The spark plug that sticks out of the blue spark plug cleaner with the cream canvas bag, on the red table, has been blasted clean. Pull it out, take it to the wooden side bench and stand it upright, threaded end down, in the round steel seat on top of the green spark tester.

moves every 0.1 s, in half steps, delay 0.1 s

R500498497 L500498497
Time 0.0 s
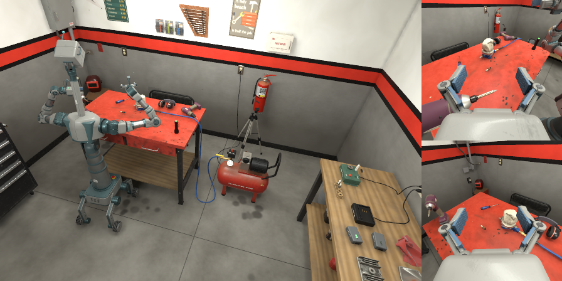C538 R331739744459516590591500541096e395797690 L226761746588517544545498411096e138819712

R501490496e504496495 L500490497
R499476494e508476483 L499476494e490472487
R500458493e509458474 L499460494e484452478
R499446492503500500500e508448476 L500448493503500500500e486442479
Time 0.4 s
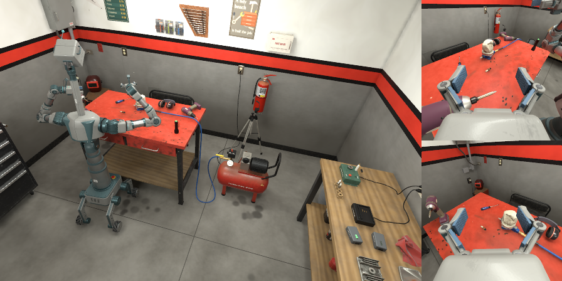C538 R331736744459516590591500541096e396795688 L226758746588517544545498411096e137817711

R499444494e503444482 L501442496e486434485
R500450500500500500500e502450487 L500448500e488440486
R502456501e502454487 L499456502e492448487
R503460500e502460487 L500462500e492454487
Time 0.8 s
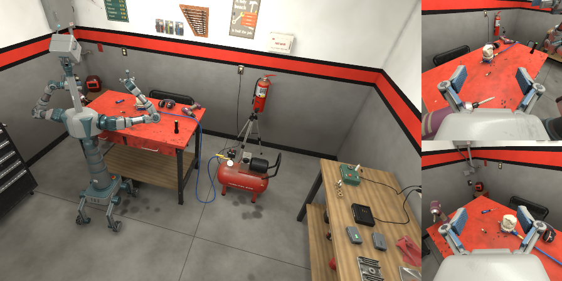C538 R331725743459515590591499541096e397783684 L226747746588517544545499411096e134803707

R501470498e502468487 L500470497498500499500e495462486
R500484500499500502500e504480485 L498484499e496478485
Re503494490 Le500492490
R501498498500500500500
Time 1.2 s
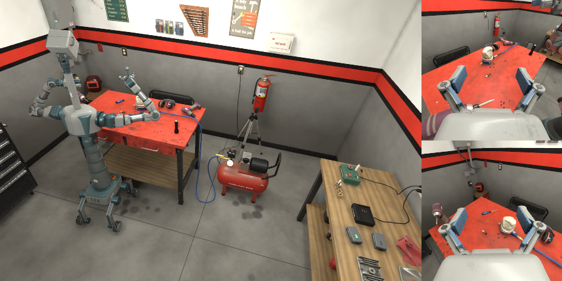C538 R331720744459516590591500541096e398776681 L226743746588517544545498411096e132795704

L501496498
hold
hold
B498497495
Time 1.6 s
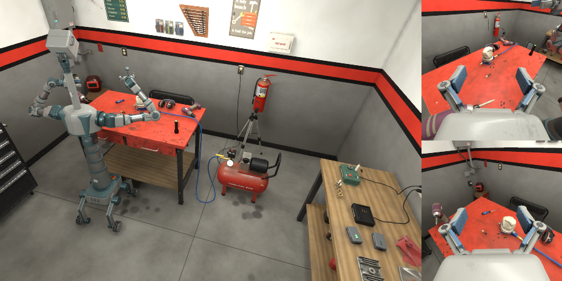C538 R332720744459516590591500541096e398776680 L226743746588517544545498411096e132795703

B493492485
B487487473
B482481463
B477476452
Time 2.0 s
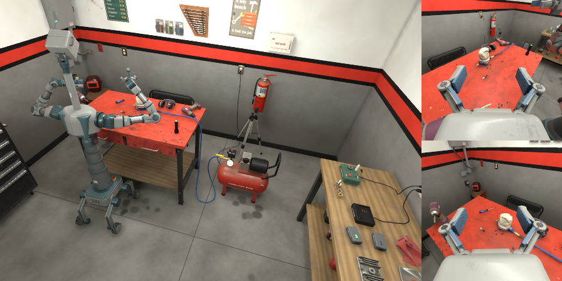C538 R338720736465516592593499536096e401776671 L234743744591516539540498408096e137795706

B473471443
B469468435
B466466430
B463465425
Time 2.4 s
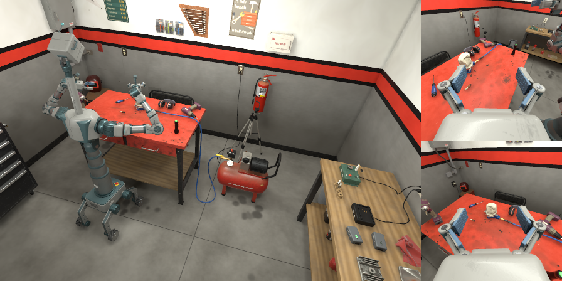C538 R365720706481516597598500519096e413776633 L263743732596517522523498403096e157794712

B461463421
B461463421
B462464423
B463464425
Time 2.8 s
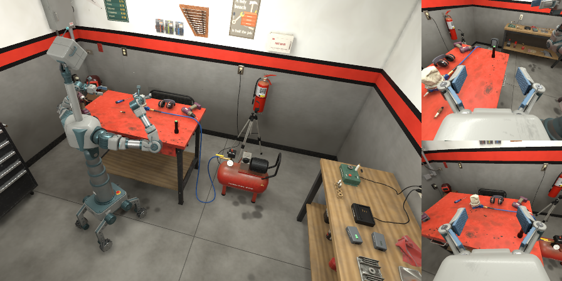C538 R387720660504516599600500496096e417775580 L294742709599517499500499400096e187795714

B466466429
B469469436
B473473443
B478477453
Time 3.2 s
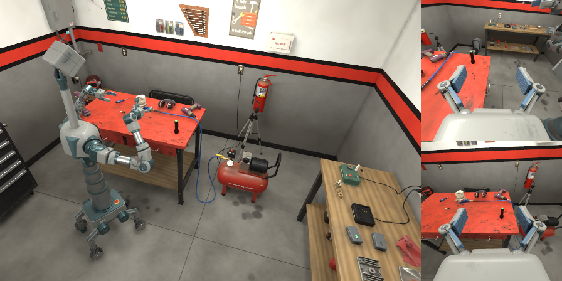C538 R398720616524516596597500475096e411775531 L317742684596517479479499402096e214795711

R493496510 B482482462
L494500508500500500500 B487487474
B493492485
B500499492
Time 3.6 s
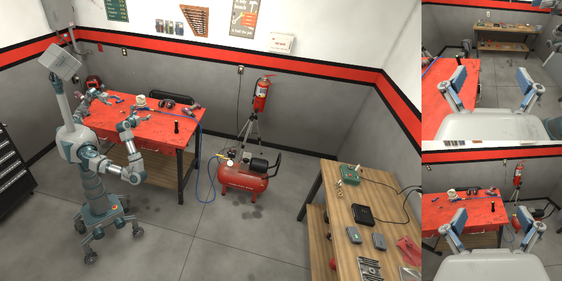C538 R399720595534516593594500466096e403775506 L326742670594517470469499405096e228796706

B507507486
B515514472
L495500506 B523520457
B529526445
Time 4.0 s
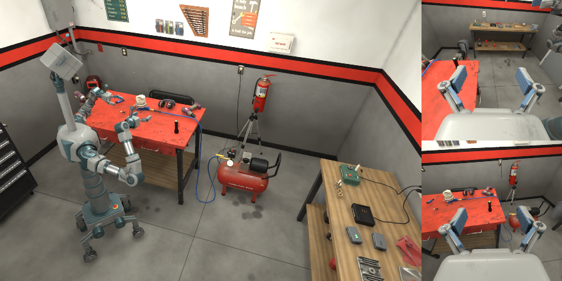C538 R401720593540516590592500460096e400775503 L333742673592517464464499407096e235796712

B533530437
B537532430
B538532429
B535530433
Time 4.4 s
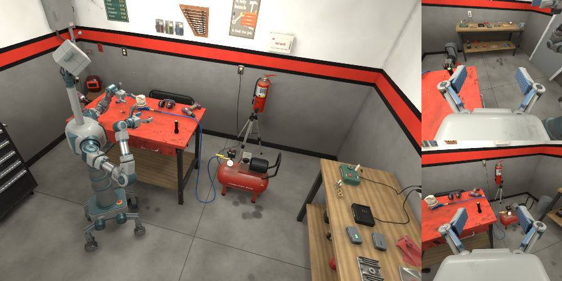C538 R407720589557516581582500443096e389775500 L356742681583517447446499416096e266795736

B531526441
B525521451
B518516464
B510509480
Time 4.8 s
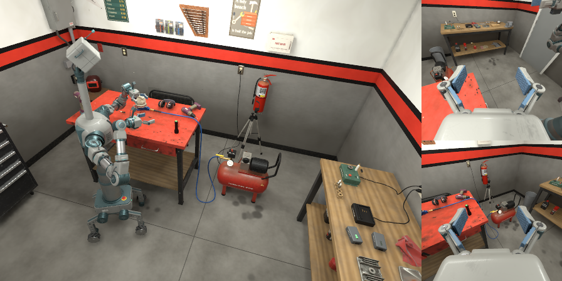C538 R413720585569516570571499430096e378776498 L377743684573517434433498426096e300795754

hold
hold
hold
hold
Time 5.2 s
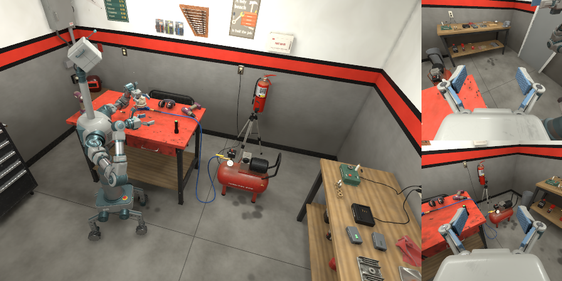C538 R413720582571516569570500428096e375776498 L379742682571517432431499427096e307794756

hold
hold
hold
hold
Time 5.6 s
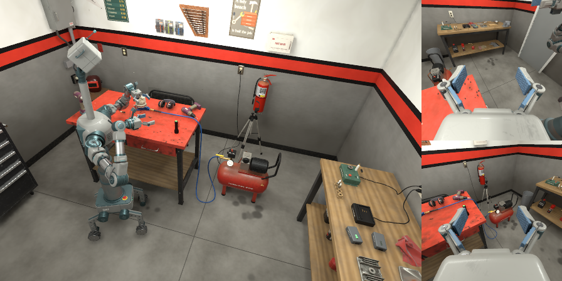C538 R413720583571516569570500429096e376775499 L379743682572517432431499427096e307795756

hold
hold
L490504523502498504497
L481510548504496505492
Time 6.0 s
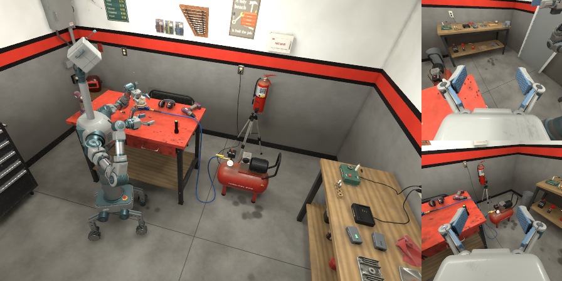C538 R413720583571516569570500429096e376775499 L379743683572517432432498427096e307795756

L472516574506492509500
L469520592509490512495
L467522600510490513500
L466524602509492514495
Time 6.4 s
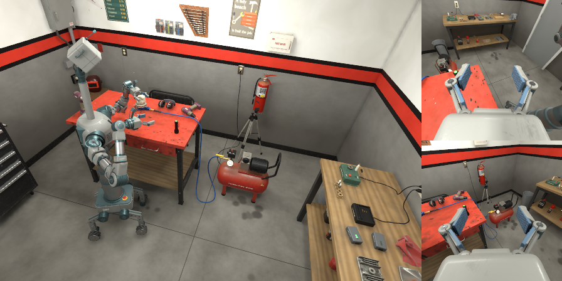C538 R413720583570516569570500429096e376775499 L373747700574525438436497423083e302802754

L466524602509490514500
L466524602509490514495
L463524602509490514500
L463524602511490516494
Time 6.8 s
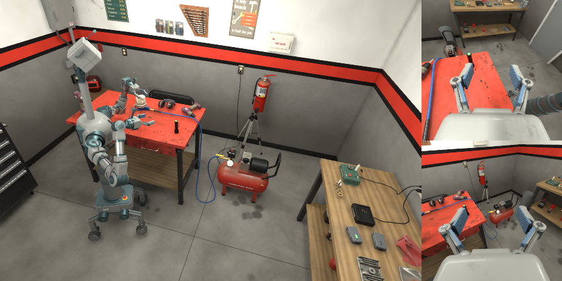C538 R413720583570516569570500429096e376775499 L366752722575535444442496419074e299807752

L464524601512488514500e471488506
L464524601510488513495e448478509
L462524601509488514500e433470510
L460526600509490514495e431464508
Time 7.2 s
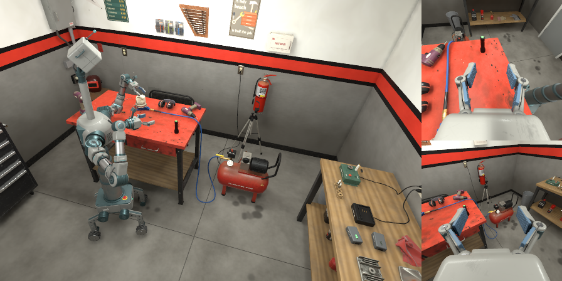C538 R413720583570516569570500429096e376776499 L359758745575546453449495414063e292806753

L458526599510490513500e438464506
L457528598510490513496e442464504
L455530596510490513500e449464502
L452530594509490512496e453464500
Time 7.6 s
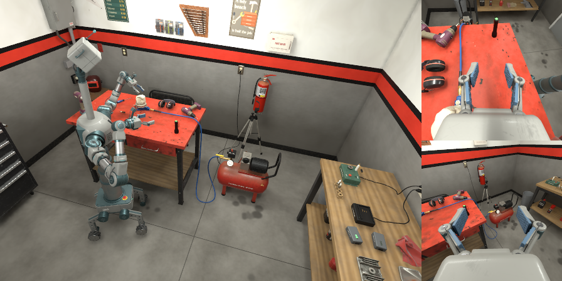C538 R413720583570516569570500429096e376776499 L350765766573555460455496411054e278799754

L447532590509490512500e456464499
L444534588509490512497e458462499
L441538586509490512500e461466496
L439538582508492509500e468468496
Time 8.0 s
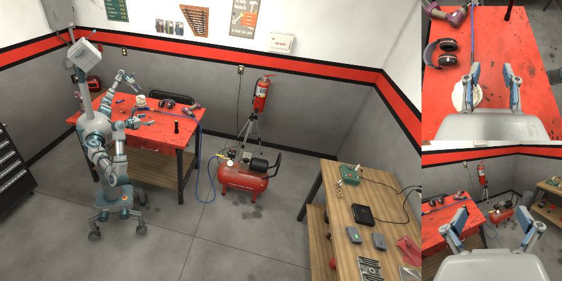C538 R413720583570516569570500429096e376776499 L339773786571562468461497408047e269792753

L432542577507494508500e477474498
L428544569505494506496
L428550563505494506500
L427554560505496506500
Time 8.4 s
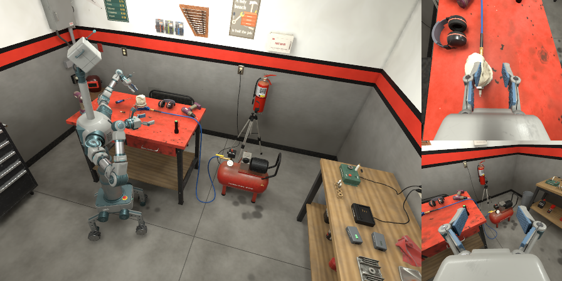C538 R413720583570516569570500429096e376776499 L325782802569567473465498406043e264787753

L431558556505496506500
L437562550505496506497
L450570540504496505500
L460578530
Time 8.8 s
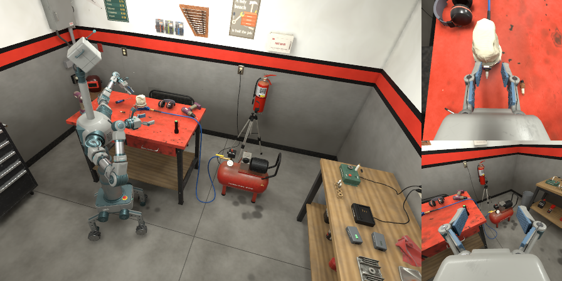C538 R413720583571516569570500429096e376776499 L311796814568569476467499406040e264786753

L474584518503498502500
L488582506
L496568499
L500548497
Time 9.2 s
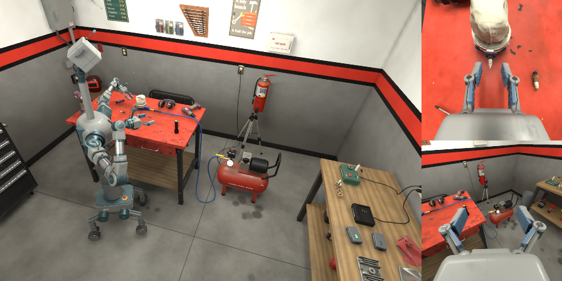C538 R413720583571516569570500429096e376776499 L307814818567570477468500405040e263789752

L498524496
hold
hold
hold
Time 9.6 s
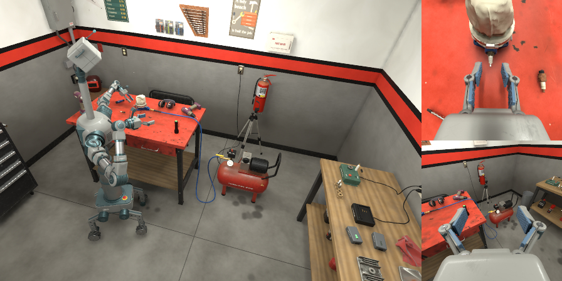C538 R413720583571516569570500429096e376776499 L307819818567570477468500405040e263792751

hold
hold
L498492496
hold
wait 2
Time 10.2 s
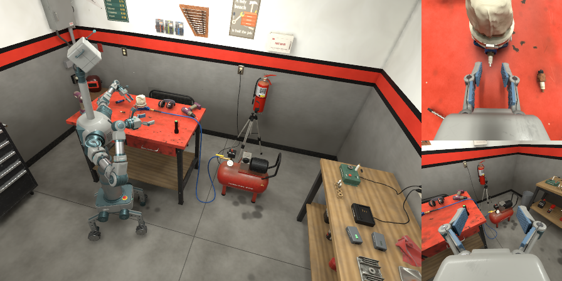C538 R413720583571516569570500429096e376776498 L307819818567571477468500405040e262792751

L506514495500500500494
L515532494500502500488
L518544496
L518548496502500501495
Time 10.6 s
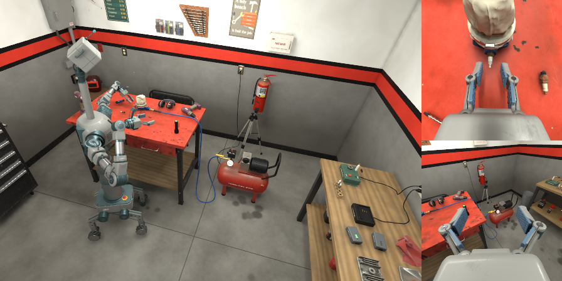C538 R413720583571516569570500429096e376776498 L309822817567571477467500405031e263793751

L515538494
L513522492500500500500
L510510493
L506506495
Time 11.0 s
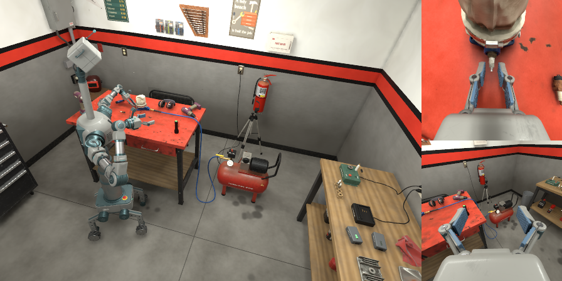C538 R413720583571516569570500429096e376776499 L313831817566571477467500406026e264796750

L504502495
hold
hold
hold
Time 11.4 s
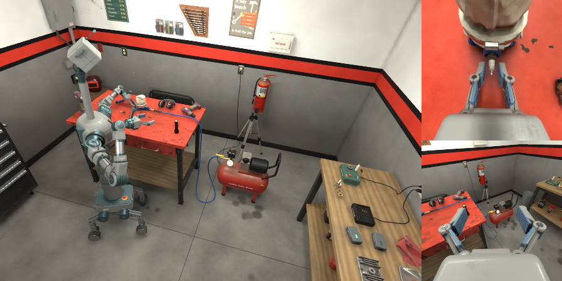C538 R413720583571516569570500429096e376776499 L314833816566571477467500406026e264797750

L500496497500500500474
hold
hold
hold
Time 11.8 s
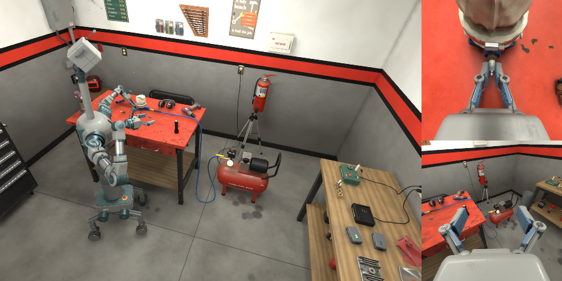C538 R413720583571516569570500429096e376776498 L314833816566571477467500406011e264797750

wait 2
L494496498
L490496500
L483496502
L476496505
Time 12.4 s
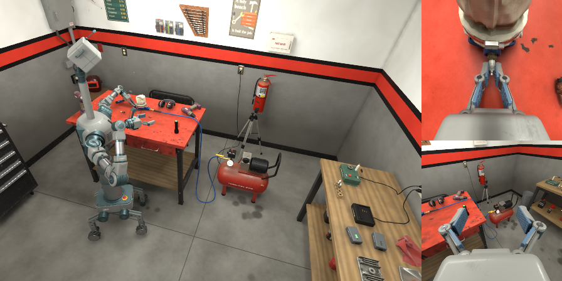C538 R413720583571516569570500429096e376776498 L313833816566571477467499406011e264797750

L470494507
L467494508
L470492507
L472486507
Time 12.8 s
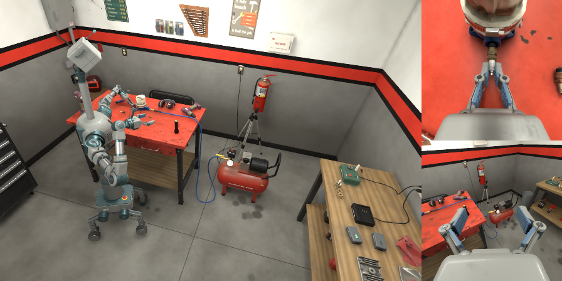C538 R413720583571516569570500429096e376776499 L307832818567571476467500406011e265794751

L482472504
L490456500
L494448498
L498446496
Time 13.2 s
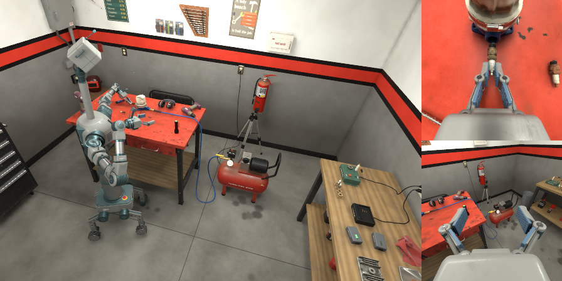C538 R413720583571516569570500429096e376776499 L303828820566571477467500406011e265791752

L501460496
L501480496
hold
hold
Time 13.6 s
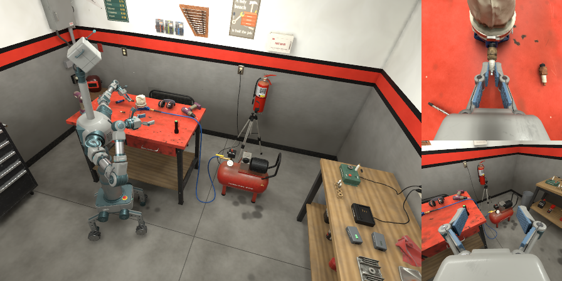C538 R413720583571516569570500429096e376776498 L303820820566571477467500406011e264788753

hold
L511476498506506499500
L526452499513514500500
L538430499520520500500
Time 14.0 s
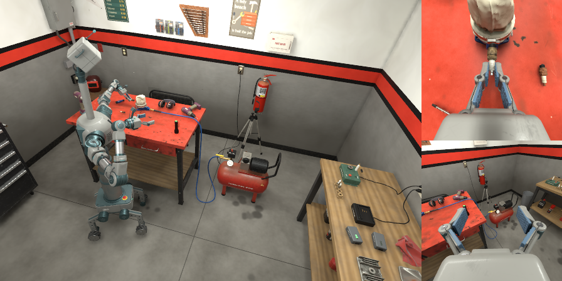C538 R413720583571516569570500429096e376776498 L305817820566571476464502407011e264788753

L547416500523524500500
L551410498526526499500
L554414495526528499500
L554426485526528499500
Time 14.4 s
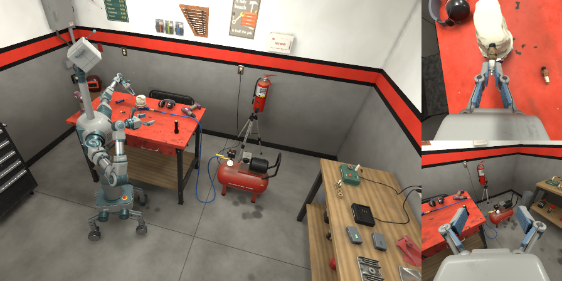C538 R413720583571516569570500429096e376776498 L315800821561576478448518416011e269781756

L555438474526528499500
L556452462524526498500
L556460455524526498500
L557468448524528498500
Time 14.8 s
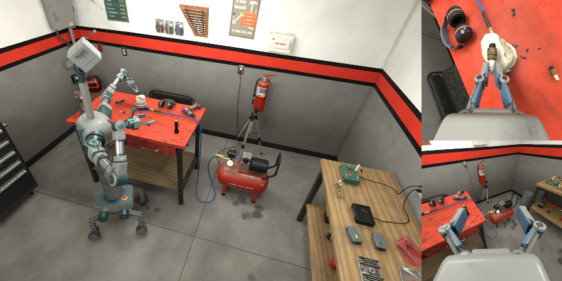C538 R413720583571516569570500429096e376776498 L328789815557580481433532433011e272778757

L558472443524528498500
L557478440524528498500
L558480436524528498500
L558484433524528498500
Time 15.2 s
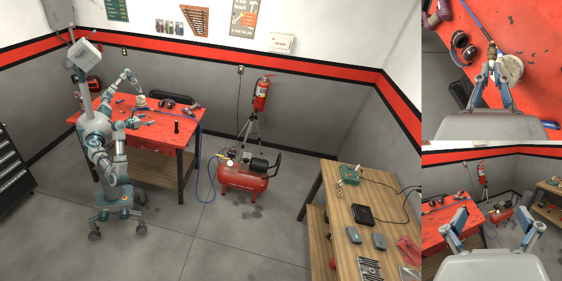C538 R413720583571516569570500429096e376776498 L341784803553583486421543456011e271780756

L559488432526528499500
L560490430526528499500
L560492427524528498500
L559494424524528498500
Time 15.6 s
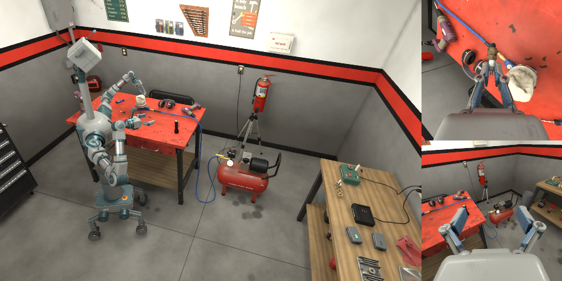C538 R413720583571516569570500429096e376776499 L354782789551586492415549482011e271780757

L559496424524528498500
L559496424524528498500
L562498421524528498500
L562498421526528499500
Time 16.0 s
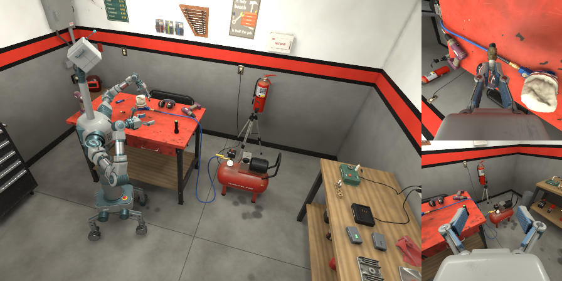C538 R413720583571516569570500429096e376776499 L367782773550587498414550509011e274778758

L560500420526528499500
L560500420524528498500
L560500420524528498500
L558502419526528499500
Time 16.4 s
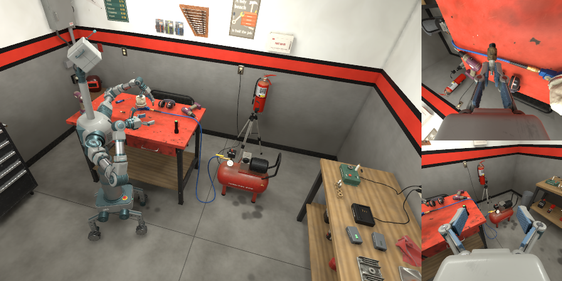C538 R413720583571516569570500429096e376776499 L381783756550586504419546536011e281772759

L558502419526526499500
L558502419526526499500
L558502419526528499500
L557504418526528499500
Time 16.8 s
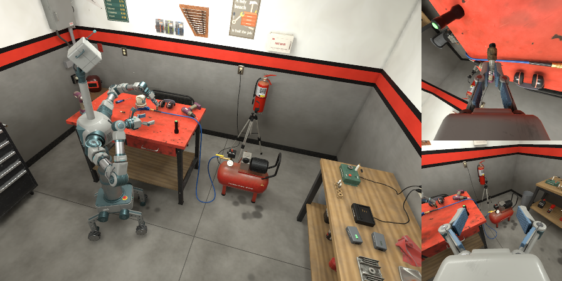C538 R413720583571516569570500429096e376775499 L394784739551585511428536560011e293762760

L555504416526528499500
L552506417524528498500
L551508416524528498500
L548512413526528499500
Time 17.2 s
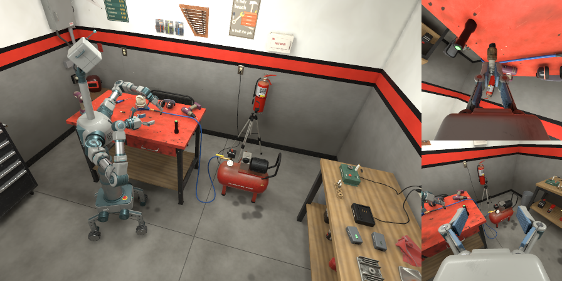C538 R413720583571516569570500429096e376775499 L406786721554583516443523579011e308751758

L542516411526526499500e581442458
L528524409523526500500e575450456
L514530415521524498500e567470460
L503528432516518499500e555482466
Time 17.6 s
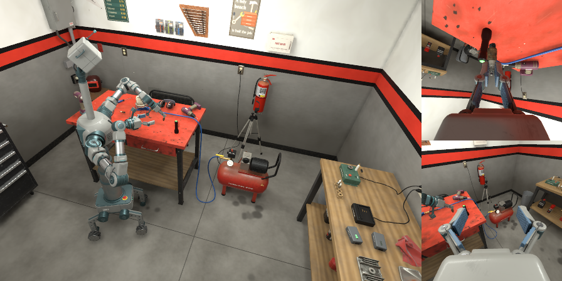C538 R413720583571516569570500429096e376775499 L414791702557579520460507591011e325740749

L500520453510512500500e541490476
L498508476506508499500
hold
hold
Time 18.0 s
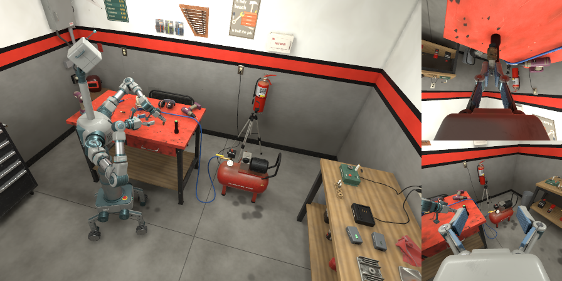C538 R413720582571516569570500429096e376775499 L415795694560578521467500594011e334737744

hold
L499498502
hold
hold
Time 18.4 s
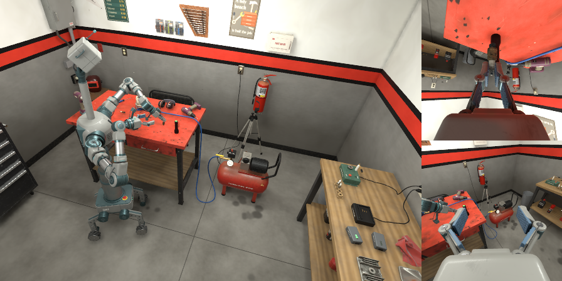C538 R413720582571516569570500429096e376775498 L415795694560578521467500594011e334737744

L498500503
hold
L498498503
hold
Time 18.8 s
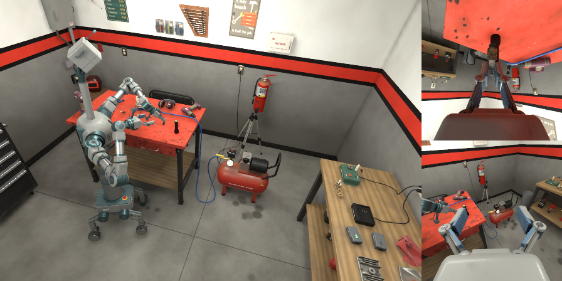C538 R413720582571516569570500429096e376775498 L415795694560578521467500594011e334737745

hold
B502500499
B508498494
B518496488
B528493481
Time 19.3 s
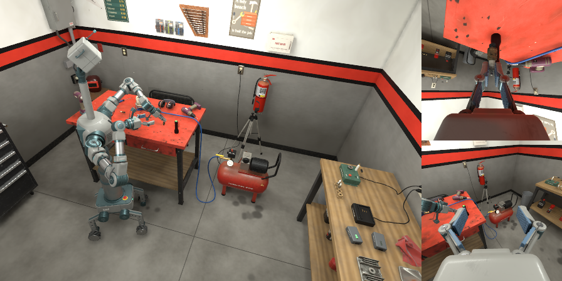C538 R413720582571516569569500428096e376775498 L416795694560577520468500595011e336737744

B537491475
B545488469
B552486464
B557485461
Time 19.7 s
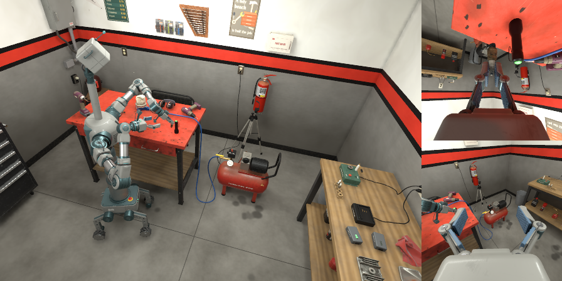C538 R427720573576516563564499423096e383776491 L437796684561578516475500597011e361737740

B563483457
B565482455
B566482454
B566482454
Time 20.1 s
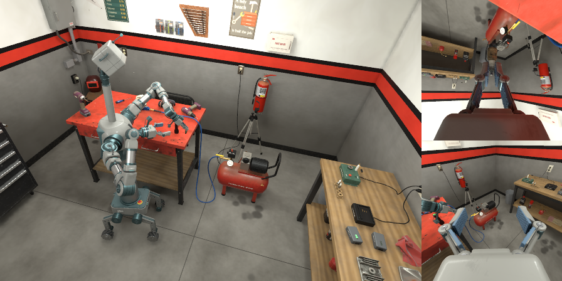C538 R447720554583516553554500416096e393776478 L472796663562578508487500599011e402737728

B563483456
B560484458
B556485462
B549487466
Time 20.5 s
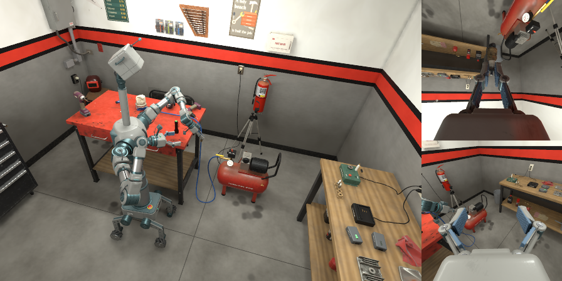C538 R466720531589516542542500409096e403775464 L505796636563578500500500600011e445737710

B542489471
B533492477
B524494484
B513497491
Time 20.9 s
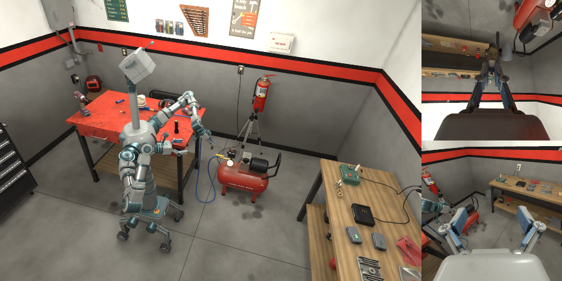C538 R477720514593516534534500406096e408775453 L525796615563578494509500600011e471737695

hold
B503501500
B507501500
B513501500
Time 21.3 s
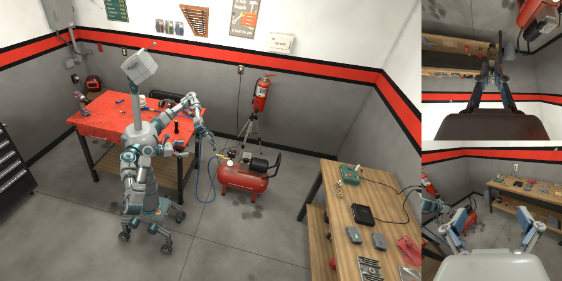C538 R478720511593516532533500405096e410775452 L528795611563577493511500599011e476737692

B517502500
B522503500
B527503500
B532503501
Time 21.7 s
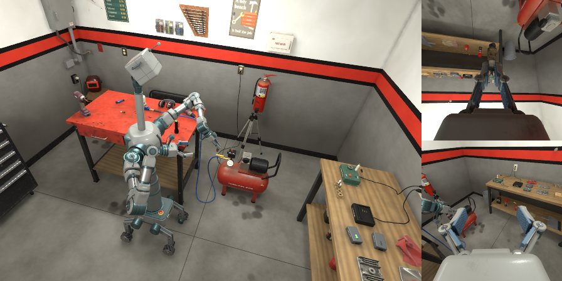C538 R486720510593516532533500405096e416775450 L536796610563578493511500599011e484737691

B536504500
B540505500
B544506500
B548506500
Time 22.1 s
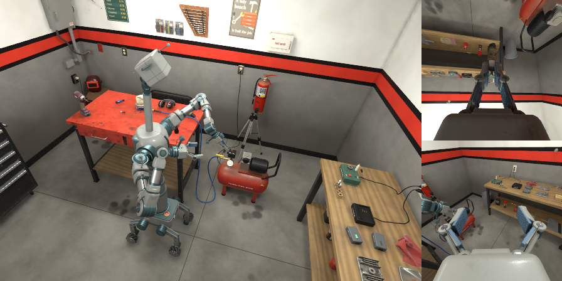C538 R501720508593516532533500405096e431775448 L550795608563578493511500599011e499737688

B551506500
B555506500
B559507500
B560507500
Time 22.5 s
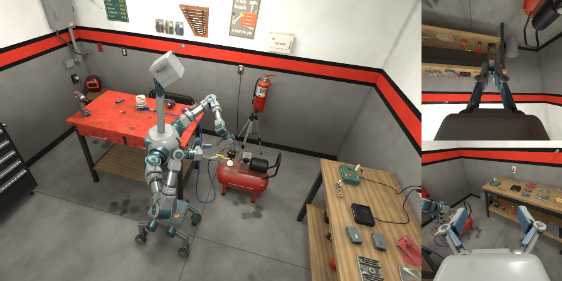C538 R523720505593516532533500405096e454775445 L572795605563577493511500599011e521737685

B563508500
B566508500
B569508500
B570508500
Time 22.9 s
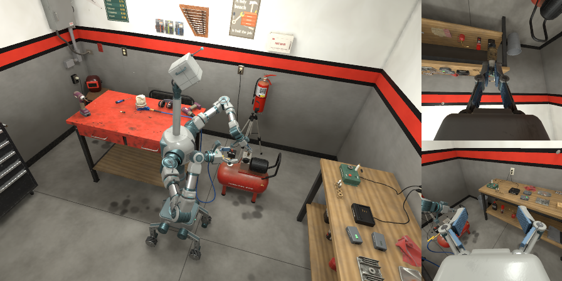C538 R550720501593516532533500405096e481775441 L599795601563577493511500599011e548737681

B571508500
B574509500
B575509500
B575509500
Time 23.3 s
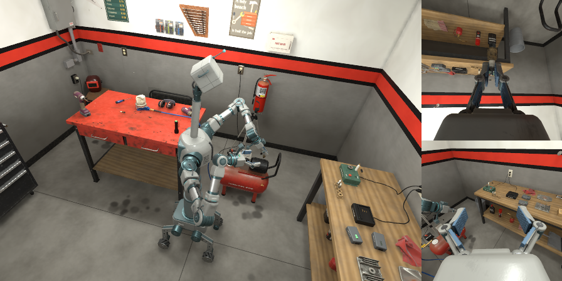C538 R581720496593516532533500405096e511775436 L630795596563578493511500599011e579737677

B576509500
B575509500
B576509500
B575509500
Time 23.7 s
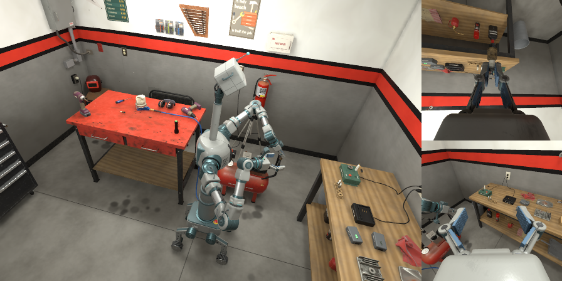C538 R613720491593516532533500405096e544775431 L663795591563578493511500599011e611737672

B573508500
B571508500
B571508500
B570509500
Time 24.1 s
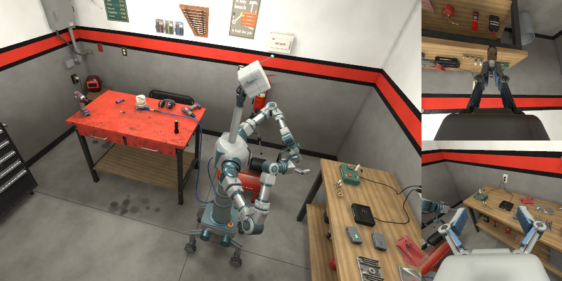C538 R645720486593516532533500405096e575775426 L695796587563578493511500599011e642737667

B567508500
B565508500
B562507500
B560507500
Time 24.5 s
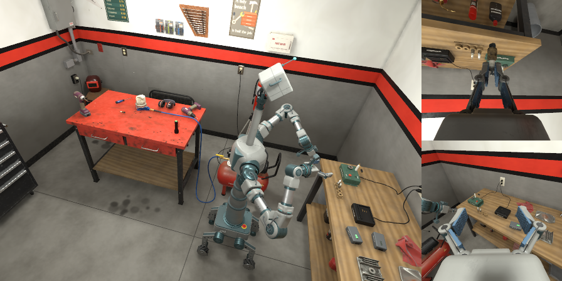C538 R675720482593516532533500405096e604775422 L724796582563578493511500599011e672737663

B557507500
B554506500
B550506500
B546505500
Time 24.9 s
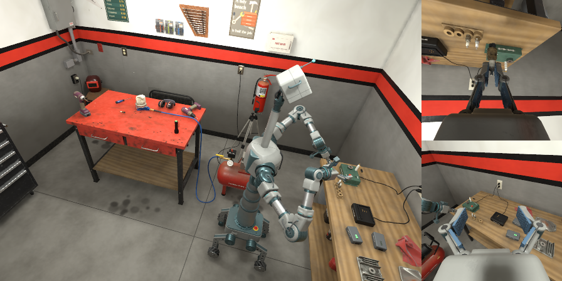C538 R699720478593516532533500405096e629775418 L749796578563578493511500599011e696737659

B542505500
B538505500
B533504500
B529503500
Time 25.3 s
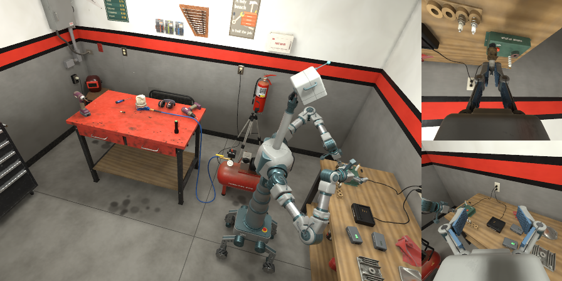C538 R718720475593516532533500405096e648775415 L767796576563578493511500599011e715737656

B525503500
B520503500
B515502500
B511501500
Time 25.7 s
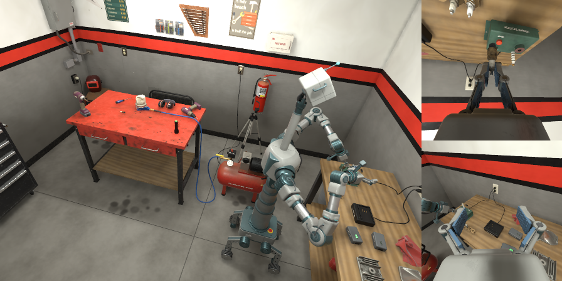C538 R729720474593516532533500405096e659775414 L778796574563578493511500599011e726737654

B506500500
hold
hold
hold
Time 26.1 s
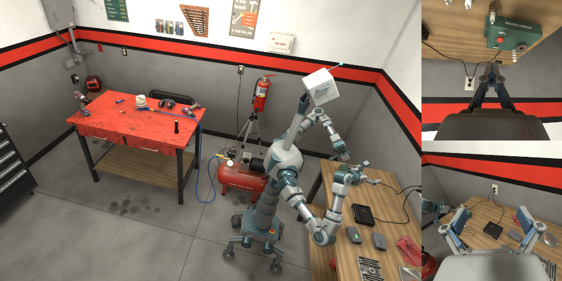C538 R732720473593516532533500405096e662775413 L781796574563578493511500599000e729737654

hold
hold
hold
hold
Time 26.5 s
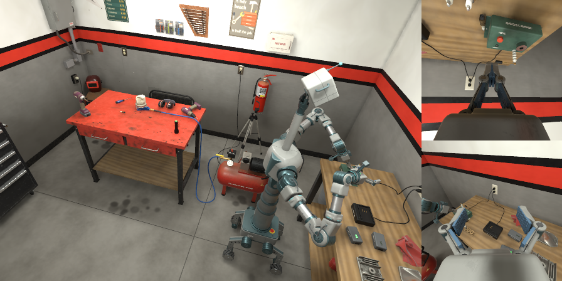C538 R731720473593516532533500405096e662775413 L781795573563578493511500599000e729737654

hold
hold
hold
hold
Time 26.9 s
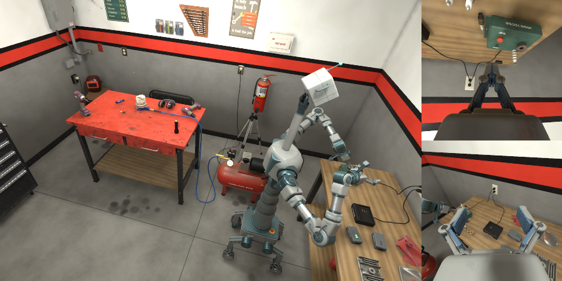C538 R731720473593516532533500405096e662775413 L781795573563578493511500599000e729737654

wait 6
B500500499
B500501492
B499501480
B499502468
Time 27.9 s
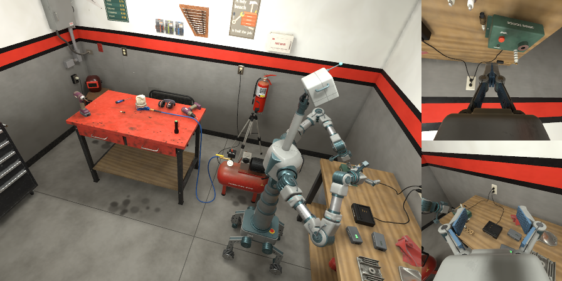C538 R730720472594516531531500405096e660775413 L781795571563578492513500599000e730737653

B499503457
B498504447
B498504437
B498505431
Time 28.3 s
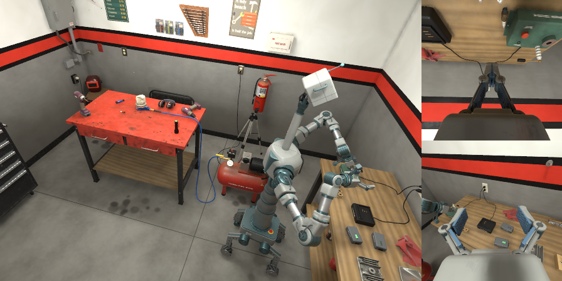C538 R718720462597516517517500402096e643775413 L782795553561578483526500596000e741737643

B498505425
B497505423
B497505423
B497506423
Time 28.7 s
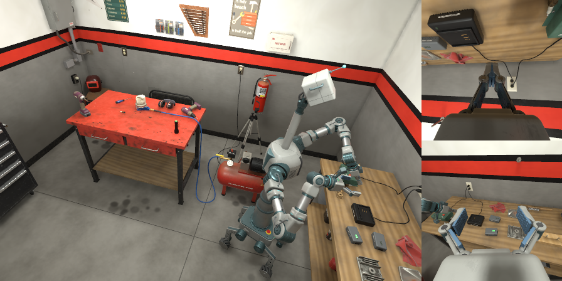C538 R695720450599516495495500400096e612775419 L778795524556578470547500588000e758737621

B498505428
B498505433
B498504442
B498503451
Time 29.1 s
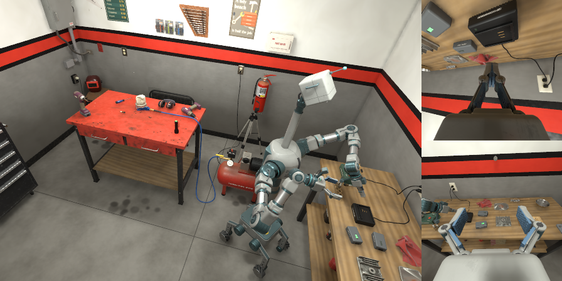C538 R672720443595516474474500403096e583775431 L769795499548578459565500576000e770737597

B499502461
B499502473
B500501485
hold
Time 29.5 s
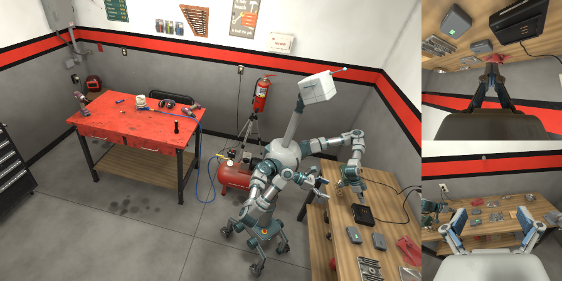C538 R660720442592516465464500407096e569775440 L762795487544578455572500569000e774737582

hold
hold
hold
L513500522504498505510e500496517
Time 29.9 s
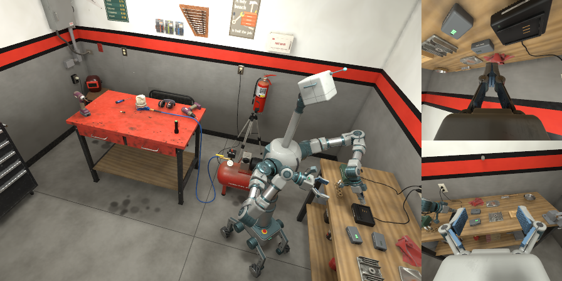C538 R660720442592516464464500407096e568775441 L762795486543578454572500569000e775737581

L530506543507494510514e500496540
L546510565510490517500
L557514580513486522510
L562514587515486524500
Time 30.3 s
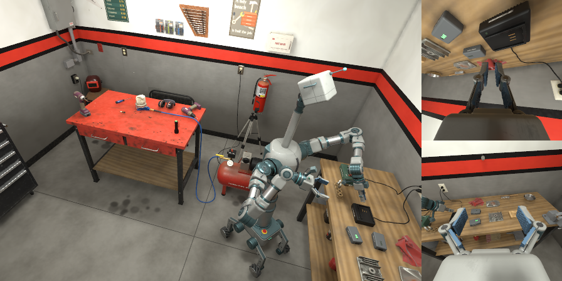C538 R660720442592516464464500407096e568775441 L770798496538584461569503573017e775738590

L562516587516486525509
L560518587518486526500e501542558
L555520584518484526505e500540550
L548522579518484526500e499534534
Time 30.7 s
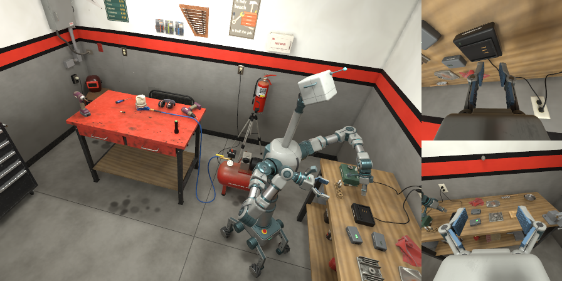C538 R660720442592516464464500407096e568775441 L783802515524594475560506580033e776747607

L542522571519486524503e499526524
L538524566519486524500e499520514
L532524561519484524500e500516510
L528524556518486523500
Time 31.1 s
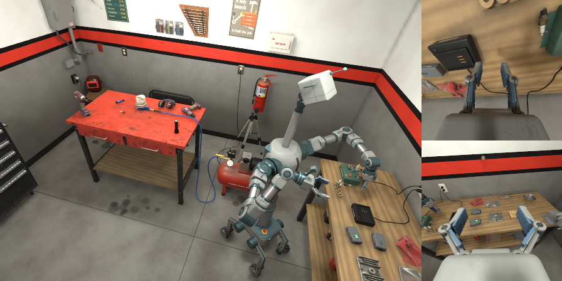C538 R660720442592516464464500407096e568775441 L792807529507599489550506587038e775754614

L525524554518486523500
L520526550518486523500
L517526548518486523500
L516524545516486522500
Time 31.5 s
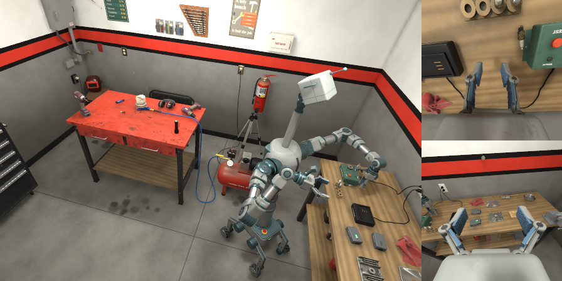C538 R660720442592516464464500407096e568775441 L797814540490599501540503592038e775756615

L515524544516486522500
L513524542516488522500
L513526542516488522500e506490475
L514524541516486522500e506488472
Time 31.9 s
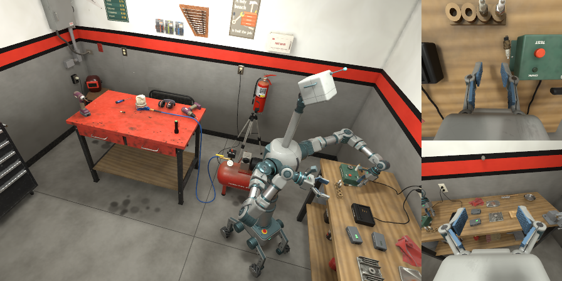C538 R660720442592516464464500407096e568775441 L801820550472595511530498595038e776757613

L514522541514486521500e507486468
L512518534512490517500e506490469
L508510523510494510500e504492475
L500504513e502492484
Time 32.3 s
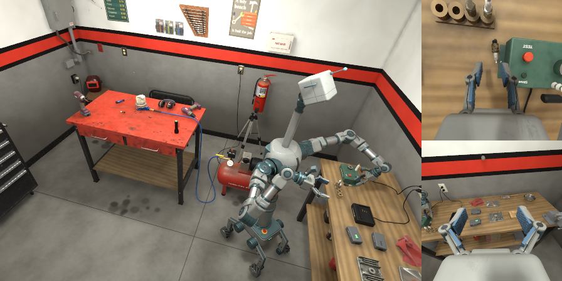C538 R660720442592516464464500407096e568775441 L804825557457589517522492597038e777755608

L498498506502500501500e502498491
Le501502496
L497496500
hold
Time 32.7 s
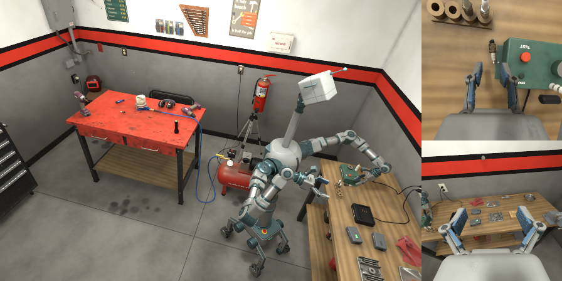C538 R660720442592516464464500407096e568775441 L805825558456588518522491597038e777755607

hold
hold
L496496499
L493496500
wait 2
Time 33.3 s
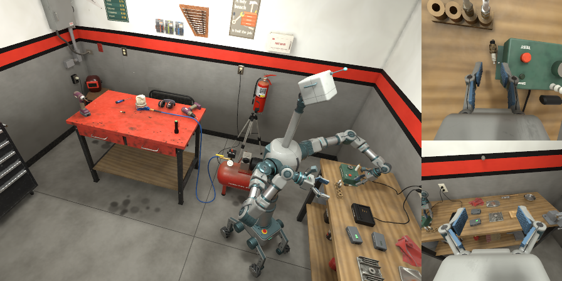C538 R660720442592516464464500407096e568775441 L804826558456588518522491597038e777755607

hold
L490506503500504500484
L482516504501506498500
L480524507501506498500
L482526507
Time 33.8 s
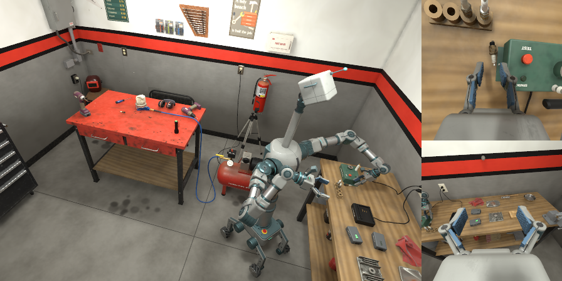C538 R660720442592516464464500407096e568775441 L803828559457588519524491597027e777755607

L486526509503500500500
L492522511
L496516509
L495512506
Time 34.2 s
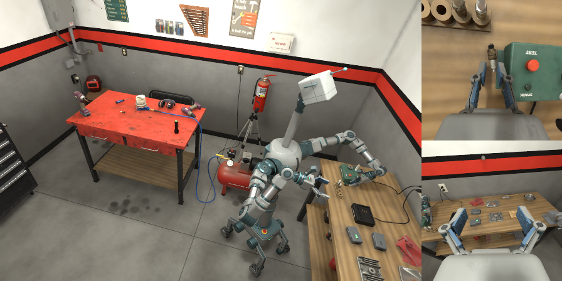C538 R660720442592516464464500407096e568775441 L800834560457588521525489596022e778757608

L495512504
L496510502
L498506499
L498502499e501492488
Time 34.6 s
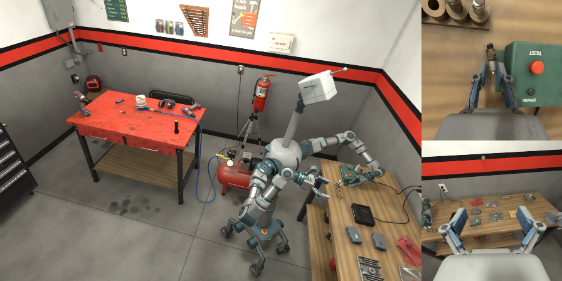C538 R660720442592516464464500407096e568775441 L800837561457588521525489596022e778758608

L497498498497500500500e501490488
L495496494494500501500e499492494
L494498491492500501500e501498496
L495500494492500501500
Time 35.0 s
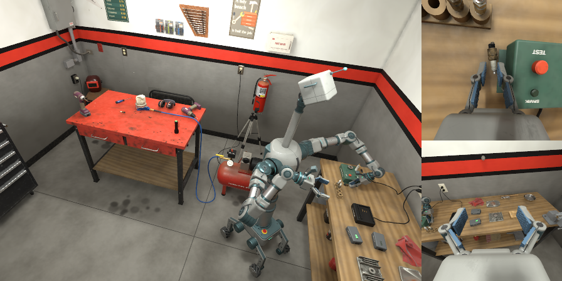C538 R660720442592516464464500407096e568775441 L800838560457588519525491596022e778757607

L495502496493500502500
L496502499494500501500
L497500500
hold
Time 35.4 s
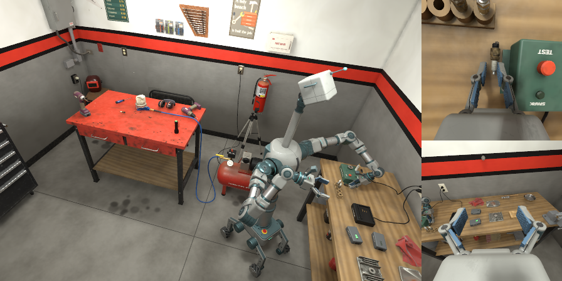C538 R660720442592516464464500407096e568775441 L799839559455588515526497597022e778757608

L499500502500500500500
hold
hold
L499498502
L499498502500500500478
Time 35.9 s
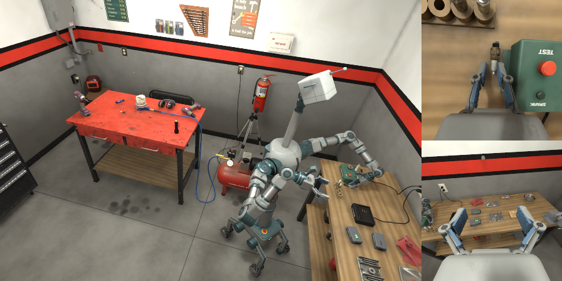C538 R660720442592516464464500407096e568775441 L799839559455588514526497597022e778757608

hold
hold
hold
L496496502
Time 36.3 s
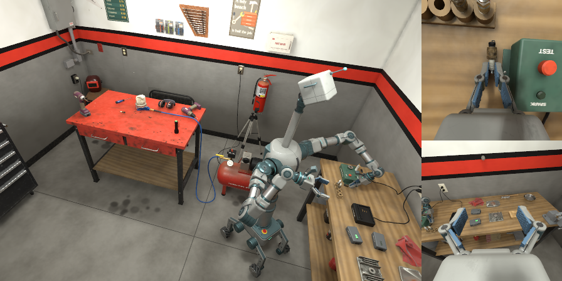C538 R660720442592516464464500407096e568775441 L799839559455588514525498597011e778757608

L496490502
L497482500
L498470499
L498460496
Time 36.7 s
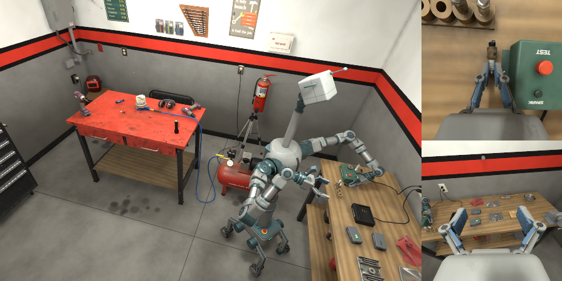C538 R660720442592516464464500407096e568775441 L799837559455588514526497597010e777757609

L496450495
L498444493
L496446495
L496456495
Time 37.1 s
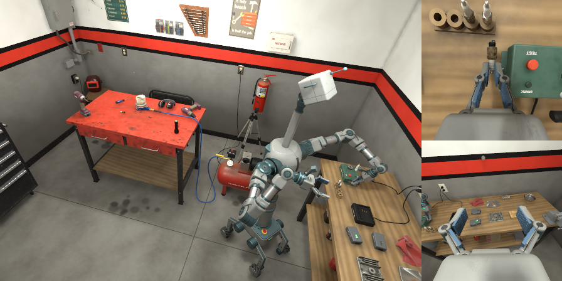C538 R660720442592516464464500407096e568775441 L800827558456588514525497597010e777755610

L497474498
L497488500
hold
hold
L501488498498500493500
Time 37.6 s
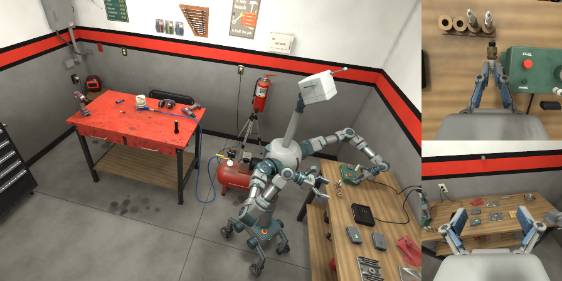C538 R660720442592516464464500407096e568775441 L800823557455588514526497597010e776753611

L504478495495502484500
L509468492491502476500
L512464491490502470500
L513462490490502467500
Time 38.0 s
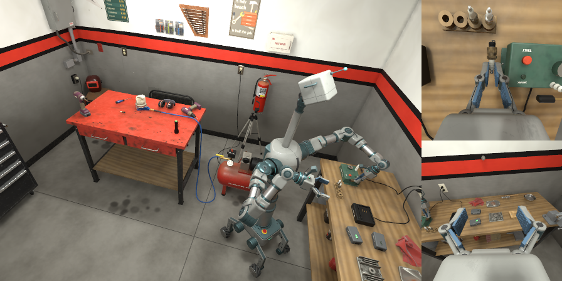C538 R660720442592516464464500407096e568775441 L801819556465593511526498597010e775753615

L513460490488504466500
L513460492488504466500
L512462497490504467500
L509464504490502467500
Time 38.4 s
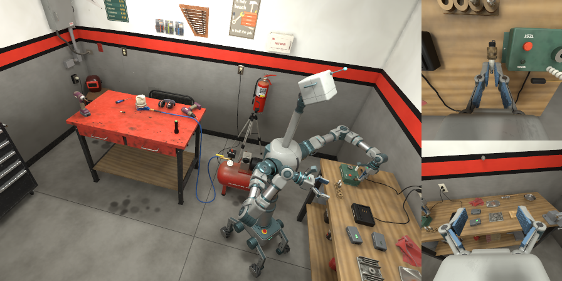C538 R660720442592516464464500407096e568775441 L805811554490599503528500596010e772757623

L508468513488502466500
L506472525488504466500
L504474535489504464500
L501480546491504466500e469612524
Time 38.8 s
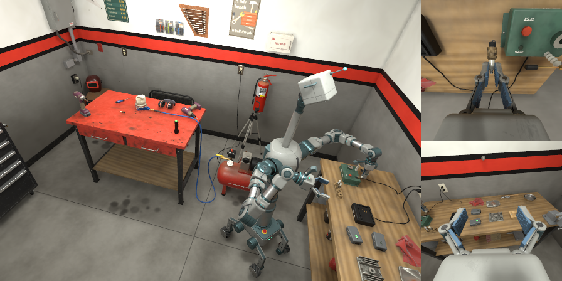C538 R660720442592516464464500407096e568775441 L807805556515599494530501595010e769773631

L500484557490504467500e458598529
L497488570490502467500e443588540
L496492582491502466500e428578549
L495496586492502467500e416560559
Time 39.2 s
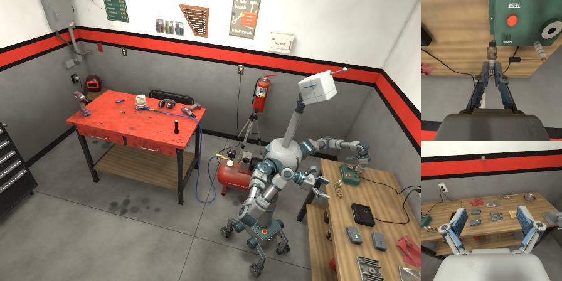C538 R660720442592516464464500407096e568775441 L808801568540590484533502594010e760797637

L497500588491502468500e404546565
L500502583490502470500e400552550
L502506577492502471500
L508518569493502472500
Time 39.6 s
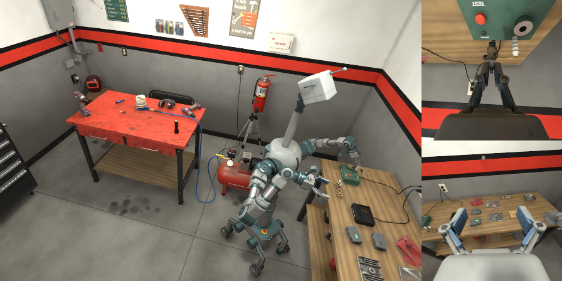C538 R660720442592516464464500407096e568775441 L808802586560577477535501594010e739810649

L514530558494502475500
L516530542493500482500e431534508
L513526530495500486500e445508516
L505514516e469498514
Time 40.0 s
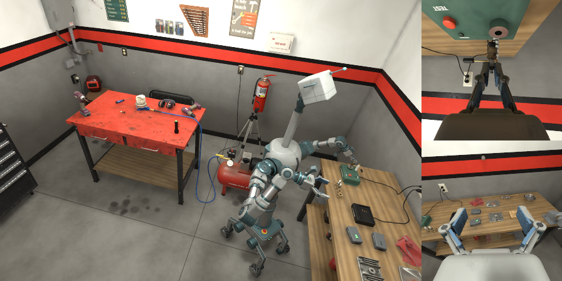C538 R660720442592516464464500407096e568776441 L811807599572564472536500593010e721821651

hold
hold
L498496499
hold
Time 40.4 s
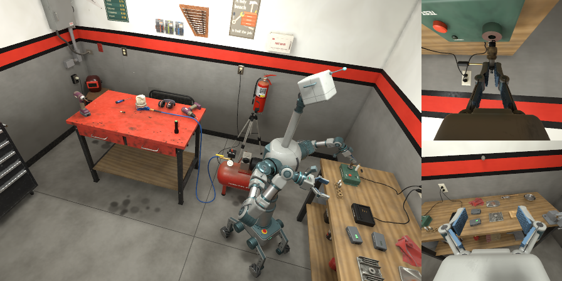C538 R660720442592516464464500407096e568775441 L812809601573562472536500593010e717821653

hold
hold
L498496499
hold
L499496502498500499500
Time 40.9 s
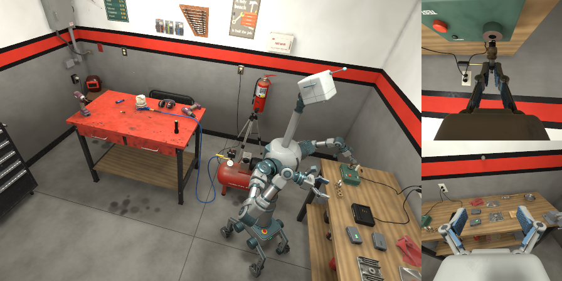C538 R660720442592516464464500407096e568775441 L812809601573562472536500593010e718821653

L499496502
hold
L496498499
L494500501e493490510
L493500502e490482517
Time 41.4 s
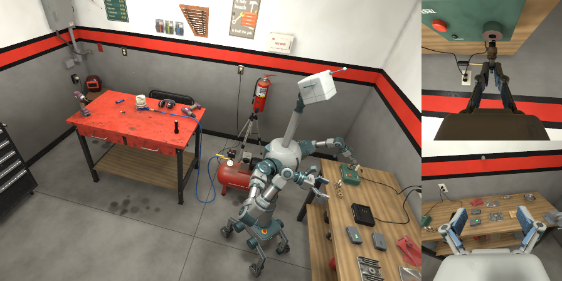C538 R660720442592516464464500407096e568775441 L812809601574561472536500593010e717821652

L493500502e491482516
L493502502e492490511
L496504502
L499504502
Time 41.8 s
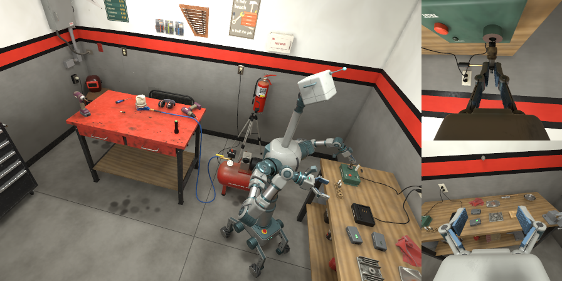C538 R660720442592516464464500407096e568776441 L811810601574561472536500593010e715818655

L500502500
L500502500
L500500500
L500500500501500498500
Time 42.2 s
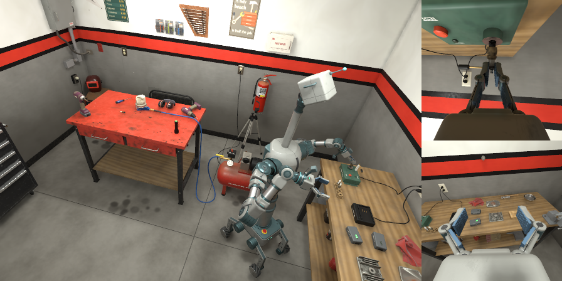C538 R660720442592516464464500407096e568776441 L812812601574561471536500593010e715818655

L500500500500500497500
L499502502498500493500
L495504504497500490500e473508500
L492506504496500489500e465504506
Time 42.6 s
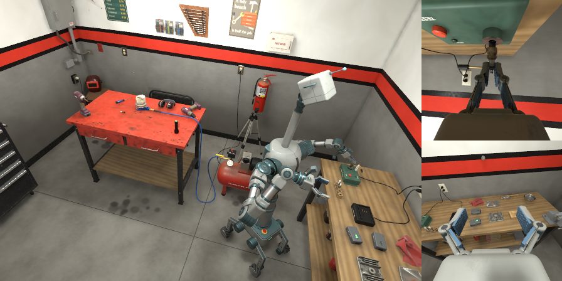C538 R660720442592516464464500407096e568776441 L812812601575559471536500593010e714819655

L489508504496500489500e464502505
L489512504496500492500e465506504
L504498501501500506500e516498499
Le530496497
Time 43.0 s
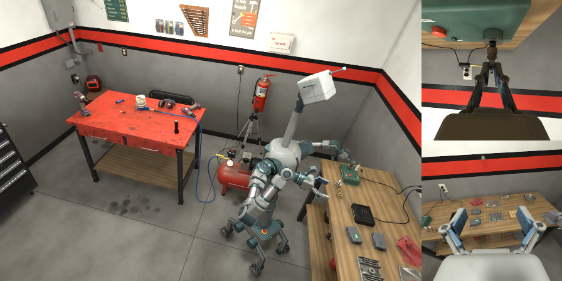C538 R660720442592516464464500407096e568775441 L810812601581550469536499593011e706821656

hold
hold
hold
hold
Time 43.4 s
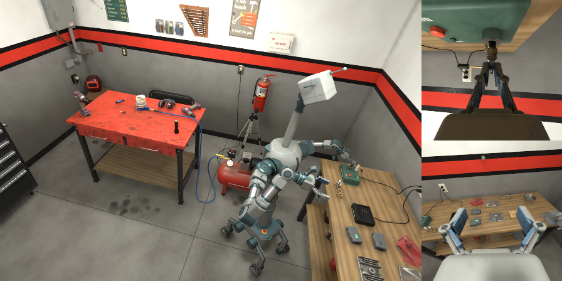C538 R660720442592516464464500407096e568776441 L812812601578554470536500593011e710820655

L496494502502500501500
L496492502499500504500
L496494502496500505500
L496498502498500503500
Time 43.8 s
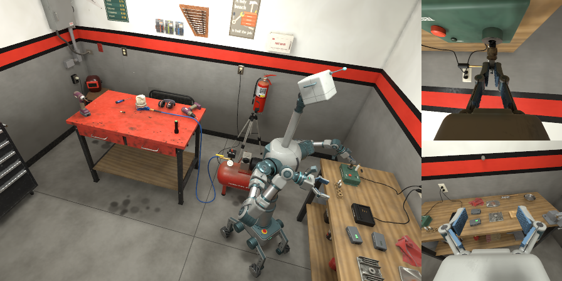C538 R660720442592516464464500407096e568775441 L812812601578555470536500593010e710819656

L499498502
L502498501
L501498498
L500500500500500497500
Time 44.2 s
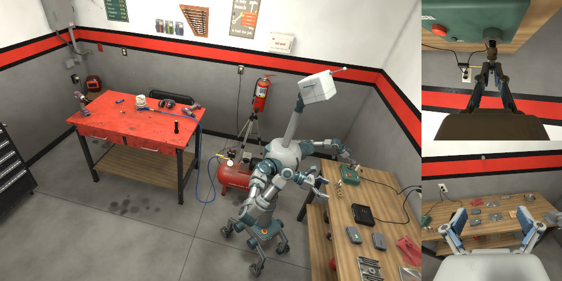C538 R660720442592516464464500407096e568775441 L812812601577556469536502593010e711819656

L497500500498500493500
L493502502496500489500e473508500
L490502503494500488500e465504504
L489504504494500488500e465504504
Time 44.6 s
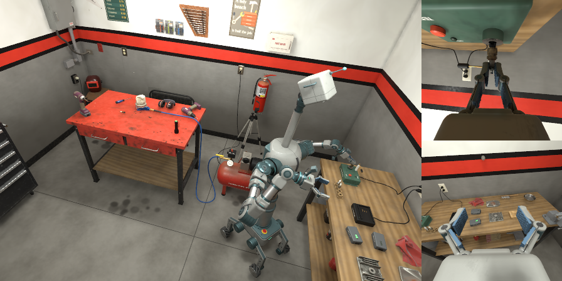C538 R660720442592516464464500407096e568775441 L812813601579552468536502593010e708820655

L489504504494500488500e467506500
L492504504496500489500
L492504504497500490500
L493502502498500493500
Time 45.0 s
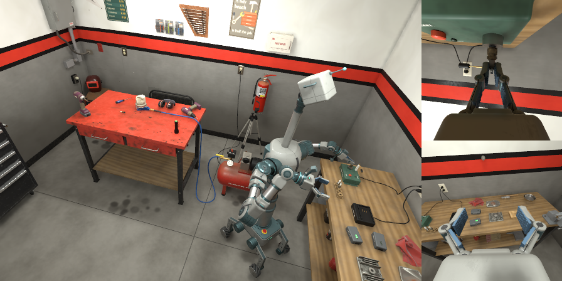C538 R660720442592516464464500407096e568776441 L810814602583544466536502593010e701822655

L496502502
hold
L497498500500500500500
hold
hold
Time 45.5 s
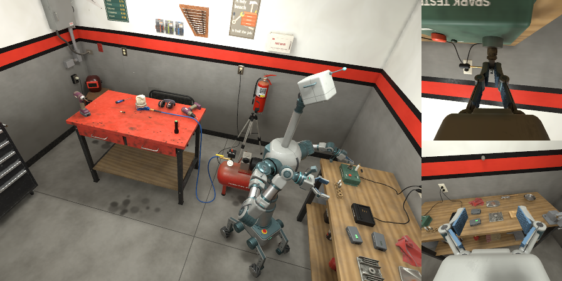C538 R660720442592516464464500407096e568776441 L810815602585541466536502593010e698824654

L499498502500500500526
hold
hold
hold
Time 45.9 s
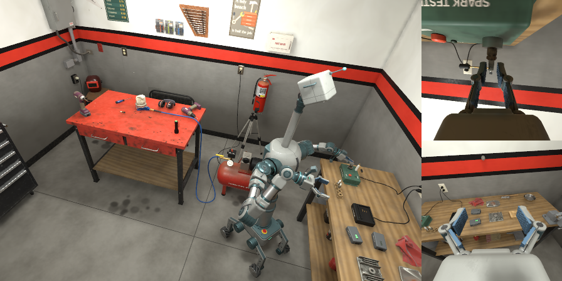C538 R660720442592516464464500407096e568776441 L810815602585541466536502593030e698824654

hold
hold
L491492506500500500504
L474480511
L458462519499500502521
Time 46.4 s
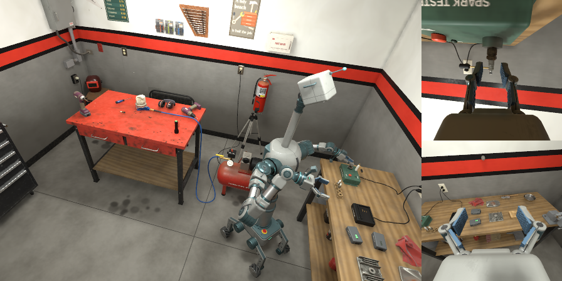C538 R660720442592516464464500407096e568776441 L809815602585541466536502593037e698823654

L450442527501500506500
L448430533504500511536
L452422534507500518500e504442535
L460426530507500518530e528468516
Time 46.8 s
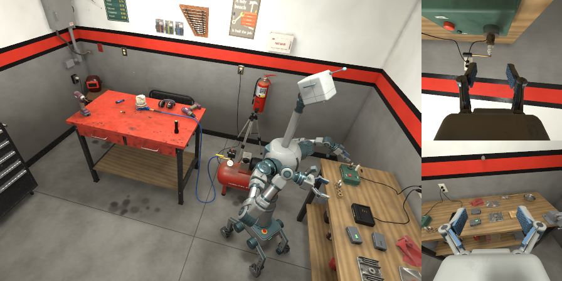C538 R660720442592516464464500407096e568776441 L799804607583545467536502593066e692815660

L472440524506502515500e536492505
L484460515504502511500e536500499
L494480508e521500498
hold
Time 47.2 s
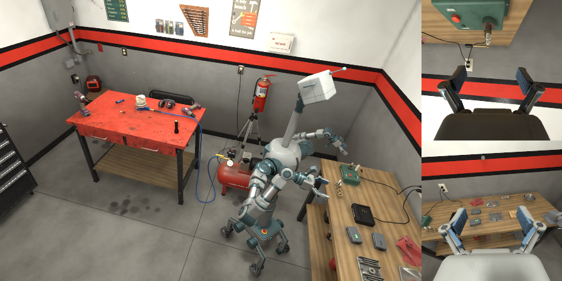C538 R660720442592516464464500407096e568776441 L793792612577556469536502593096e698811662

hold
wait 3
L498498503
L496498505
hold
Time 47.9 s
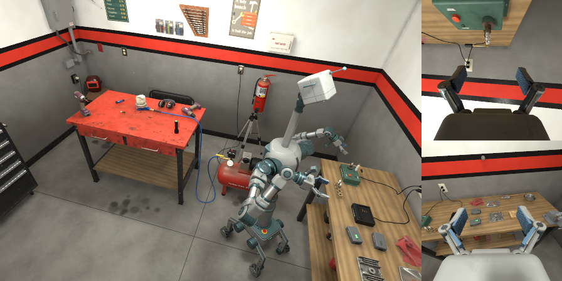C538 R660720442592516464464500407096e568775441 L793792613577556469536502593096e698811662

hold
hold
hold
hold
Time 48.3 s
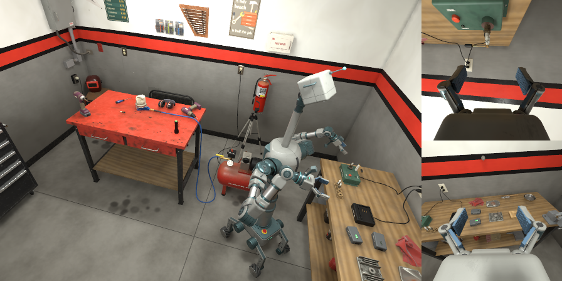C538 R660720442592516464464500407096e568775441 L793792613577556469536502593096e698811662

hold
hold
hold
hold
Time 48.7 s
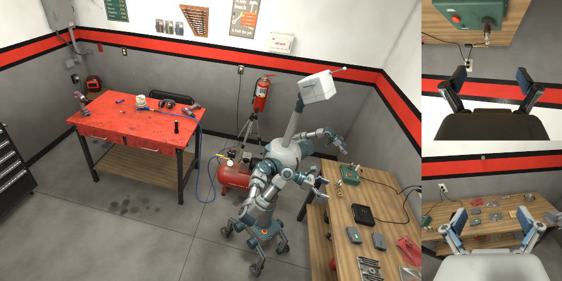C538 R660720442592516464464500407096e568775441 L793792613577556469536502593096e698811662

done
